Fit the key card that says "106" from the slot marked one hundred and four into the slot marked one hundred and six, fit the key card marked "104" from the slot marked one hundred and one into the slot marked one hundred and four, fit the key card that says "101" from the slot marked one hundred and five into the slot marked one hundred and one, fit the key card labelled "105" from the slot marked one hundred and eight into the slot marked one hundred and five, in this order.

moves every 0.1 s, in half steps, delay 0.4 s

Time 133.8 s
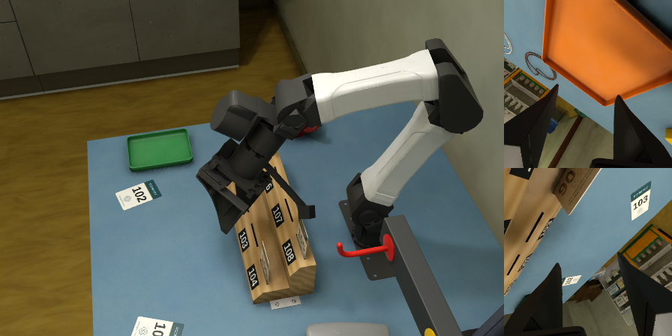C546 R487716421450586487462465414075 L551718255443582510545541420075

hold
R508498498506490492500
R520492496517472480500
R534488489529450466500
R550480480541428456500
R566488475547414450500
R581506472550410446494
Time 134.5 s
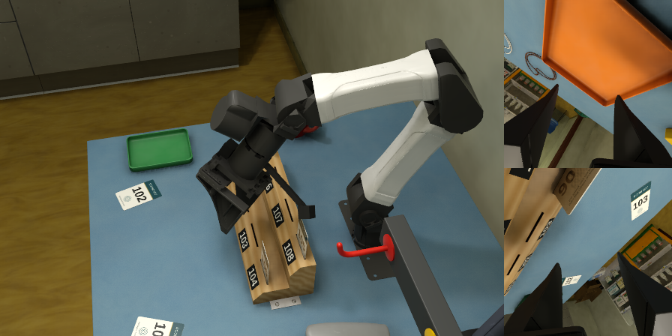C546 R487716421450586487463465414075 L551718255443582510545541420075

R587520477545420450500
R579524479538436461500
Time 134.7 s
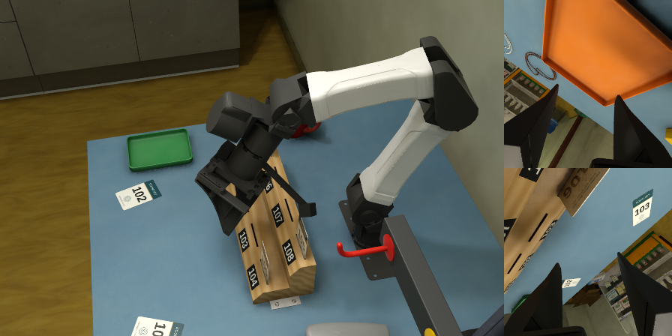C546 R488716420456589487467470410075 L551718255443582510545541420075

R561516487528454475500
R537504490519472486500
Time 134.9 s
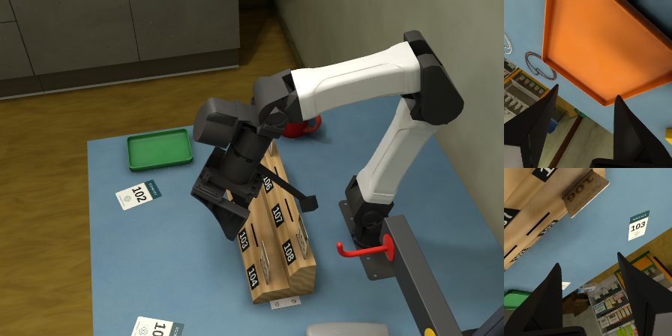C546 R490713417466593487482480404075 L551718255443582510545541420075

R520500496512484492500
R508498500507492496500
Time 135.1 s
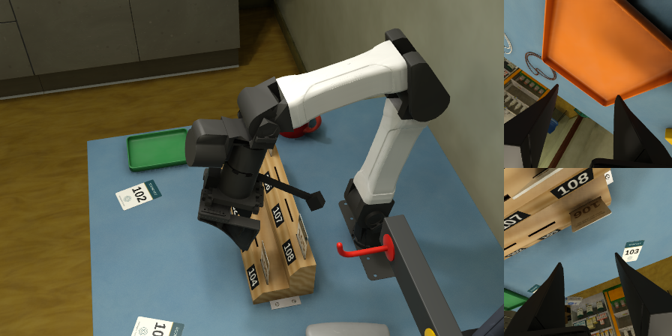C546 R495715413479597491502492400069 L551718255443582510545541420075

R502498499504496499500
R497494499501500502500
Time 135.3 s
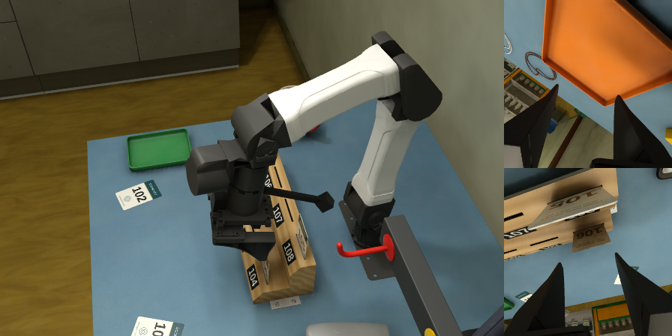C546 R501717411489599496515498401069 L551718255443582510545541420075

hold
hold
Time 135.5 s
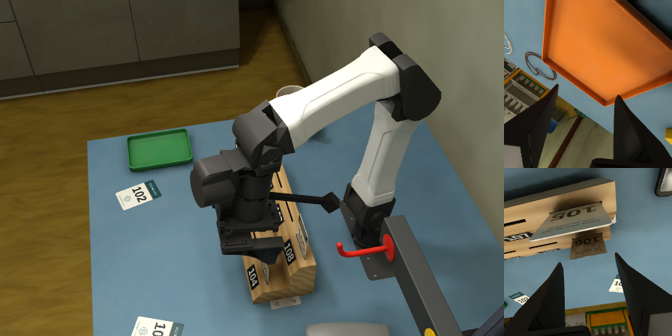C546 R503717410491600498520500402069 L551718255443582510545541420075

R491524499498500501500
R487554498496500499500
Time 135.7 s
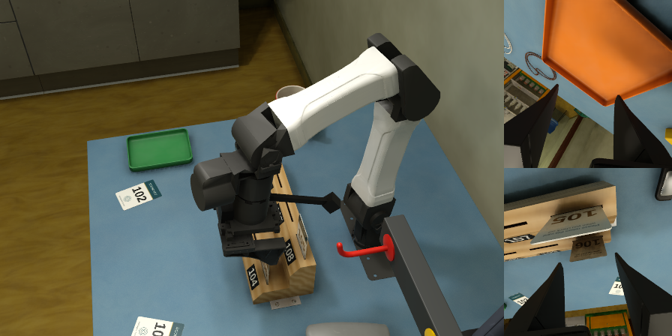C546 R504718410493600499521500402069 L551718255443582510545541420075

R485578498
R489590497497498497500
R486574496
R483550493
R483530493
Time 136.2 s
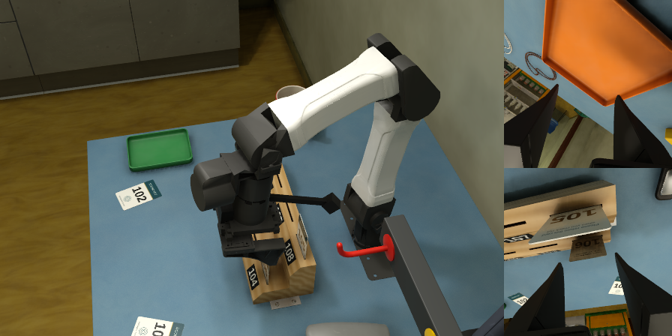C546 R503719410492600498521500402069 L551718255443582510545541420075

hold
R495514497
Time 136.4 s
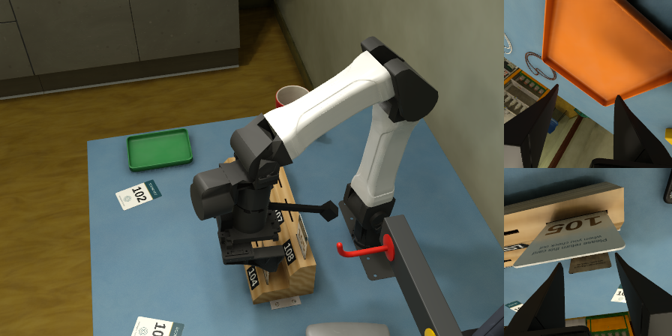C546 R503725411495600499520500402069 L551718255443582510545541420075

hold
hold
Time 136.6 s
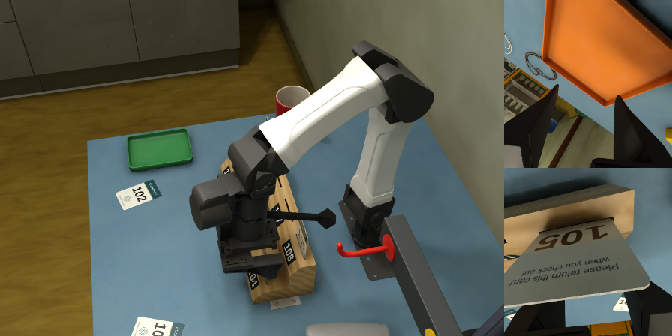C546 R503729410495600499520500402069 L551718255443582510545541420075

R502510499499500496482
hold
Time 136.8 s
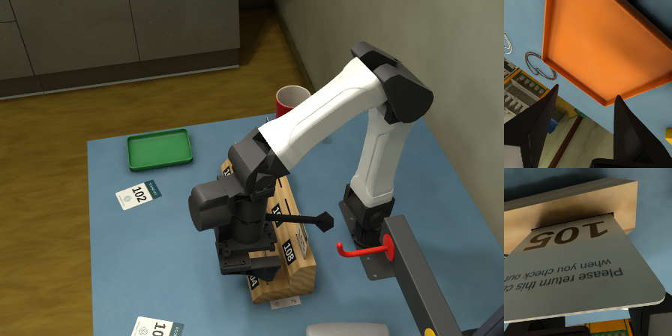C546 R502730410493600498521500402069 L551718255443582510545541420075

hold
hold
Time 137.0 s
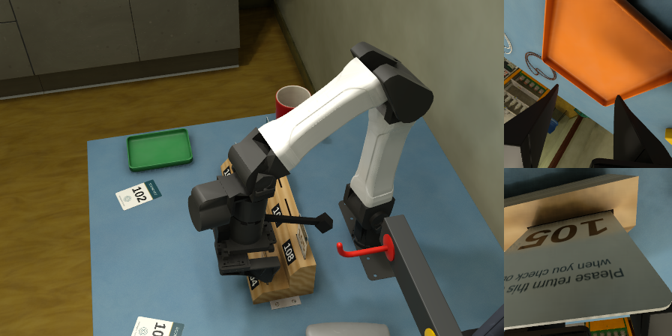C546 R501731410492600498521499402069 L551718255443582510545541420075

hold
R502510499499500496497
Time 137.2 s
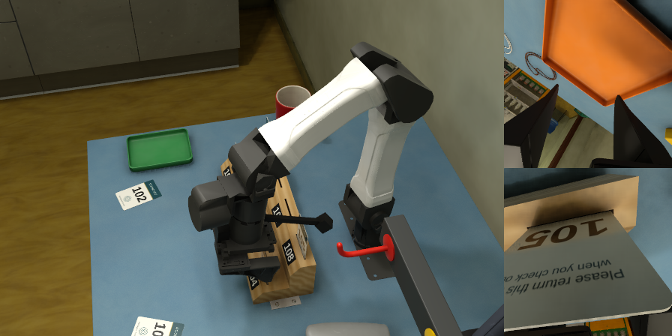C546 R501731410492600498521499402056 L551718255443582510545541420075

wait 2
R499470498496500501500
R497434497495500504500
R497408497
R497394497
R499406498
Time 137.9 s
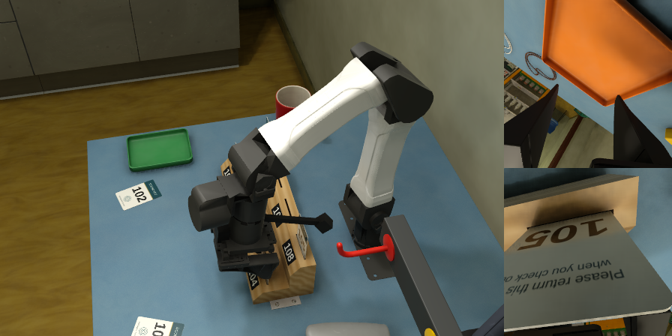C546 R501731410492600498521499402053 L551718255443582510545541420075

R504426501
hold
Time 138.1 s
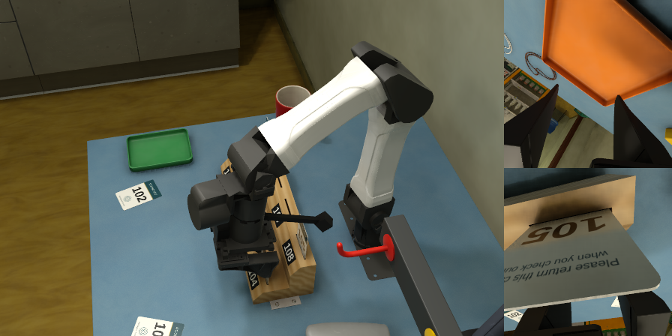C546 R501728410492600498521499402053 L551718255443582510545541420075

hold
R512490505501500496500
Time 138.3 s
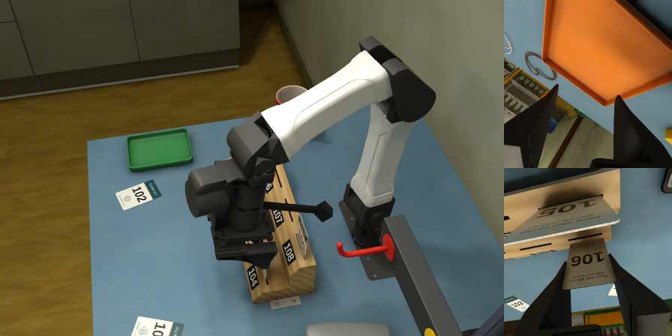C546 R500720409490599496521498402053 L551718255443582510545541420075

R506498505501500497500
R503500501
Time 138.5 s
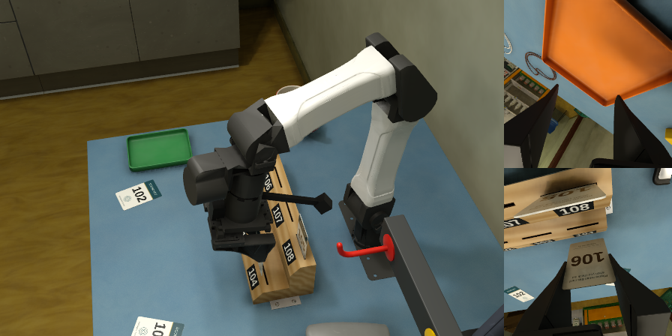C546 R499715409488599495521498402053 L551718255443582510545541420075

hold
hold
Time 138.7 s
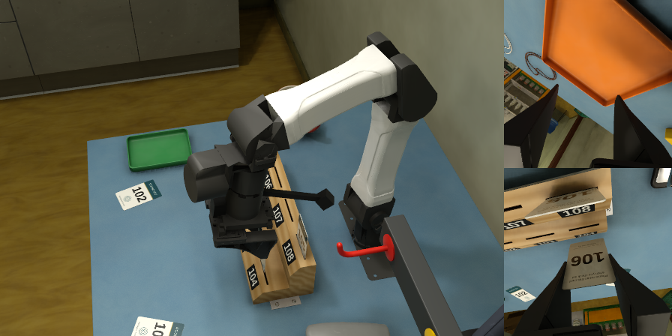C546 R500714409490599496521498402053 L551718255443582510545541420075

R510486531499492504500
R519472561499484511500
R529452598496478520500
R537440623493476525500
R538444626495476523500
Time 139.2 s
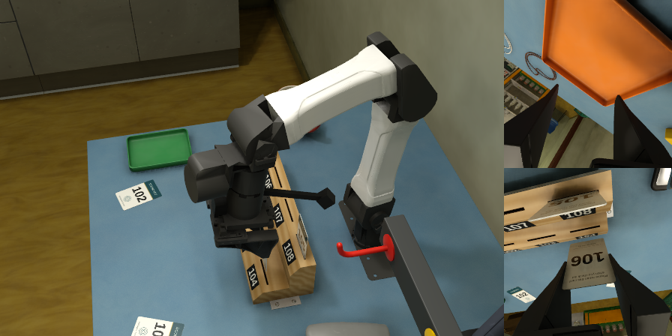C546 R500714409491599497521499402053 L551718255443582510545541420075

R535462623498476513500
R530490621501476496500
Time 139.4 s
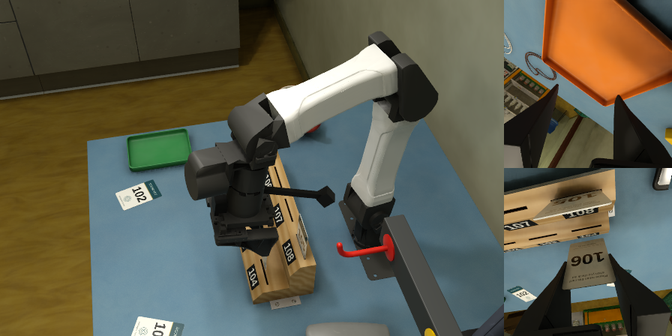C546 R500714411489599496522499402053 L551718255443582510545541420075

R525514620502480480500
R523522612503486476500
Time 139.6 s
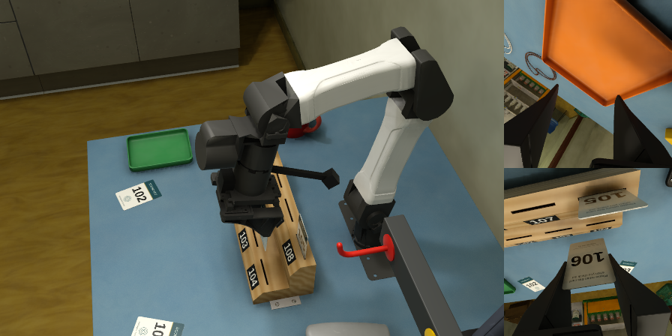C546 R501709420481598494523499403053 L551718255443582510545541420075

R522520598501492477500
R518510570502496485500
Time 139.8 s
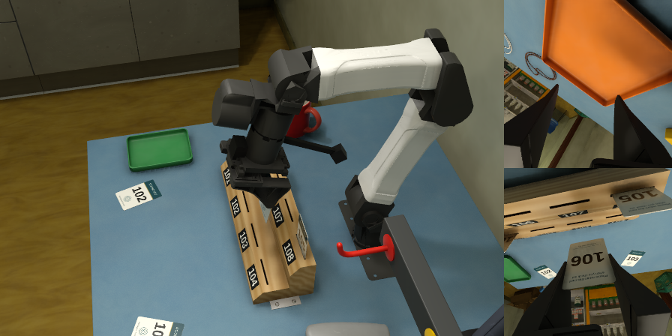C546 R503704430473596494523501403053 L551718255443582510545541420075

R514500544500500492500
R507494521499500496500
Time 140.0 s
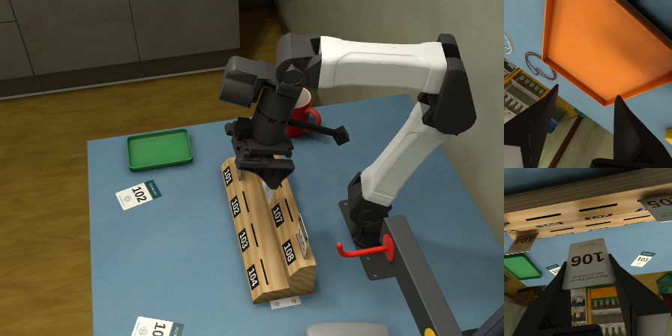C546 R505704439475597495524501403053 L551718255443582510545541420075

R503494510499502498500
R499496504500502500500
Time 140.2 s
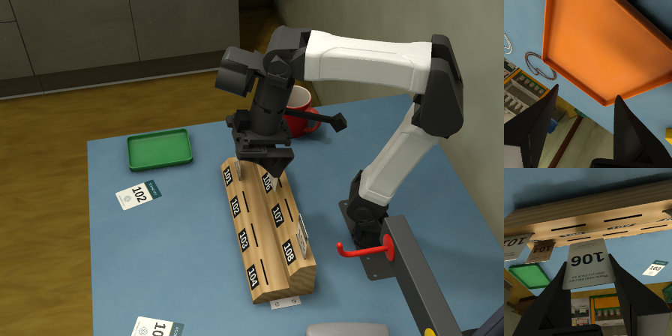C546 R506707448482598496523500403053 L551718255443582510545541420075

R499496503501502502500
hold
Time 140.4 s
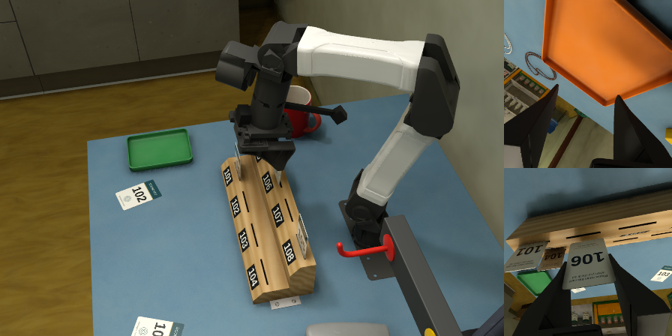C546 R508708452485599497522500402053 L551718255443582510545541420075

hold
R501496504510504499500
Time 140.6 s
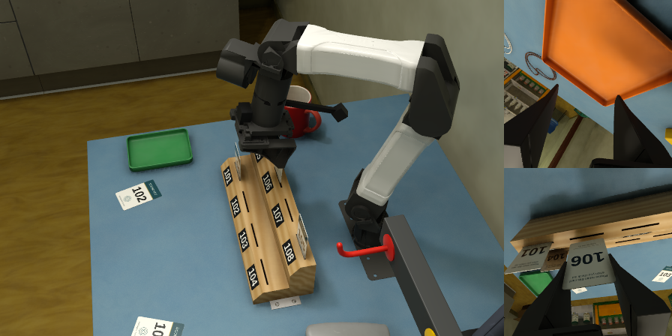C546 R508707453485599497521500402053 L551718255443582510545541420075

R501494504516506497500
R501494502
R500496500512504498500
hold
R501496502505502503500
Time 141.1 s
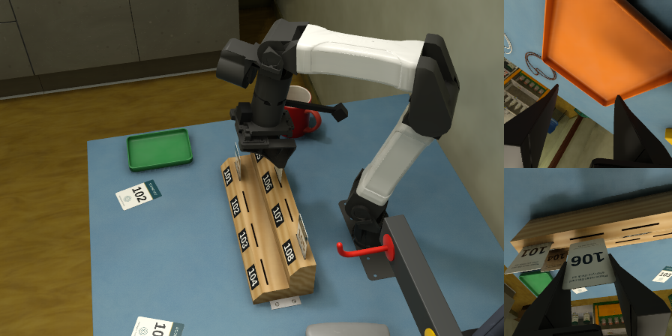C546 R508707453485599497521500402053 L551718255443582510545541420075

hold
hold
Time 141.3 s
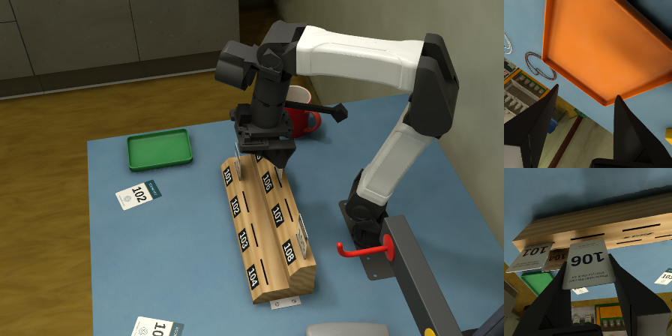C546 R508707453487599500521503402053 L551718255443582510545541420075

R497512503500502494500
R495526504498500486500
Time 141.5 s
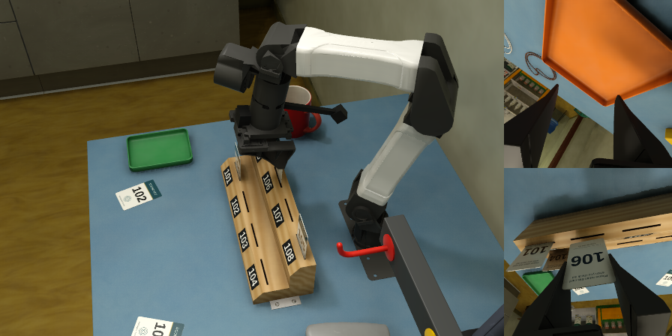C546 R508707453487599502521504402053 L551718255443582510545541420075

R493536504495500478500
R492542502493500479500
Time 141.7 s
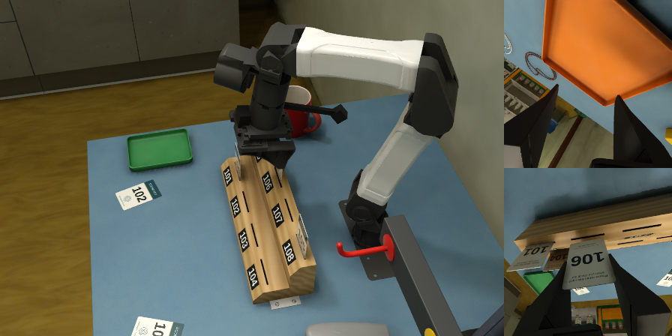C546 R508707453487599502520505402053 L551718255443582510545541420075

R494544502491498497500
R497544499490496514500
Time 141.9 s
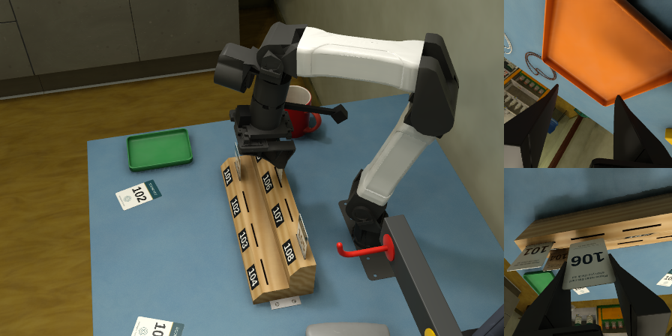C546 R508707453487599502520505402053 L551718255443582510545541420075

R499542498
R500532500494498514500
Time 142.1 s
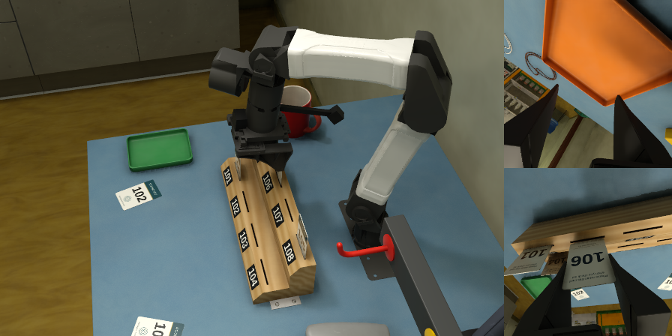C546 R508710453493600500521502402053 L551718255443582510545541420075

R498516501498498507500
R496508501
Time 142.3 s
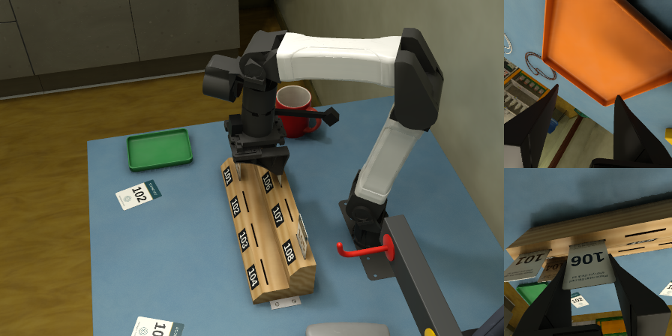C546 R508713454496600499520500402053 L551718255443582510545541420075

hold
hold
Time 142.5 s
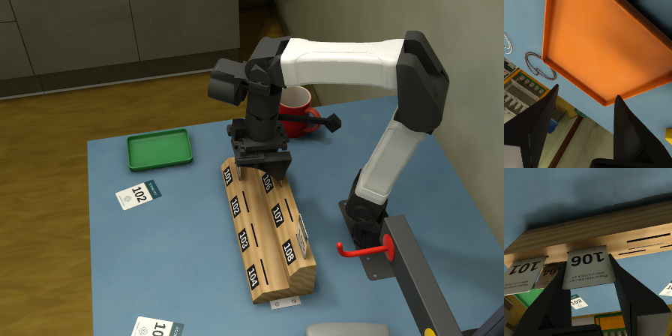C546 R508716453492600496520498402053 L551718255443582510545541420075

R496508501500500500516
hold
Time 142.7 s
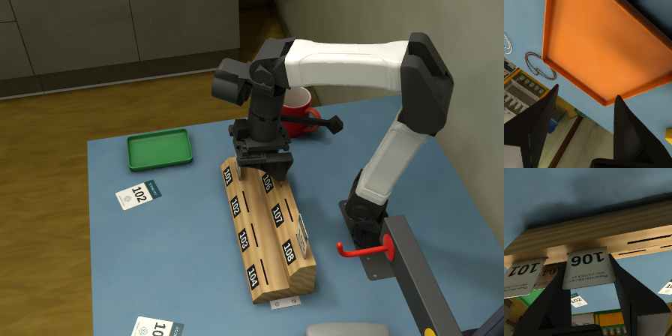C546 R508716453491599496521498402053 L551718255443582510545541420075

hold
hold
hold
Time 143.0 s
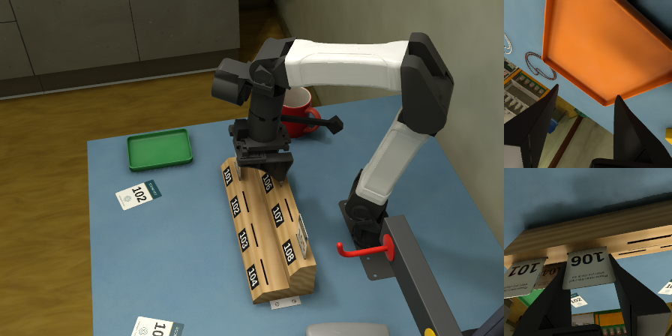C546 R508716453491599496521498402053 L551718255443582510545541420075

hold
R477494499503502495500
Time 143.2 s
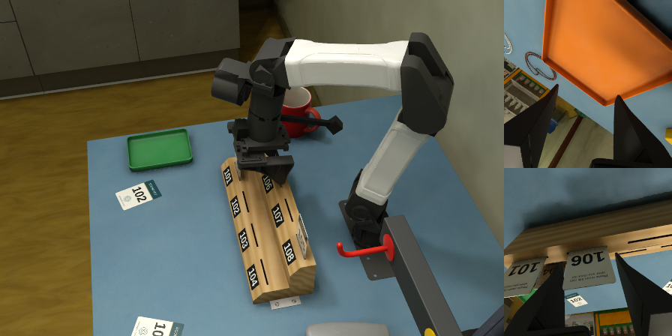C546 R508716453490599496521498402069 L551718255443582510545541420075

R451484499505504490500
R419478511510502484500
R398476530513498481500
R413490569515496474500
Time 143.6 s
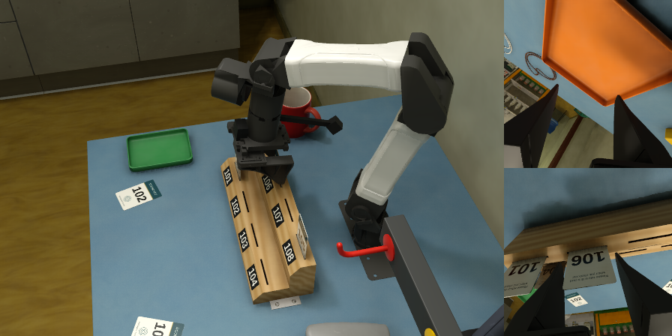C546 R508716453490599496521498402069 L551718255443582510545541420075

R441506605513496469500
R470516612511496467500
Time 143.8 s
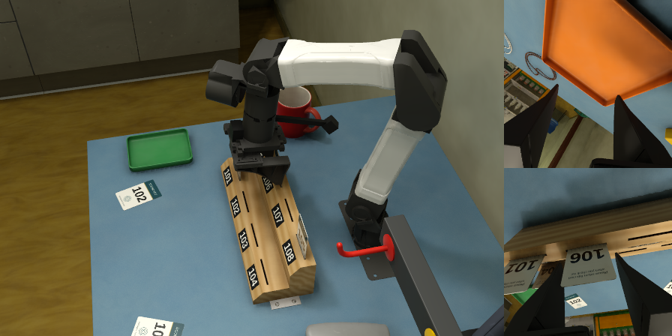C546 R505716453494600496521498402069 L551718255443582510545541420075

R491514604509498470500
R502508573505498477500
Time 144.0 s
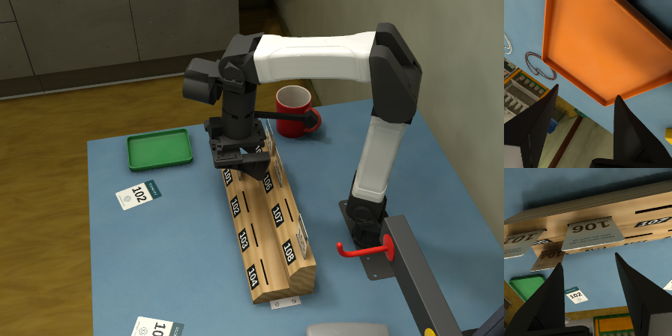C546 R496714455496600499522500402069 L551718255443582510545541420075

R502500539503498484500
R504496520501498491500
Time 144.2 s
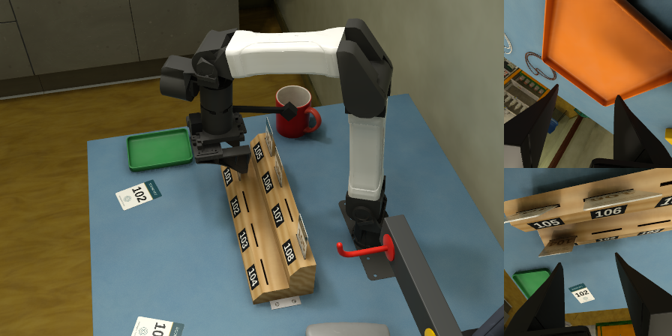C546 R490714461502600501522500402069 L551718255443582510545541420075

R502494508
R503496501499500498500
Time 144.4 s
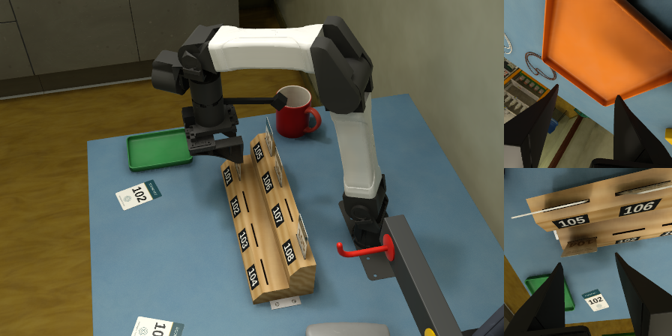C546 R489716470509600503520501402069 L551718255443582510545541420075

R500496500500500500500
hold
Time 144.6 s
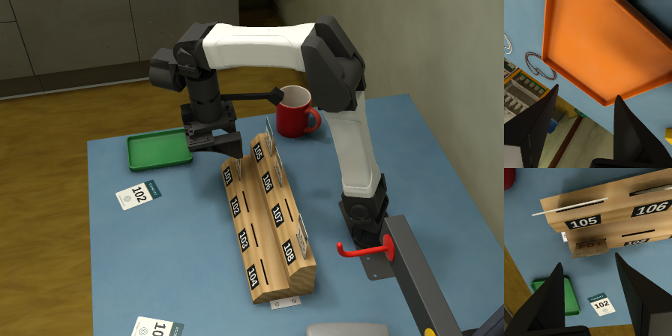C546 R489717472512599503520501402069 L551718255443582510545541420075

hold
R497530499497500499500
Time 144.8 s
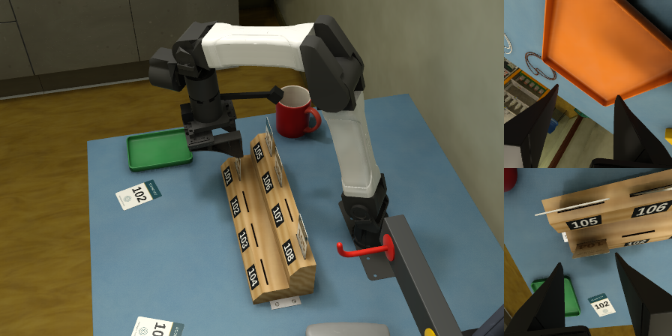C546 R489716472512599503520501402069 L551718255443582510545541420075

R498562494494500495500
R500588492492500494500
R503598491491500492500
R496584493
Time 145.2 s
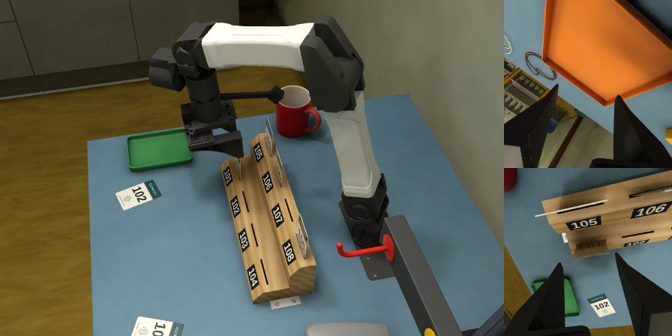C546 R489716472512599503520500402069 L551718255443582510545541420075

R491560497496500499500
R487538500499500503500
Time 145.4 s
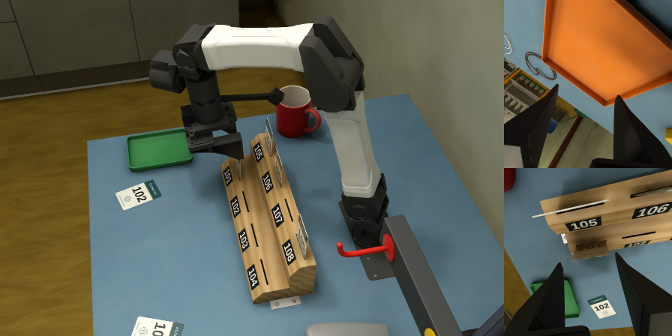C546 R489719472513599503520500402069 L551718255443582510545541420075

hold
hold
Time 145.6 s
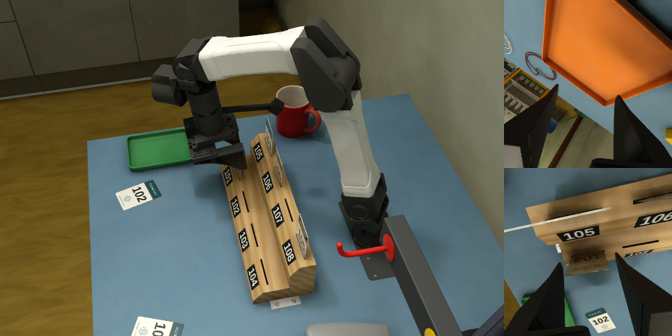C546 R491726471517599500520497402069 L551718255443582510545541420075

hold
hold
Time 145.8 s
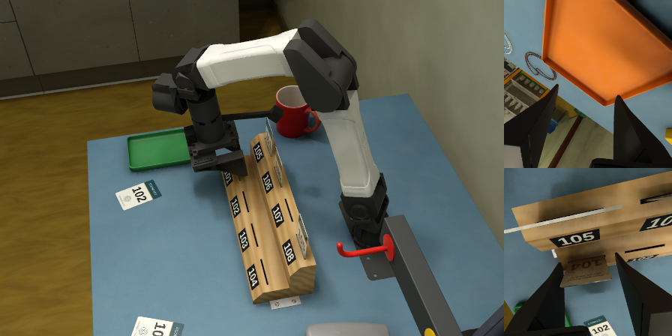C546 R490729471517599500520496402069 L551718255443582510545541420075

R503516495497500497482
hold
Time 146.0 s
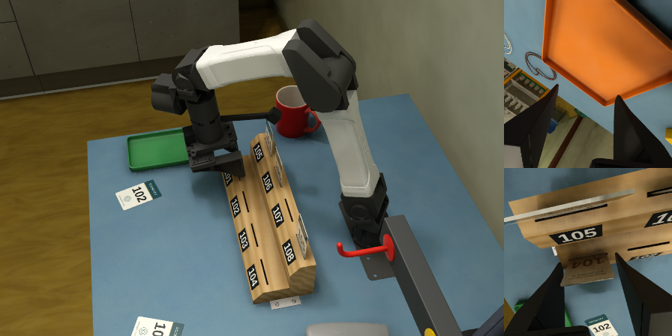C546 R489730471516599500520497402069 L551718255443582510545541420075

R503514495
hold
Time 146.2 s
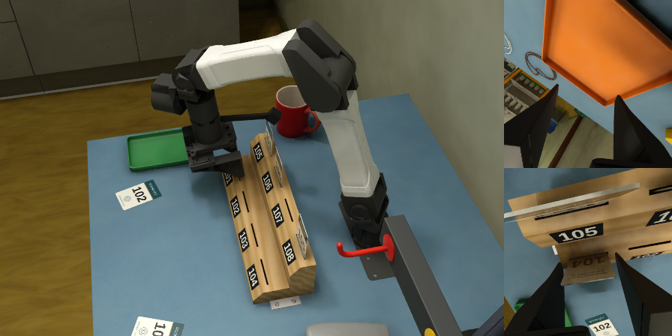C546 R489730471515599500520497402069 L551718255443582510545541420075

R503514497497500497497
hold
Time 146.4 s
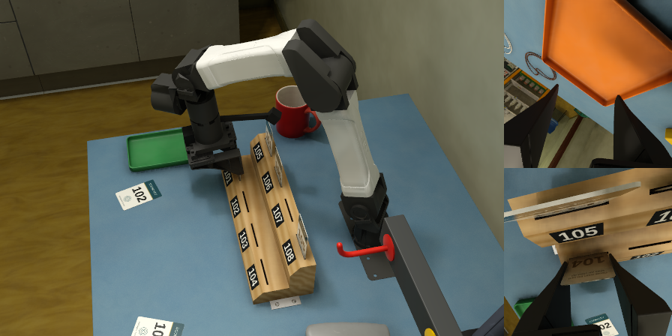C546 R489730471515599501520497402053 L551718255443582510545541420075

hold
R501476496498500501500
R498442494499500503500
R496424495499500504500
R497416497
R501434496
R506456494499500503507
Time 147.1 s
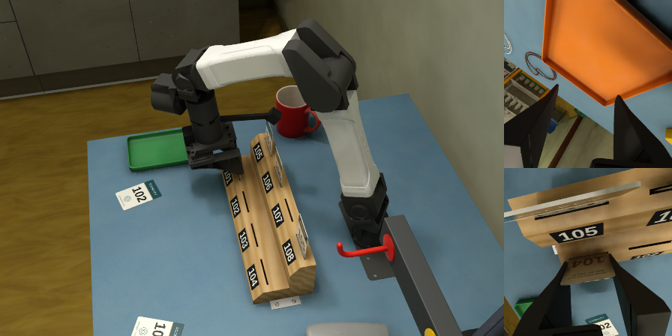C546 R489730471515599500520497402053 L551718255443582510545541420075

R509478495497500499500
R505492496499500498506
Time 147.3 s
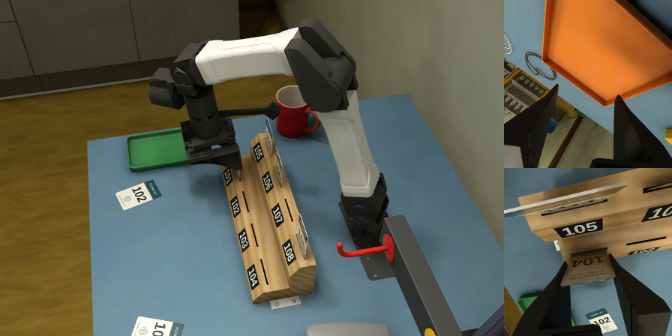C546 R488725472514599501520498402054 L551718255443582510545541420075

R502496499
hold
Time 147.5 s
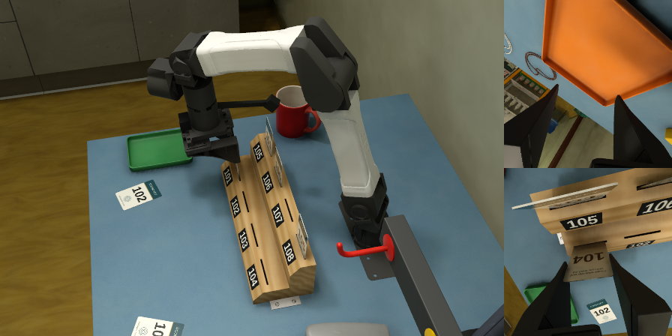C546 R488721472513599501520498402054 L551718255443582510545541420075

hold
hold
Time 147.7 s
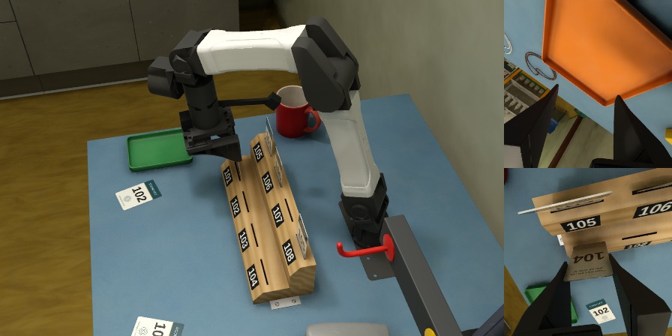C546 R489720471514599500520497402054 L551718255443582510545541420075

hold
R504478467495504512500
R508460432490508522500
R514454393489514539500
R517454362488518550500
R523472342491522551500
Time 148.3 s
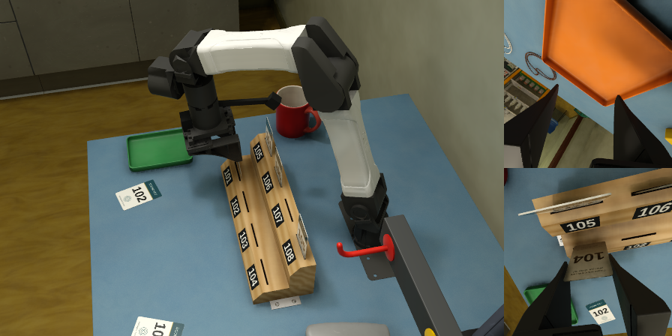C546 R489720471515599500520497402053 L551718255443582510545541420075

R529494333494526542500
R530512335498526528500
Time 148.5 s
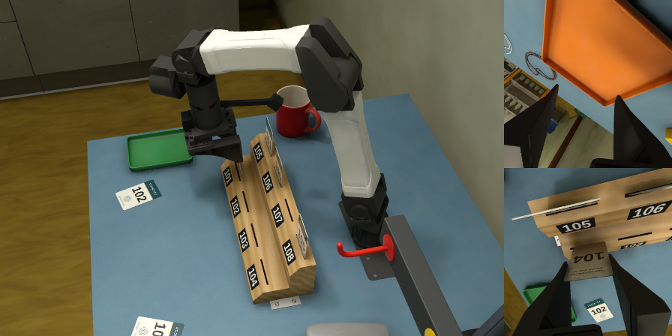C546 R489719468512599499519497402053 L551718255443582510545541420075

R527520339505526515500
R521518349509522501500
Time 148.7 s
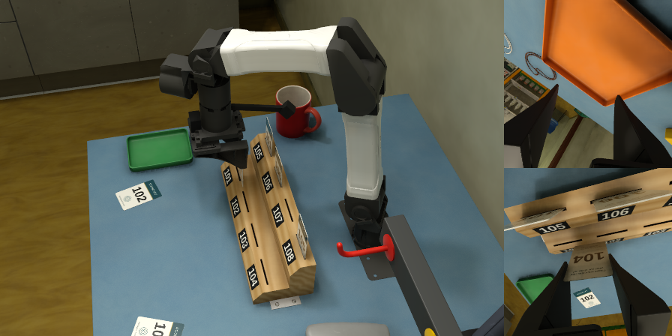C546 R492715459500600498519498402053 L551718255443582510545541420075

R518516358513518489500
R519516374514512483500
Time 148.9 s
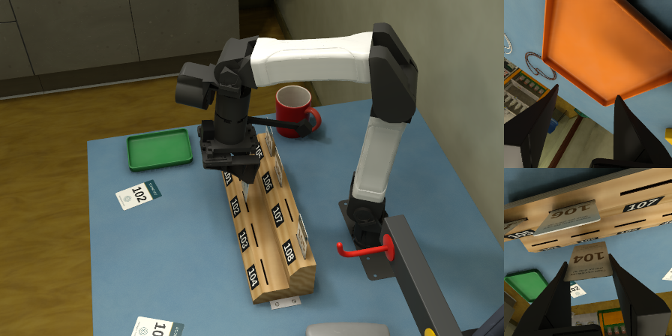C546 R495714446490599497517499401053 L551718255443582510545541420075

R519518395514508477500
R514508426511502482500
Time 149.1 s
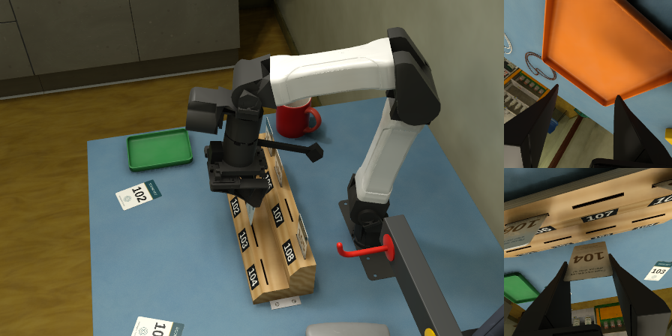C546 R498715434487599497517499401053 L551718255443582510545541420075

R511500455507500487500
R506494479505498494500
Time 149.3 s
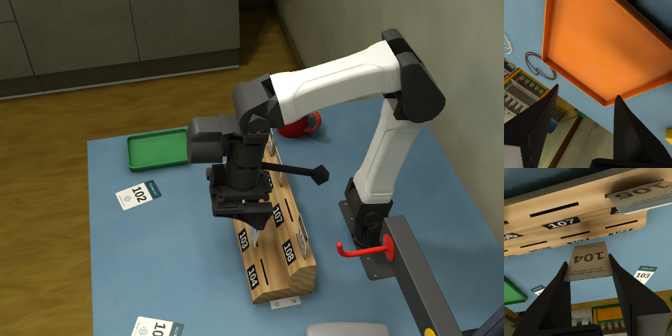C546 R499716422489599499517501402053 L551718255443582510545541420075

R504494492503498497500
R501494497502498499500
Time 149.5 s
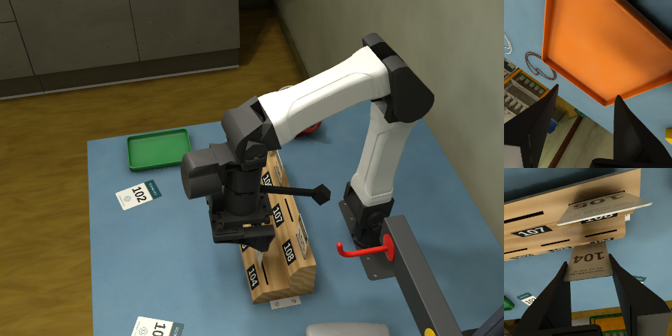C546 R501718414496600501518502402053 L551718255443582510545541420075

hold
R497496497501498502500
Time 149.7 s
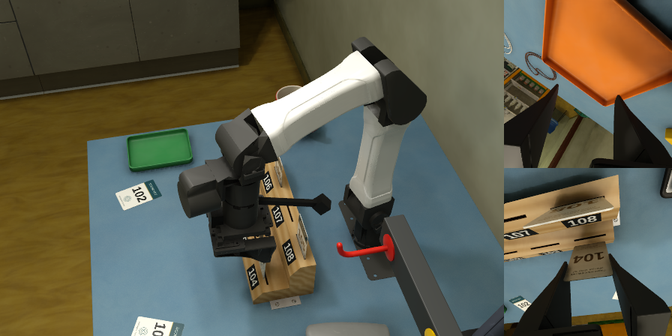C546 R501719410499600503520503402053 L551718255443582510545541420075

hold
hold
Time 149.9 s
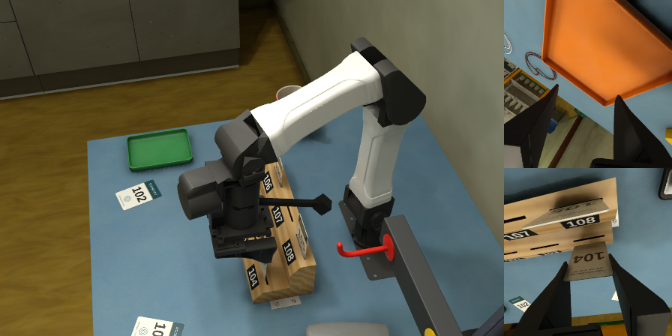C546 R502719410499600505525505403053 L551718255443582510545541420075

R497502499501500497500
R497510499503500495500
R497520499505500490500
R500528500508500485500
R500530500508500485500
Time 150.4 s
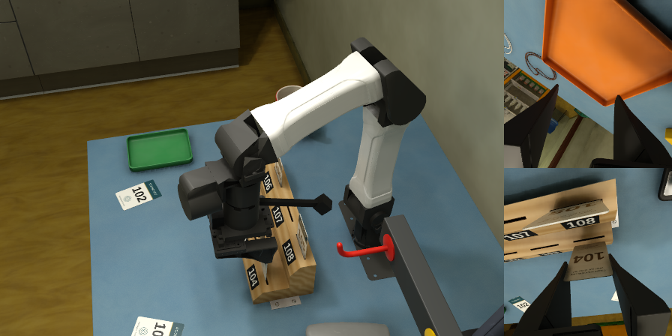C546 R502718410499600503521503402053 L551718255443582510545541420075

R500530500
R497532499500498500500
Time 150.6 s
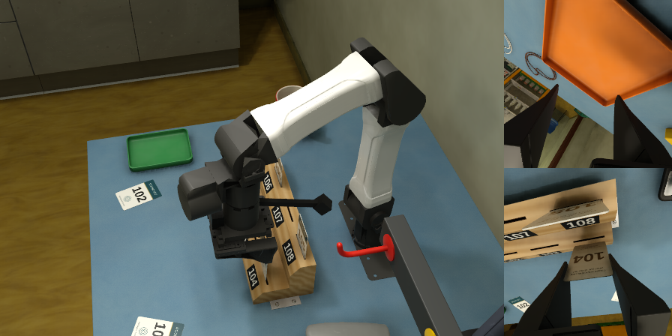C546 R502719410500600503520503402053 L551718255443582510545541420075

R497540499494498508500
R500548500495498506500
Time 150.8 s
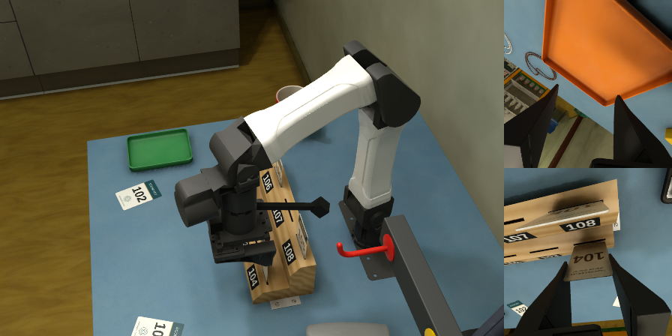C546 R502721410504600505520504402053 L551718255443582510545541420075

R500546500497498503500
R497524499
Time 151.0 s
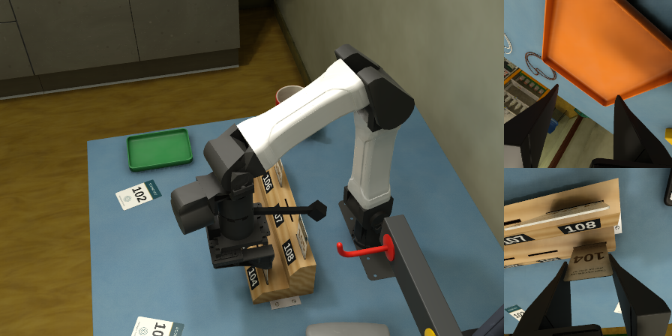C546 R502723410507600506521505402053 L551718255443582510545541420075

R499514498
R499512498
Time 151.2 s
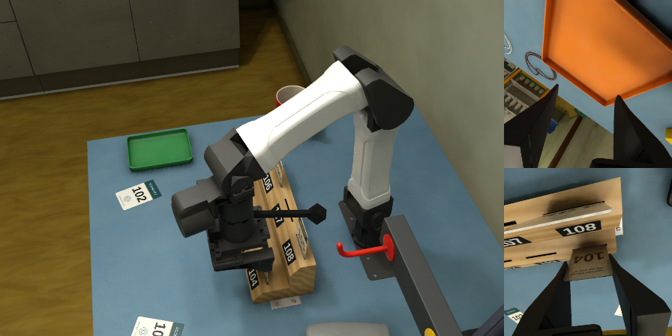C546 R502726410506600506521504402053 L551718255443582510545541420075

hold
hold
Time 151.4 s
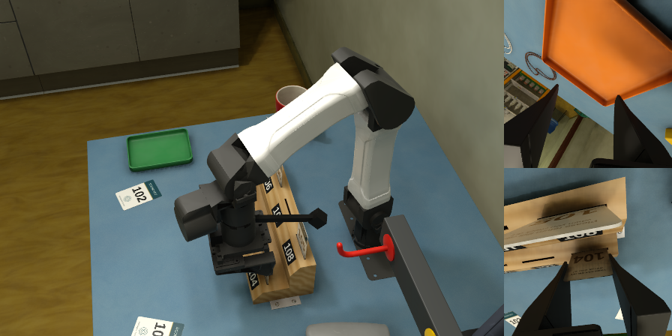C546 R502728410505600505520504402053 L551718255443582510545541420075

R499512498500498500516
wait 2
R500510500500500500500
hold
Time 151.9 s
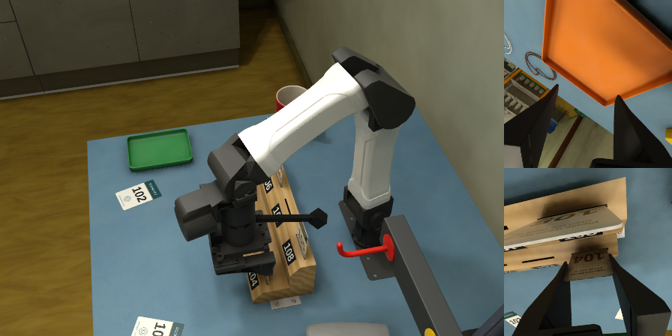C546 R502728410505600505521504402053 L551718255443582510545541420075

hold
hold
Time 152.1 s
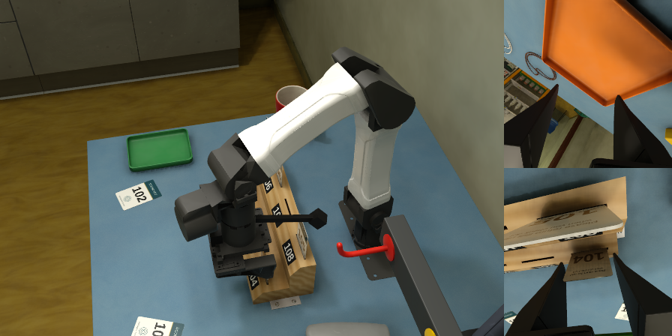C546 R502728410505600505521504402069 L551718255443582510545541420075

R497466505500498506500
R491422511500496513500
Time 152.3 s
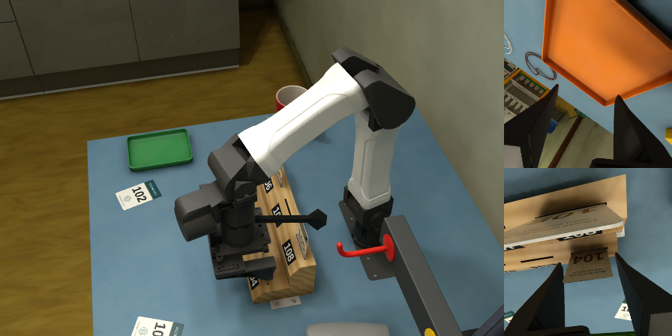C546 R502728410504600505521504402069 L551718255443582510545541420075

R488378529500492521500
R485346551498484528500
R498360599499478530500
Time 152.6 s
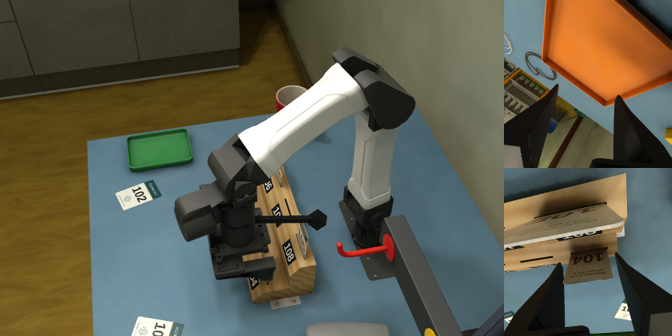C546 R502728410504600505521504402069 L551718255443582510545541420075

R518396643501474523500
R529432671501472516500
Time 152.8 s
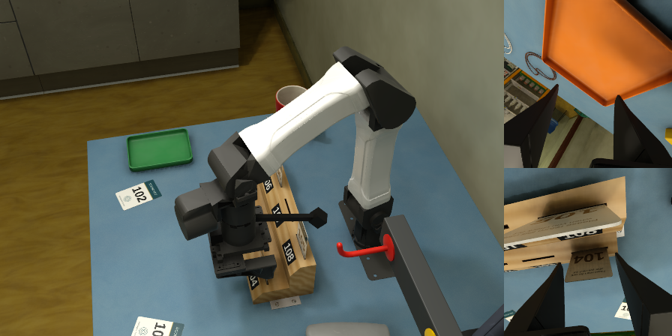C546 R502726410504600505521504402069 L551718255443582510545541420075

R528452676498470515500
R522464669498470513500
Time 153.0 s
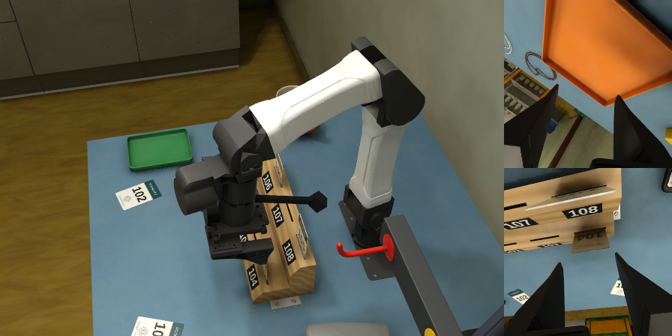C546 R498714412493600502522503403069 L551718255443582510545541420075

R514470663499470509500
R513484660500476500500
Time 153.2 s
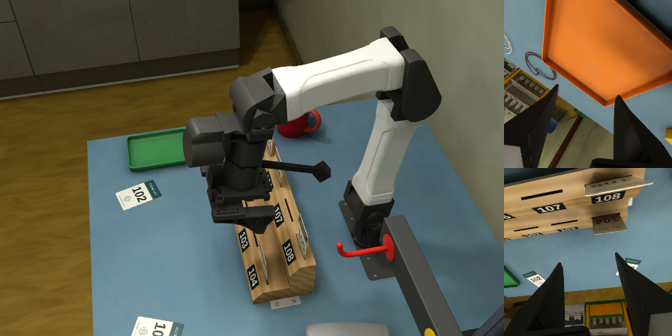C546 R498706422484599501523504403069 L551718255443582510545541420075

R512494658501482491500
R514504644505488484500
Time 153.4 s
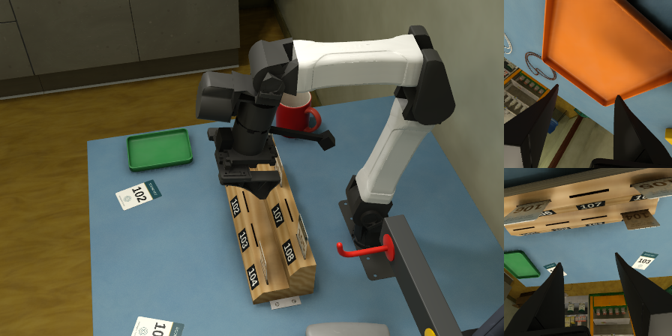C546 R499701436478598501523507403069 L551718255443582510545541420075

R520514624506494479500
R521512586505498482500
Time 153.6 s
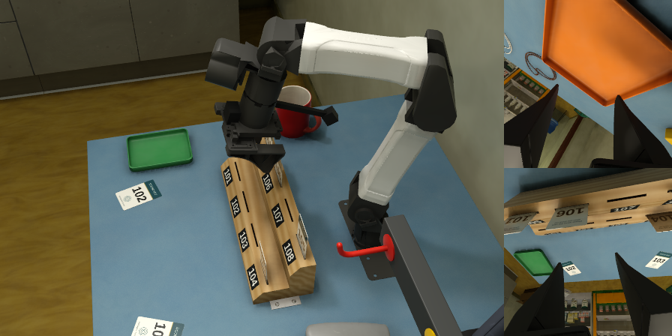C546 R501700449477597502524507403069 L551718255443582510545541420075

R516504556505502488500
R510498531505504494500
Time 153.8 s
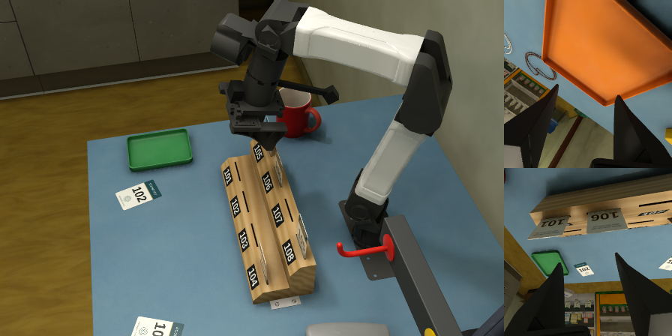C546 R502699462478597503523508403069 L551718255443582510545541420075

R505494515501504497500
R502494506
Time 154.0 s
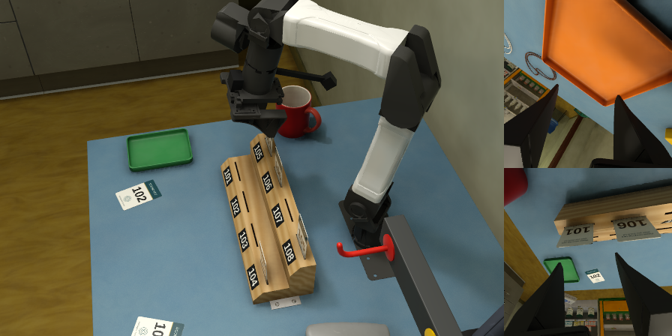C546 R504701471483599503523507403069 L551718255443582510545541420075

R499494503501502502500
hold
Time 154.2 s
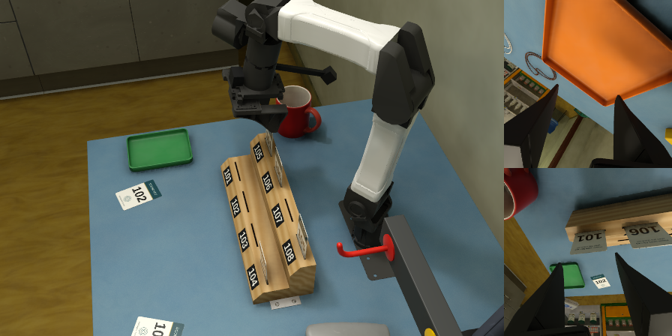C546 R505702475486599504522507403069 L551718255443582510545541420075

hold
R495528497494502495500
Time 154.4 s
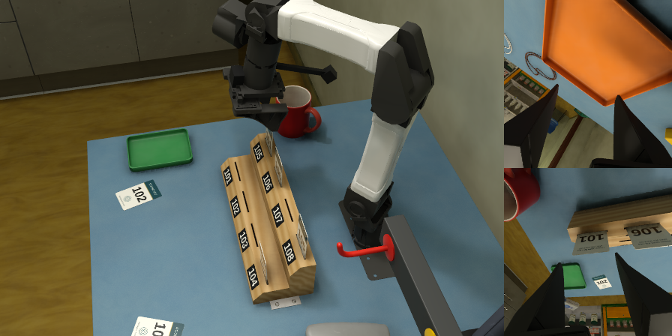C546 R505702475486599504521507402069 L551718255443582510545541420075

R489560493487504492500
R489588491483504486500
R490604488480504483500
R489586491486504488500
R487556493490502495500
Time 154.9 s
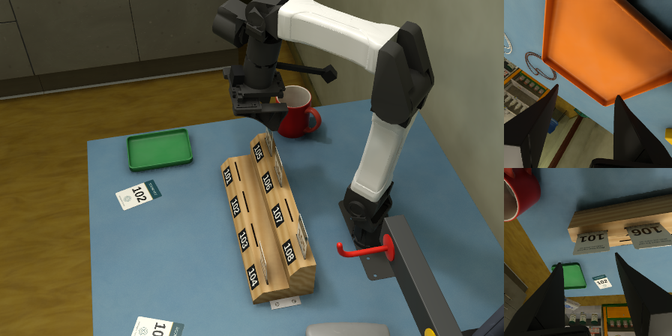C546 R505702475486599504521507402069 L551718255443582510545541420075

R487530498
hold
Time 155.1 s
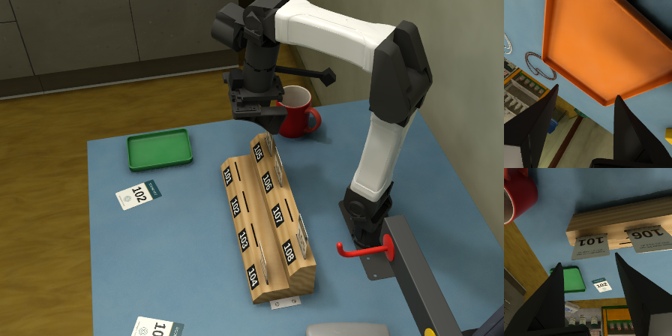C546 R505706475489599501521504402069 L551718255443582510545541420075

hold
hold
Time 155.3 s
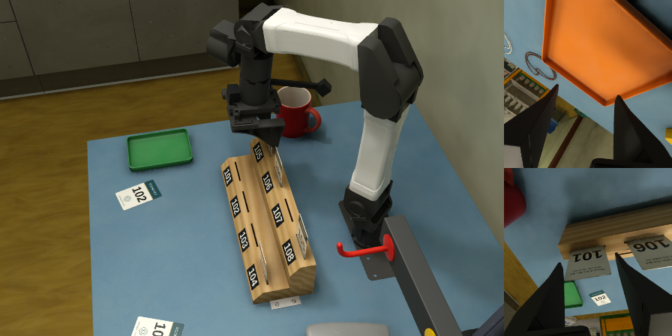C546 R505714474495600496520497402069 L551718255443582510545541420075

hold
R496512495497500499482
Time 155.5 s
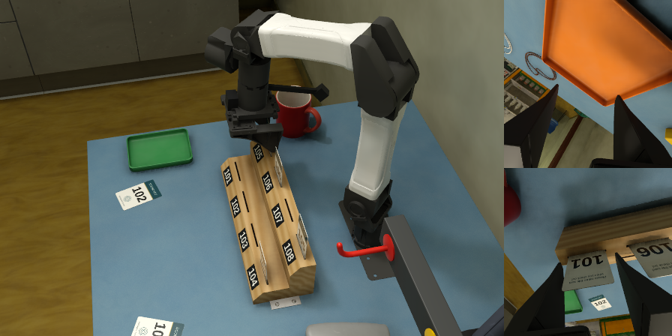C546 R505716474496600495520496402069 L551718255443582510545541420075

hold
hold
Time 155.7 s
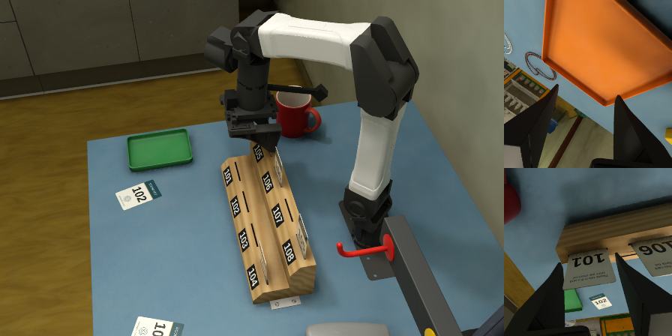C546 R504716474495600496520497402069 L551718255443582510545541420075

hold
hold
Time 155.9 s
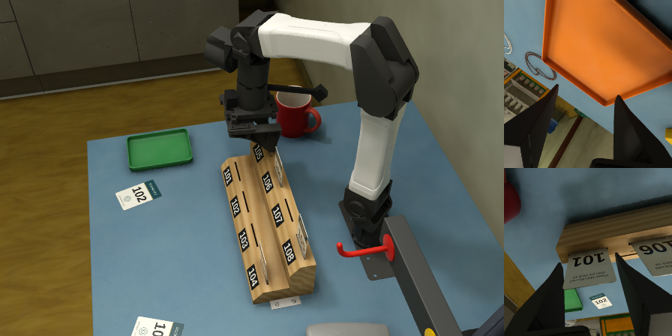C546 R504716474494600496520497402069 L551718255443582510545541420075

R498512494497502499497
hold
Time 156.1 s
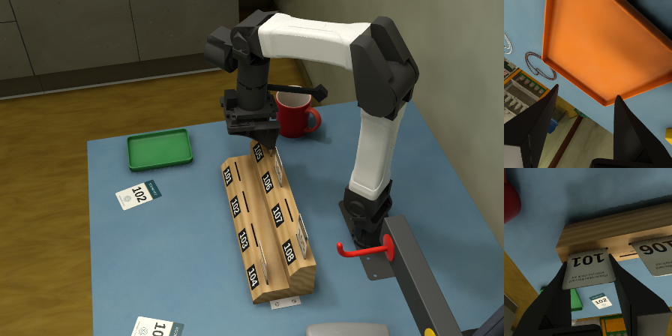C546 R504716474494600496520497402053 L551718255443582510545541420075

hold
R497484497
R497456497496502499500
R497438497
R496432499
R497450497
hold
R505492494497500497500
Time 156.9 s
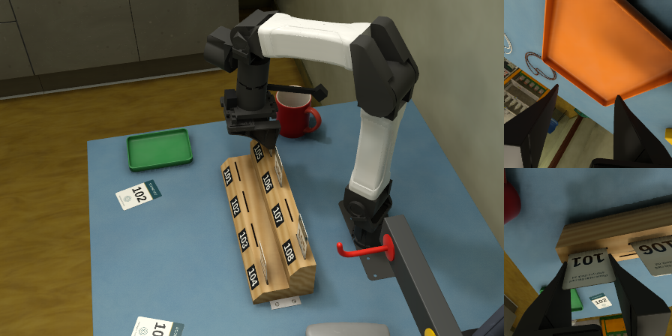C546 R504715474495600495520497402053 L551718255443582510545541420075

R505500494497500499500
R501498497
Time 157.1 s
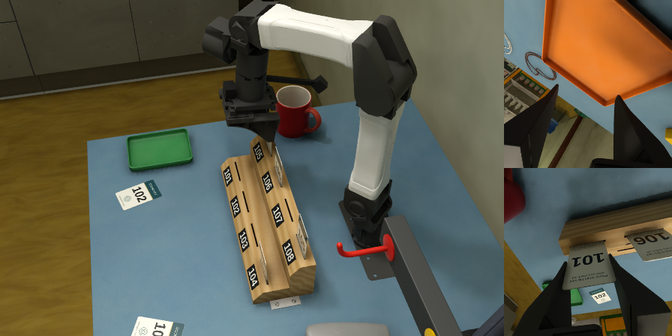C546 R504709475494600496519497402053 L551718255443582510545541420075

R499500498500500500500
hold
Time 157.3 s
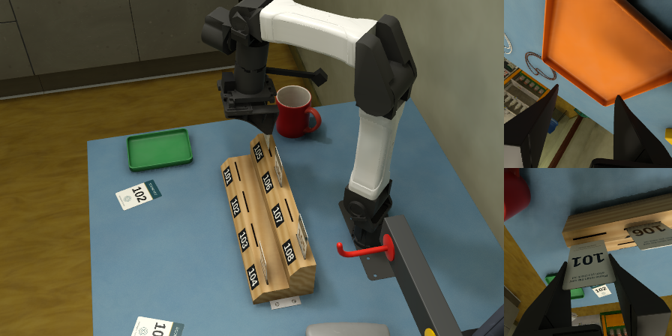C546 R503706475493600497520498402053 L551718255443582510545541420075

hold
R468492493499502511500
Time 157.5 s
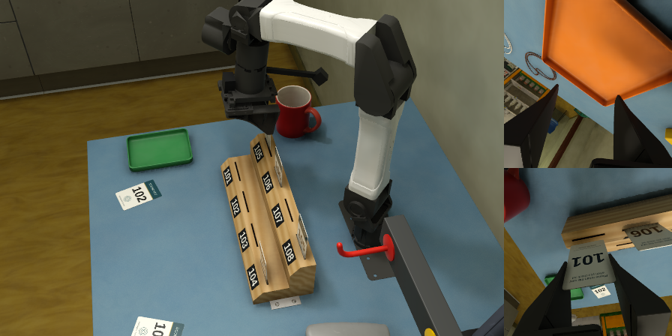C546 R503706475494600496520497402053 L551718255443582510545541420075

R438486488500506521500
R417490484503506524500
R407502485505506523500
R426544490505506509500
R448584493505506494500
R461604496502506487500
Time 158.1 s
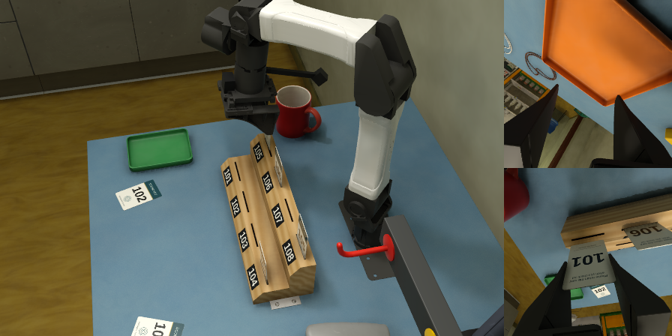C546 R502706474493600496520498402053 L551718255443582510545541420075

R473606494503504482500
R477580499503502489500
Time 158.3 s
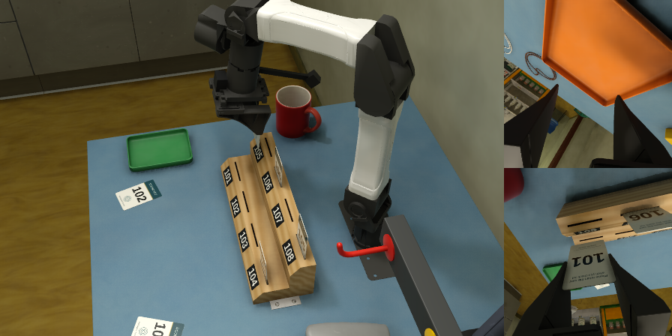C546 R497705473487599498520500402053 L551718255443582510545541420075

R476550503
hold
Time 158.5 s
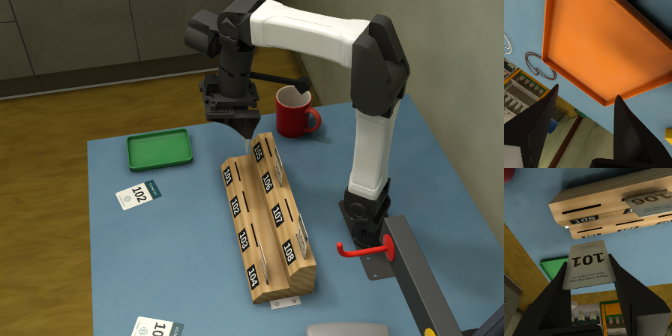C546 R492708472485599498520501402053 L551718255443582510545541420075

hold
R494510502503500501500
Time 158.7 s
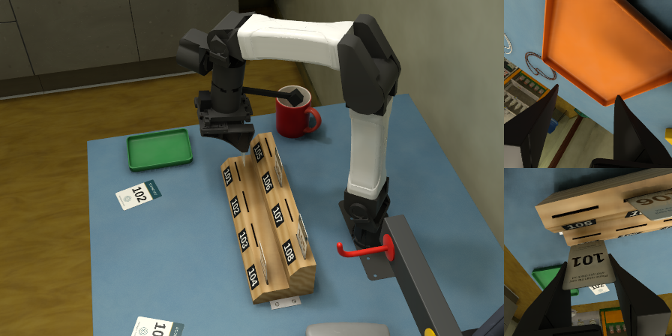C546 R491716470492600497520499402053 L551718255443582510545541420075

R500504500
R502502499500500500500
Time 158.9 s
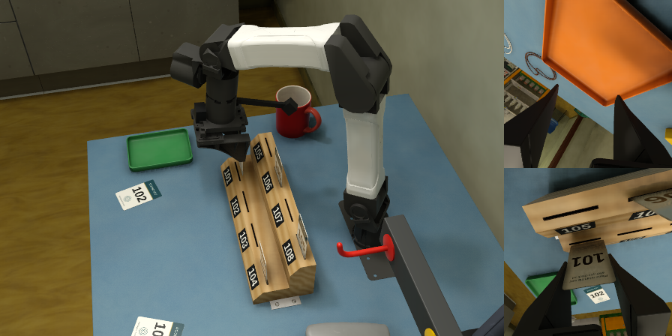C546 R489720470494600497520499402053 L551718255443582510545541420075

hold
hold
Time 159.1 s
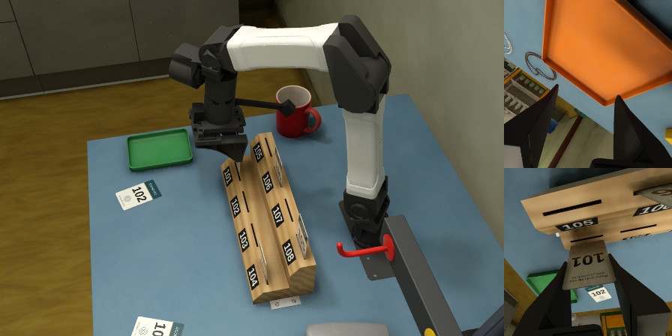C546 R488721471492600498520500402053 L551718255443582510545541420075

R501510497499500496500
R501516497498500494500
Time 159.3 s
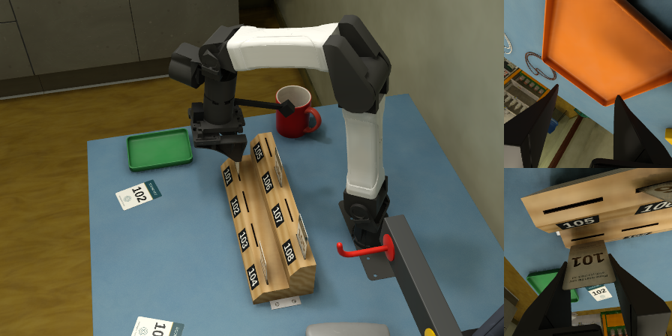C546 R488721471491600499519500402053 L551718255443582510545541420075

R501526497495500491500
R501534497494500487500
R503540497493500485500
R501538497494500487500
R499538498499500496500
R496540501504498505500
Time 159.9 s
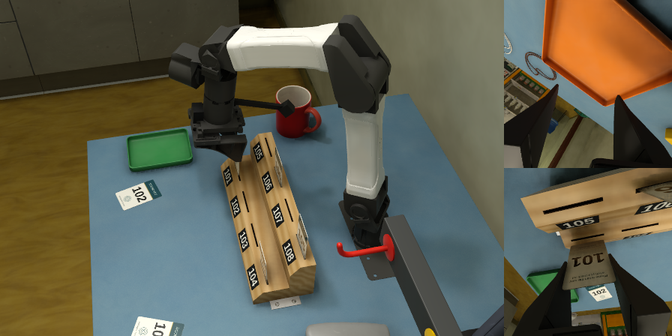C546 R488721471492600498519500402053 L551718255443582510545541420075

R500548500504498505500
R500548500503498501500
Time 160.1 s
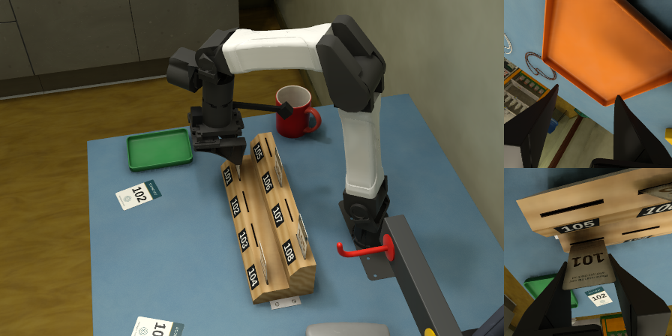C546 R488724471495600497519498402053 L551718255443582510545541420075

hold
R498516501
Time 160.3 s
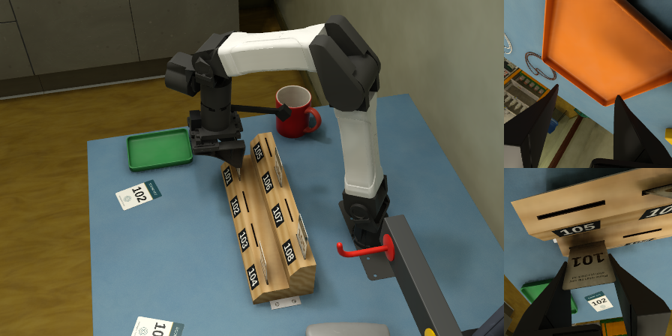C546 R488725471497600496519496402053 L551718255443582510545541420075

R498516501500500500500
hold
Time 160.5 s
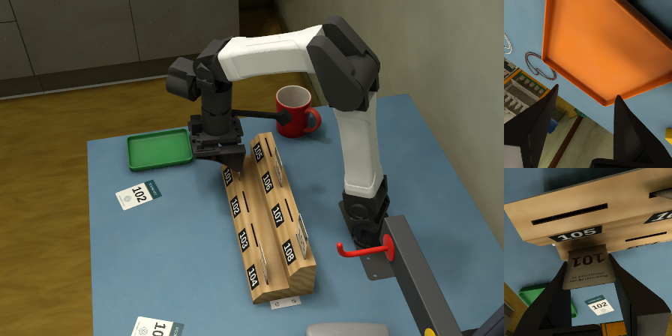C546 R488729471496600496520497402053 L551718255443582510545541420075

hold
R497514499500500500516
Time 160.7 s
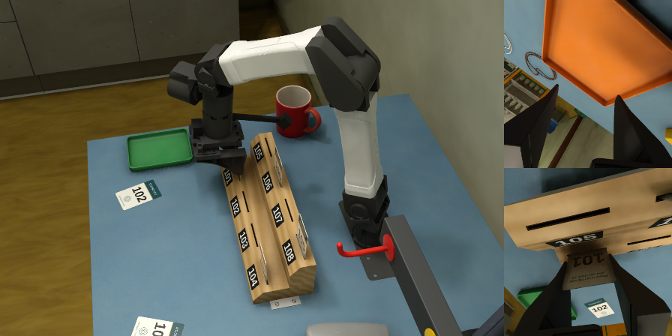C546 R488730471496600497520497402053 L551718255443582510545541420075

hold
R499514498
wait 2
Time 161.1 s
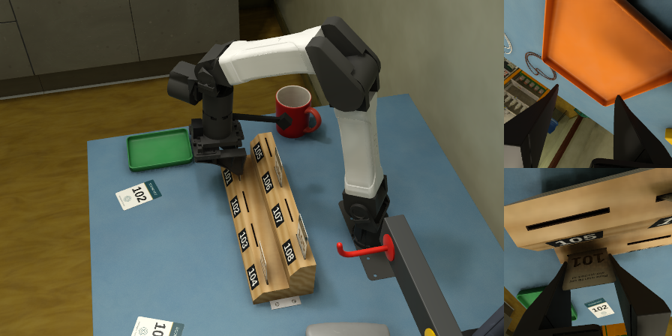C546 R488730471496600497520497402055 L551718255443582510545541420075

hold
hold
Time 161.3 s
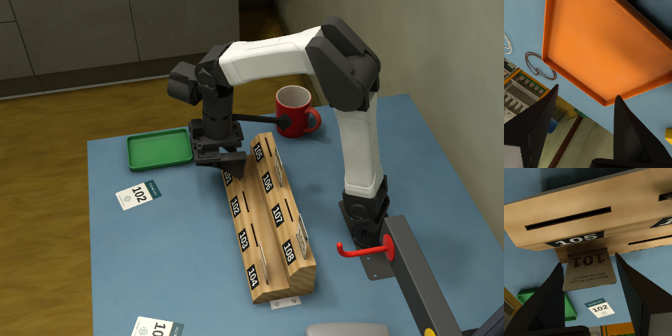C546 R488731471495600497520498402069 L551718255443582510545541420075

R498466492497500503500
R493422485496500508500
R493374473493502513500
R495340458495506518500
R526348423491510519500
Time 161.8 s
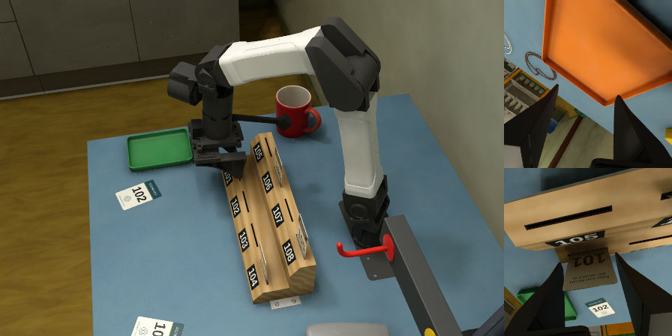C546 R488731471495600497520498402069 L551718255443582510545541420075

R563378381488514514500
R598420352485516511500
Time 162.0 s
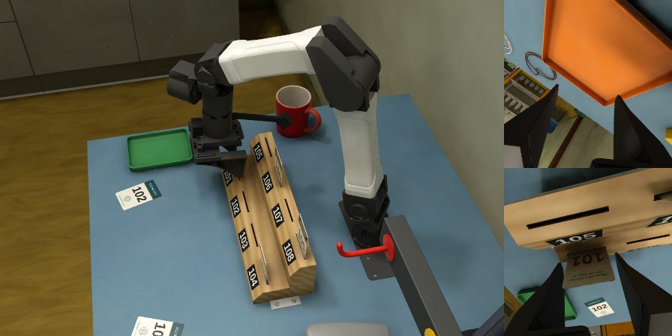C546 R488728471496600496520497402069 L551718255443582510545541420075

R613450339486518509500
R620472343489522506500
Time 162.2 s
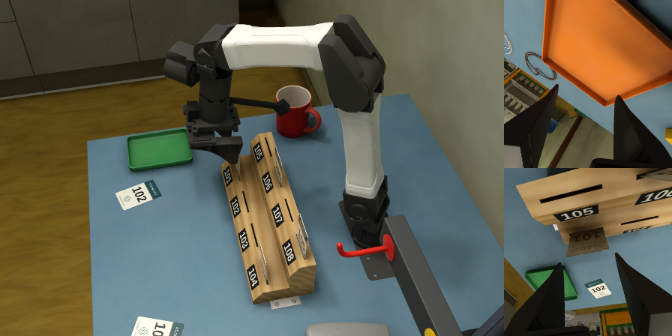C546 R484717470488599497519500402069 L551718255443582510545541420075

R613480360495526506500
R605492373501528504500
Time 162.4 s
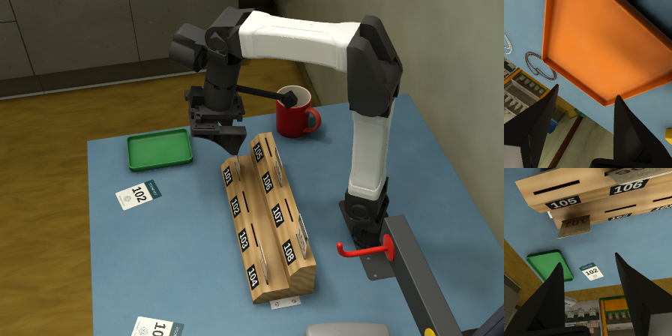C546 R487707463481598497518501402069 L551718255443582510545541420075

R600502385504530501500
R593512397507526496500
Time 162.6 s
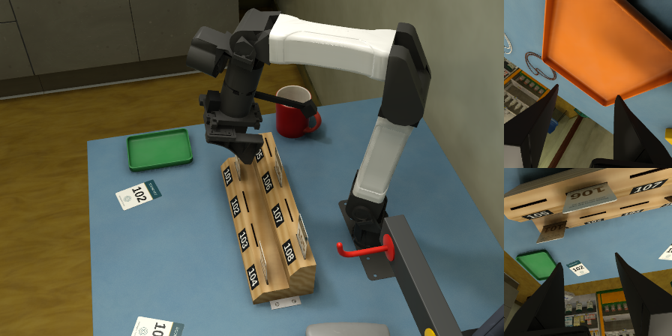C546 R495703451477597495518499402069 L551718255443582510545541420075

R586520408508522493500
R573520427508514491500
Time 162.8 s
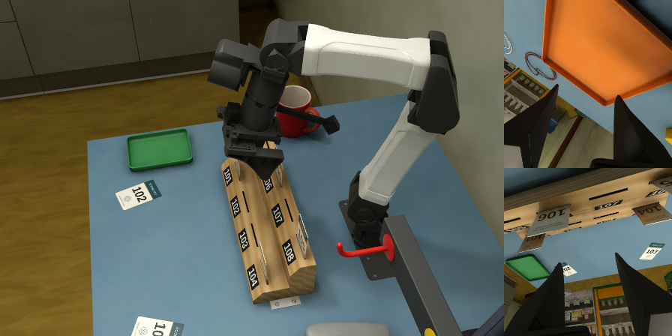C546 R502701439474596493517498401069 L551718255443582510545541420075

R558516446508508493500
R542512468506504494500
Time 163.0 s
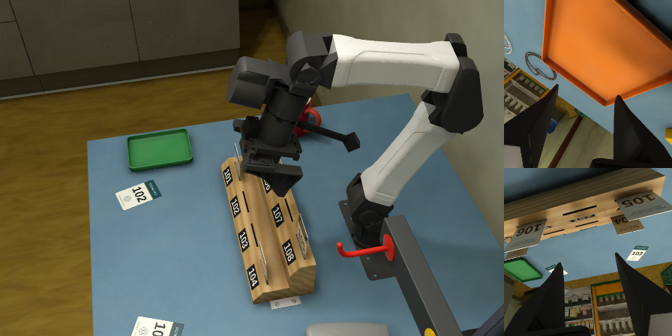C546 R509700429472596494516498401069 L551718255443582510545541420075

R529508485507500496500
R518506498507498496500
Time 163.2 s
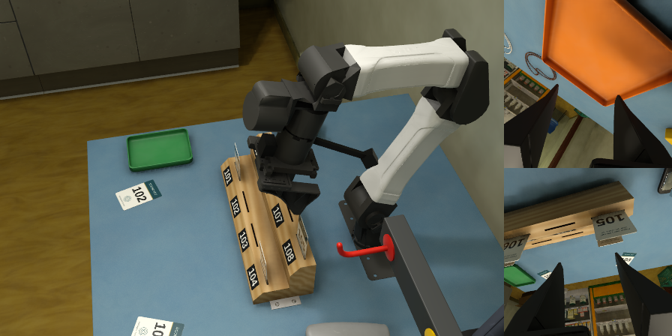C546 R515701421473596494517499401069 L551718255443582510545541420075

R512506505505498496500
R506506505505498496500
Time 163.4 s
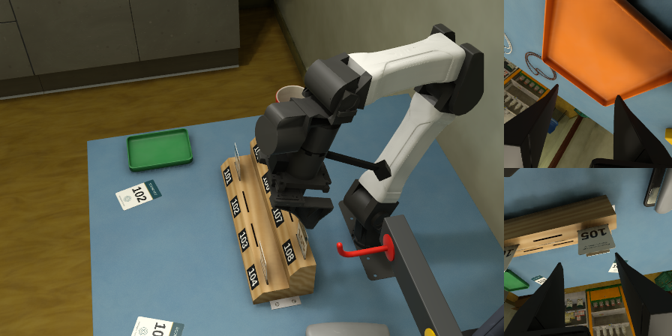C546 R519702416474597494519499402069 L551718255443582510545541420075

R501504502503498497500
hold
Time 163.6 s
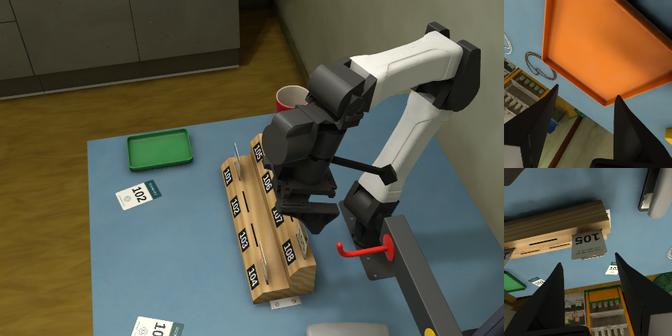C546 R521702414475597494520500402069 L551718255443582510545541420075

hold
R491528499500498500500
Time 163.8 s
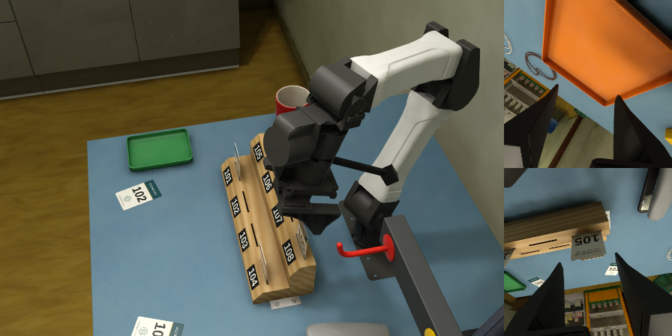C546 R521702414475597495520500402069 L551718255443582510545541420075

R484554495498496501500
R477580493497496499500
R470588493497496499500
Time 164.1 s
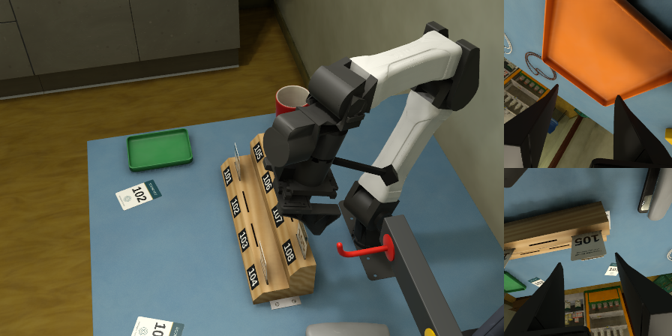C546 R521703414476597495520500402069 L551718255443582510545541420075

R469570489
R470548486
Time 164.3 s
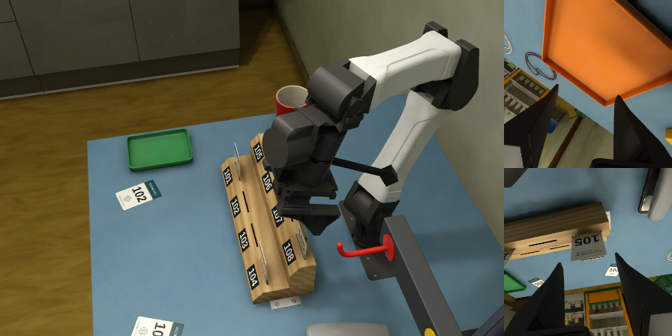C546 R521703414476597495520500402069 L551718255443582510545541420075

hold
R482514489495498506500
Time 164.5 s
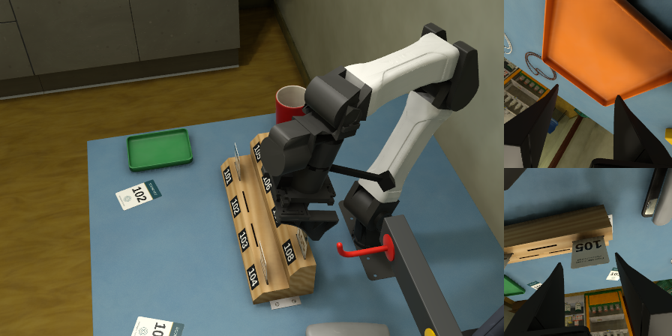C546 R521708414478597496520501402069 L551718255443582510545541420075

R489508493
hold
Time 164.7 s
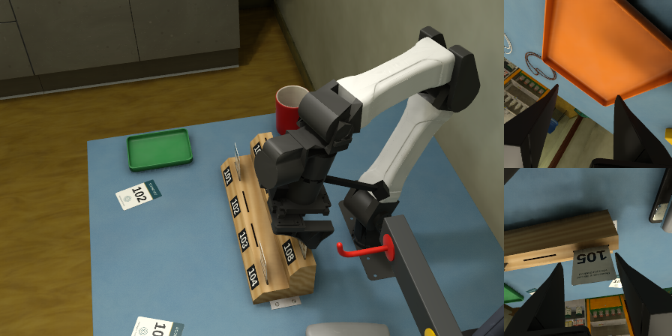C546 R519714415479598497520501402069 L551718255443582510545541420075

hold
R499508498499500498482
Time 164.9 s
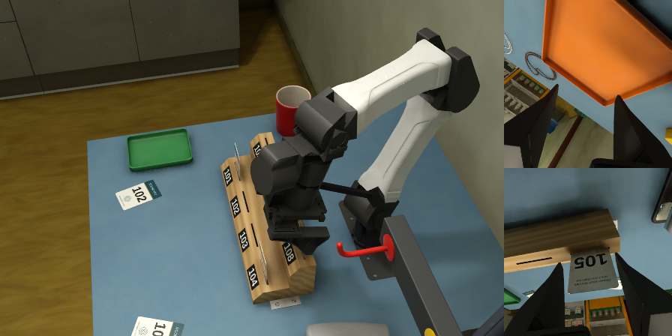C546 R518717414478597496521501402069 L551718255443582510545541420075

hold
hold
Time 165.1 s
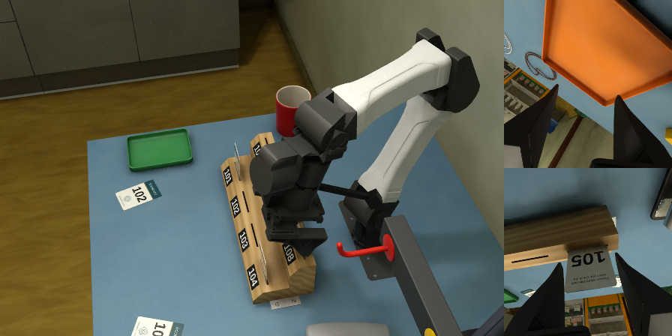C546 R517717413476597495521500402069 L551718255443582510545541420075

hold
hold
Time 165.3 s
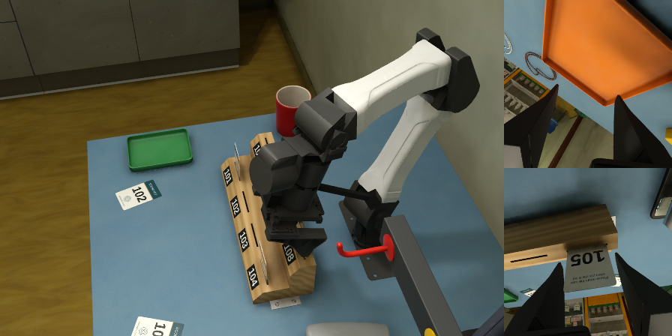C546 R517717413476597495521500402069 L551718255443582510545541420075

R500508500499500498497
hold
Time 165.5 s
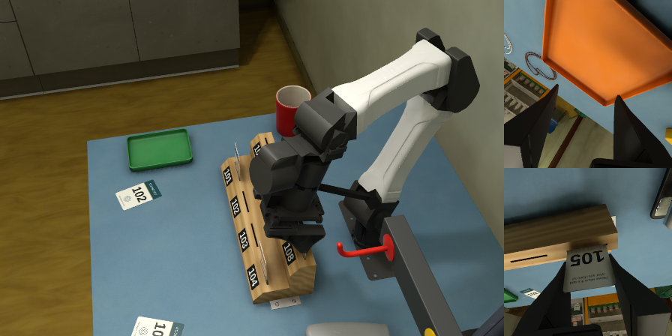C546 R517717413476597495521500402053 L551718255443582510545541420075

hold
R500478500
R500452500
R500434500
R499428498
R502448499
R503472501
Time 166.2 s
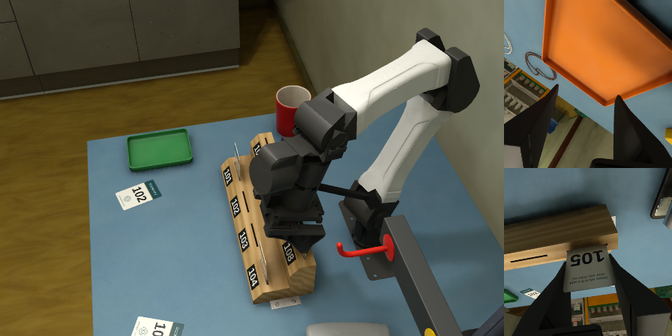C546 R517716413476597495521500402053 L551718255443582510545541420075

hold
R506498505501500497500
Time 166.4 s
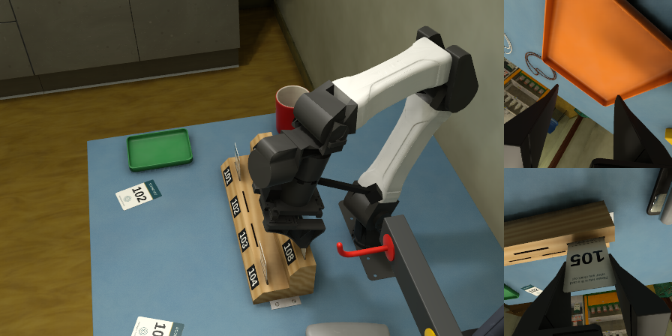C546 R516711413476597495521500402053 L551718255443582510545541420075

hold
hold
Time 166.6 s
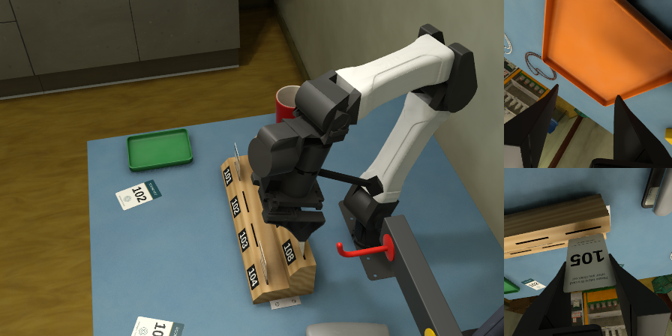C546 R515707412475597494521499402053 L551718255443582510545541420075

R485488517498488507500
R466478538495476512500
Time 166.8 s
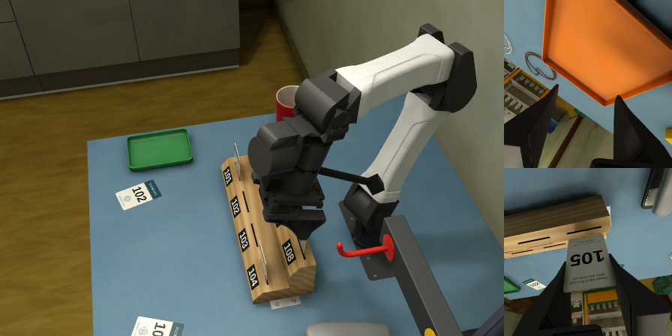C546 R516707413476597494521499402053 L551718255443582510545541420075

R444470570493468519500
R427462594493462525500
R413462616494462527500
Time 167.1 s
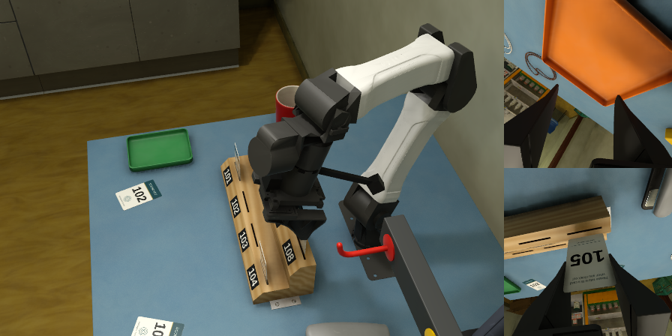C546 R516707413476597494521499402053 L551718255443582510545541420075

R405468633496464526500
R415478650497470518500
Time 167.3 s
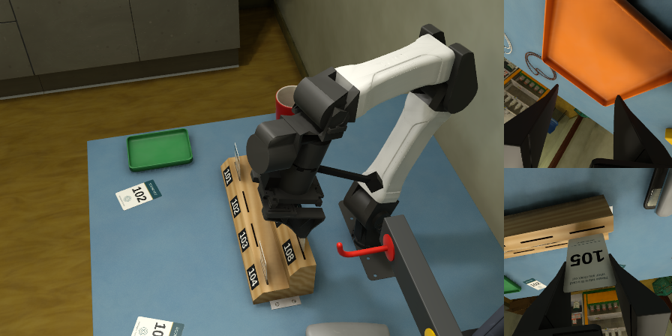C546 R515707415476597494522500402053 L551718255443582510545541420075

R430490663500474508500
R452502668503480501500
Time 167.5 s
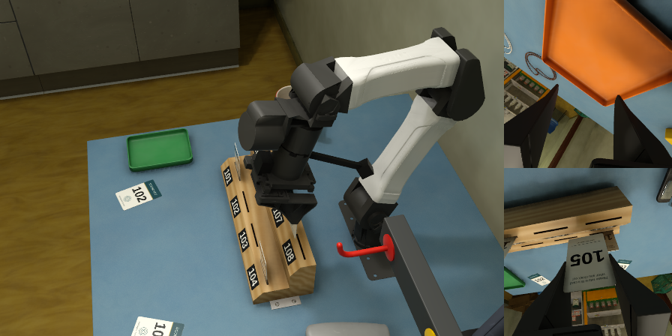C546 R511705422473596493523499403053 L551718255443582510545541420075

R476512663503484497500
R502526640505490494500
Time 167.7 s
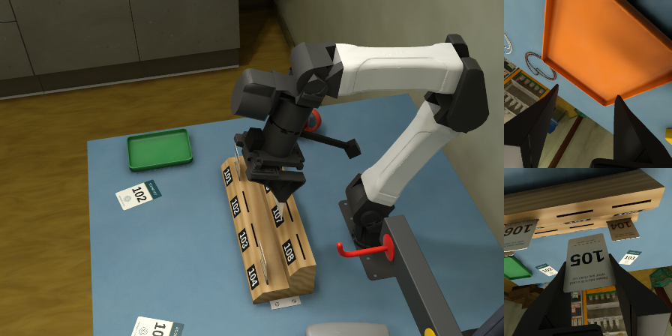C546 R506703432468594492525500403053 L551718255443582510545541420075

R520536611502494493500
R525532574501498496500
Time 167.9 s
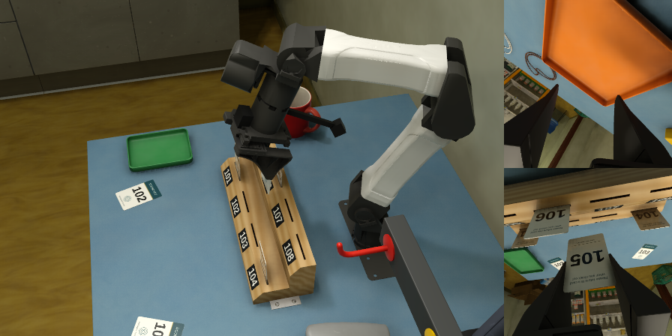C546 R501702445467594491525500403053 L551718255443582510545541420075

R518522545499502498500
R511516522499502498500
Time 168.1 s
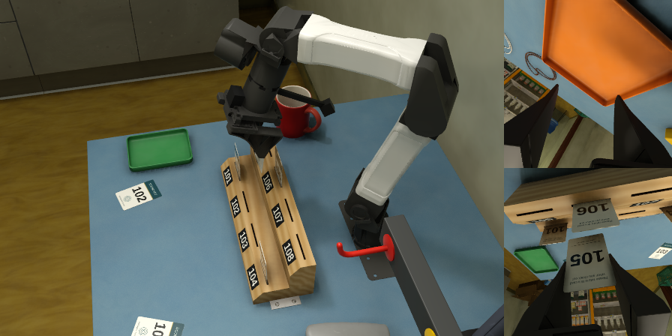C546 R498703458468595492525500403053 L551718255443582510545541420075

R504512507497502499500
R501508502498502501500
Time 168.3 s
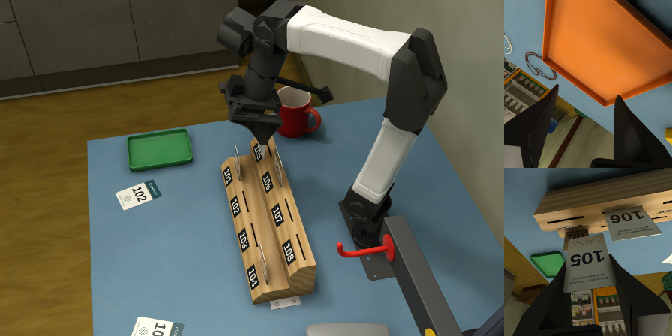C546 R500706468471596493523500403053 L551718255443582510545541420075

R500502500500502500500
hold
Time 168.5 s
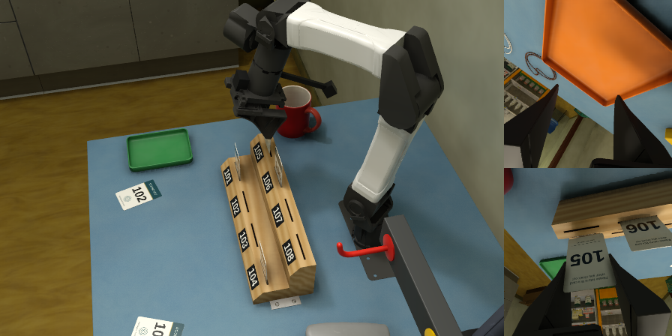C546 R502707472472596494522501402053 L551718255443582510545541420075

hold
R501508504499502496500
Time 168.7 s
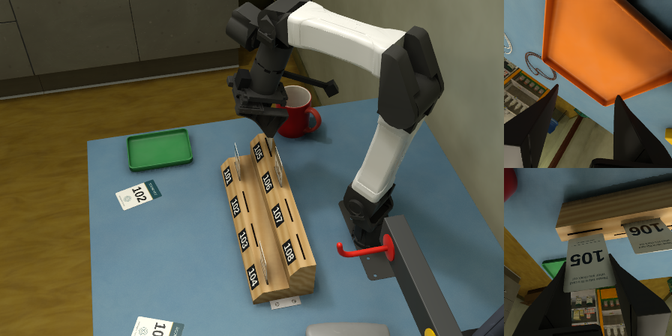C546 R503707473472596495521501402053 L551718255443582510545541420075

R502516508498502494500
R500524508496502489500
R499534509494502487500
R498536507493502485500
R498534507494502489500
R499536504501502497500
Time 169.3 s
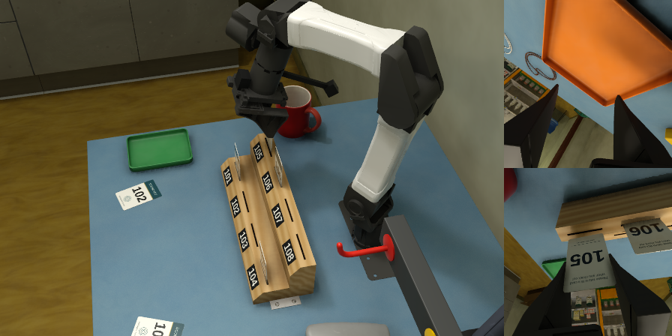C546 R503707473473596494521500402053 L551718255443582510545541420075

R501540504508502504500
R503540503508502506500
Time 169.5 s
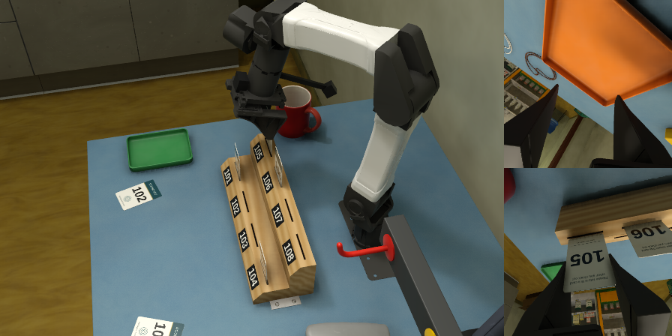C546 R503709474476597492521498402053 L551718255443582510545541420075

R503530503508502506500
R501512504506502505500
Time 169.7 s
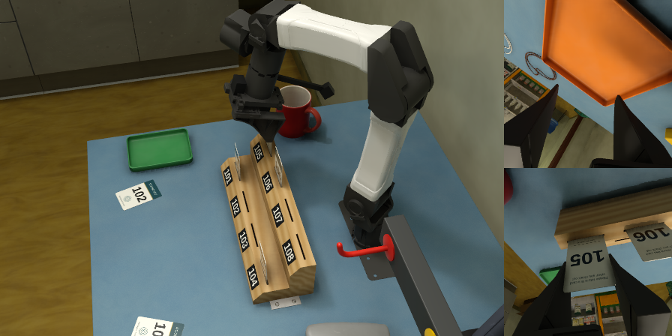C546 R503711474478597491521495402053 L551718255443582510545541420075

R499506504
hold
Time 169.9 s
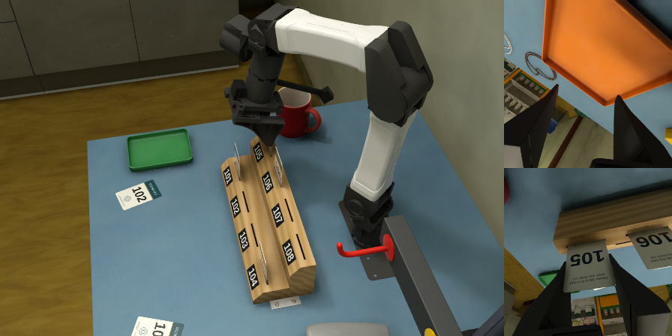C546 R503715474478597491521496402053 L551718255443582510545541420075

hold
R499506504502502499516
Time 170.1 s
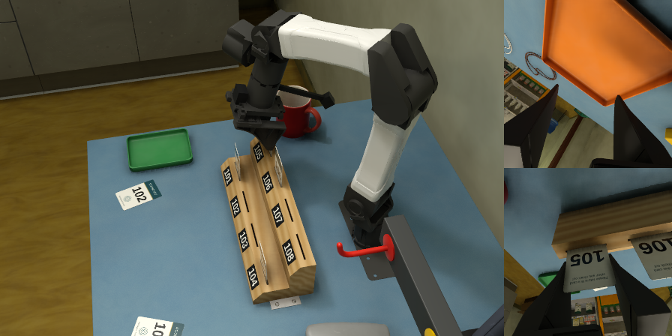C546 R503716474476597493521498402053 L551718255443582510545541420075

hold
hold
hold
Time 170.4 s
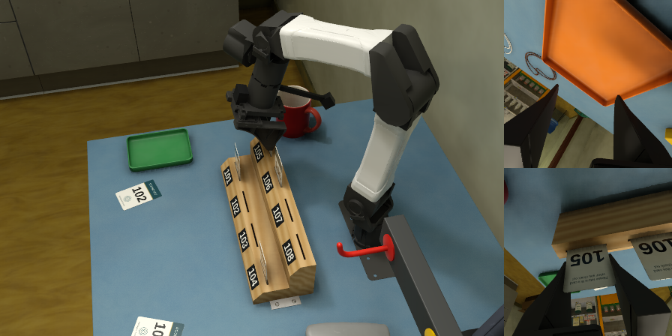C546 R503716474476597493521498402053 L551718255443582510545541420075

hold
hold
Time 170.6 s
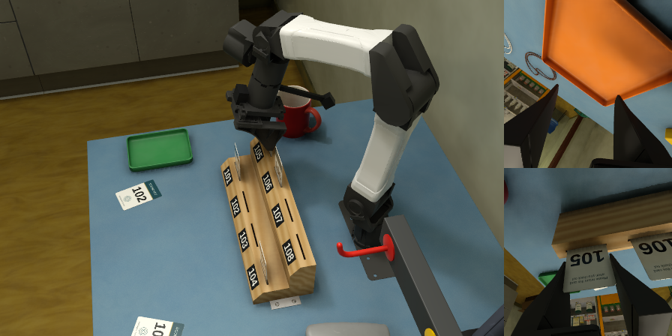C546 R503716474475597493521498402066 L551718255443582510545541420075

R504474501501500502500
R510440499500498506500
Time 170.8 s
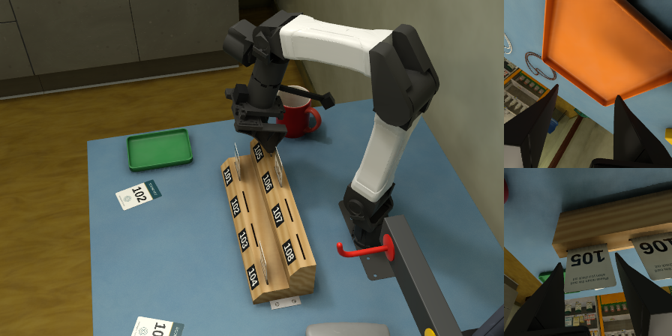C546 R503716474475597493521498402069 L551718255443582510545541420075

R518402498503496510500
R525372499507496517500
R534368489516496524500
R542382480520496529500
R539414477520496529500
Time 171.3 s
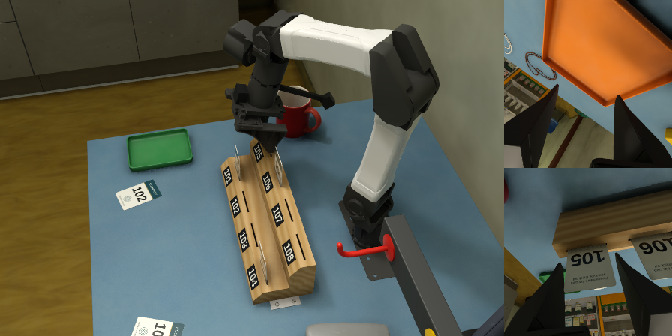C546 R503715474475597493521498402069 L551718255443582510545541420075

R528446483517496526500
R513472489512496519500
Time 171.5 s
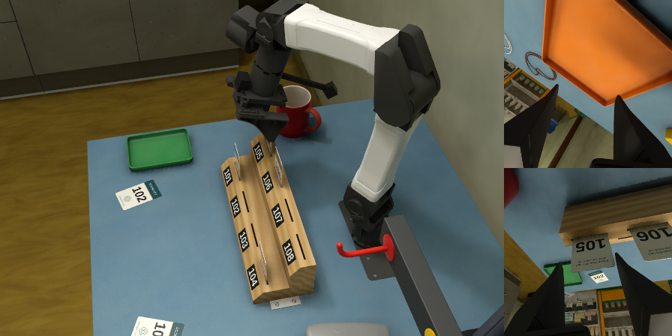C546 R503707475472596496521501402069 L551718255443582510545541420075

R505490494
R499502498502498506500
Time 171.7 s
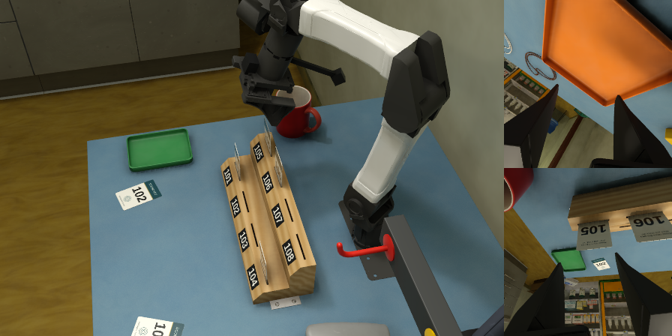C546 R505698475465594502520509402069 L551718255443582510545541420075

hold
hold
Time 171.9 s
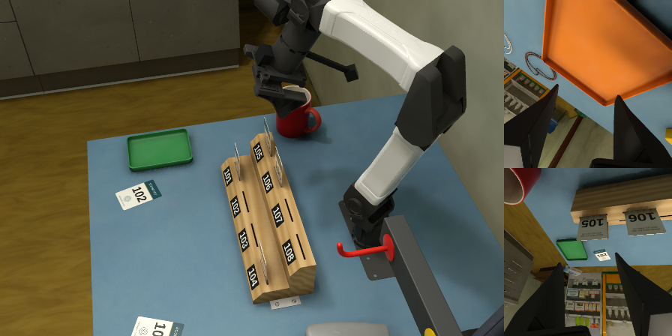C546 R508692474458590507519517403069 L551718255443582510545541420075

hold
hold
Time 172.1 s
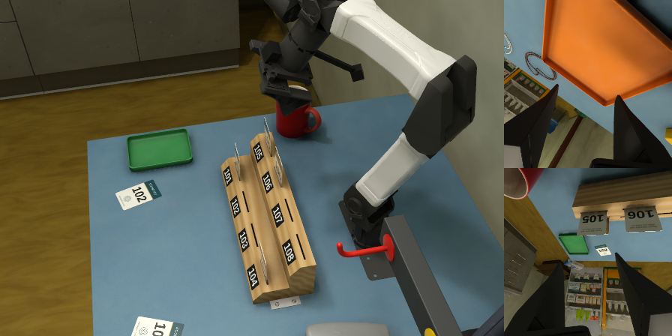C546 R510690473455589509519520404069 L551718255443582510545541420075

hold
hold
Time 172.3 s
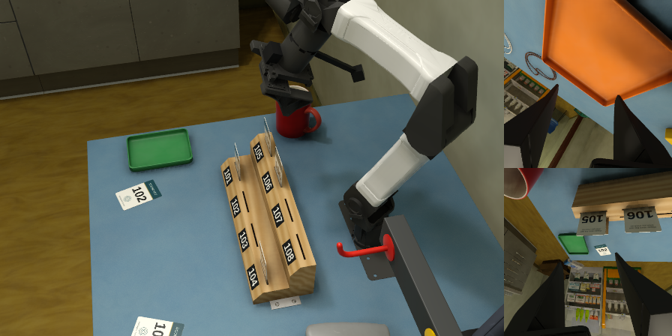C546 R510690473455589509519520404069 L551718255443582510545541420075

hold
hold
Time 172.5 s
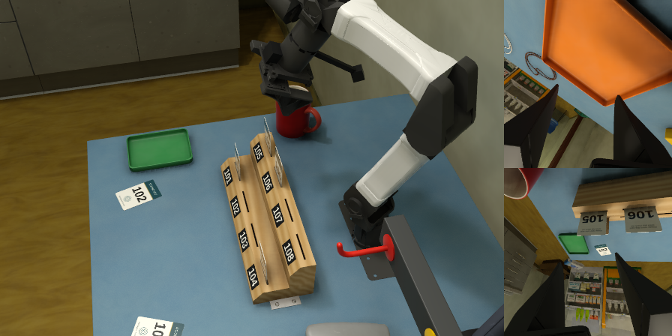C546 R509690473454589509519520404069 L551718255443582510545541420075

hold
hold
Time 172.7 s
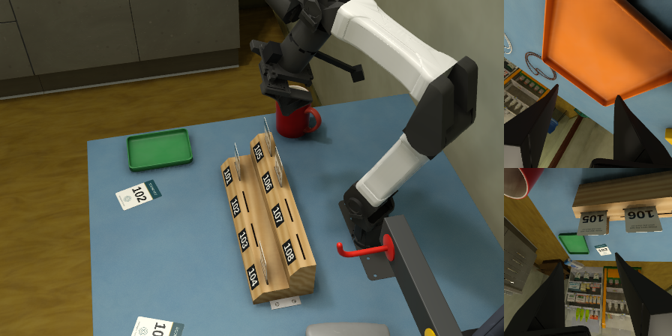C546 R509690473454588509519520404069 L551718255443582510545541420075

hold
hold
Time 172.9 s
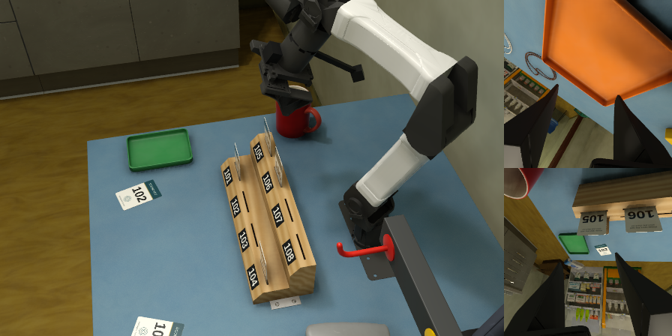C546 R509690473454588509519520404069 L551718255443582510545541420075

done
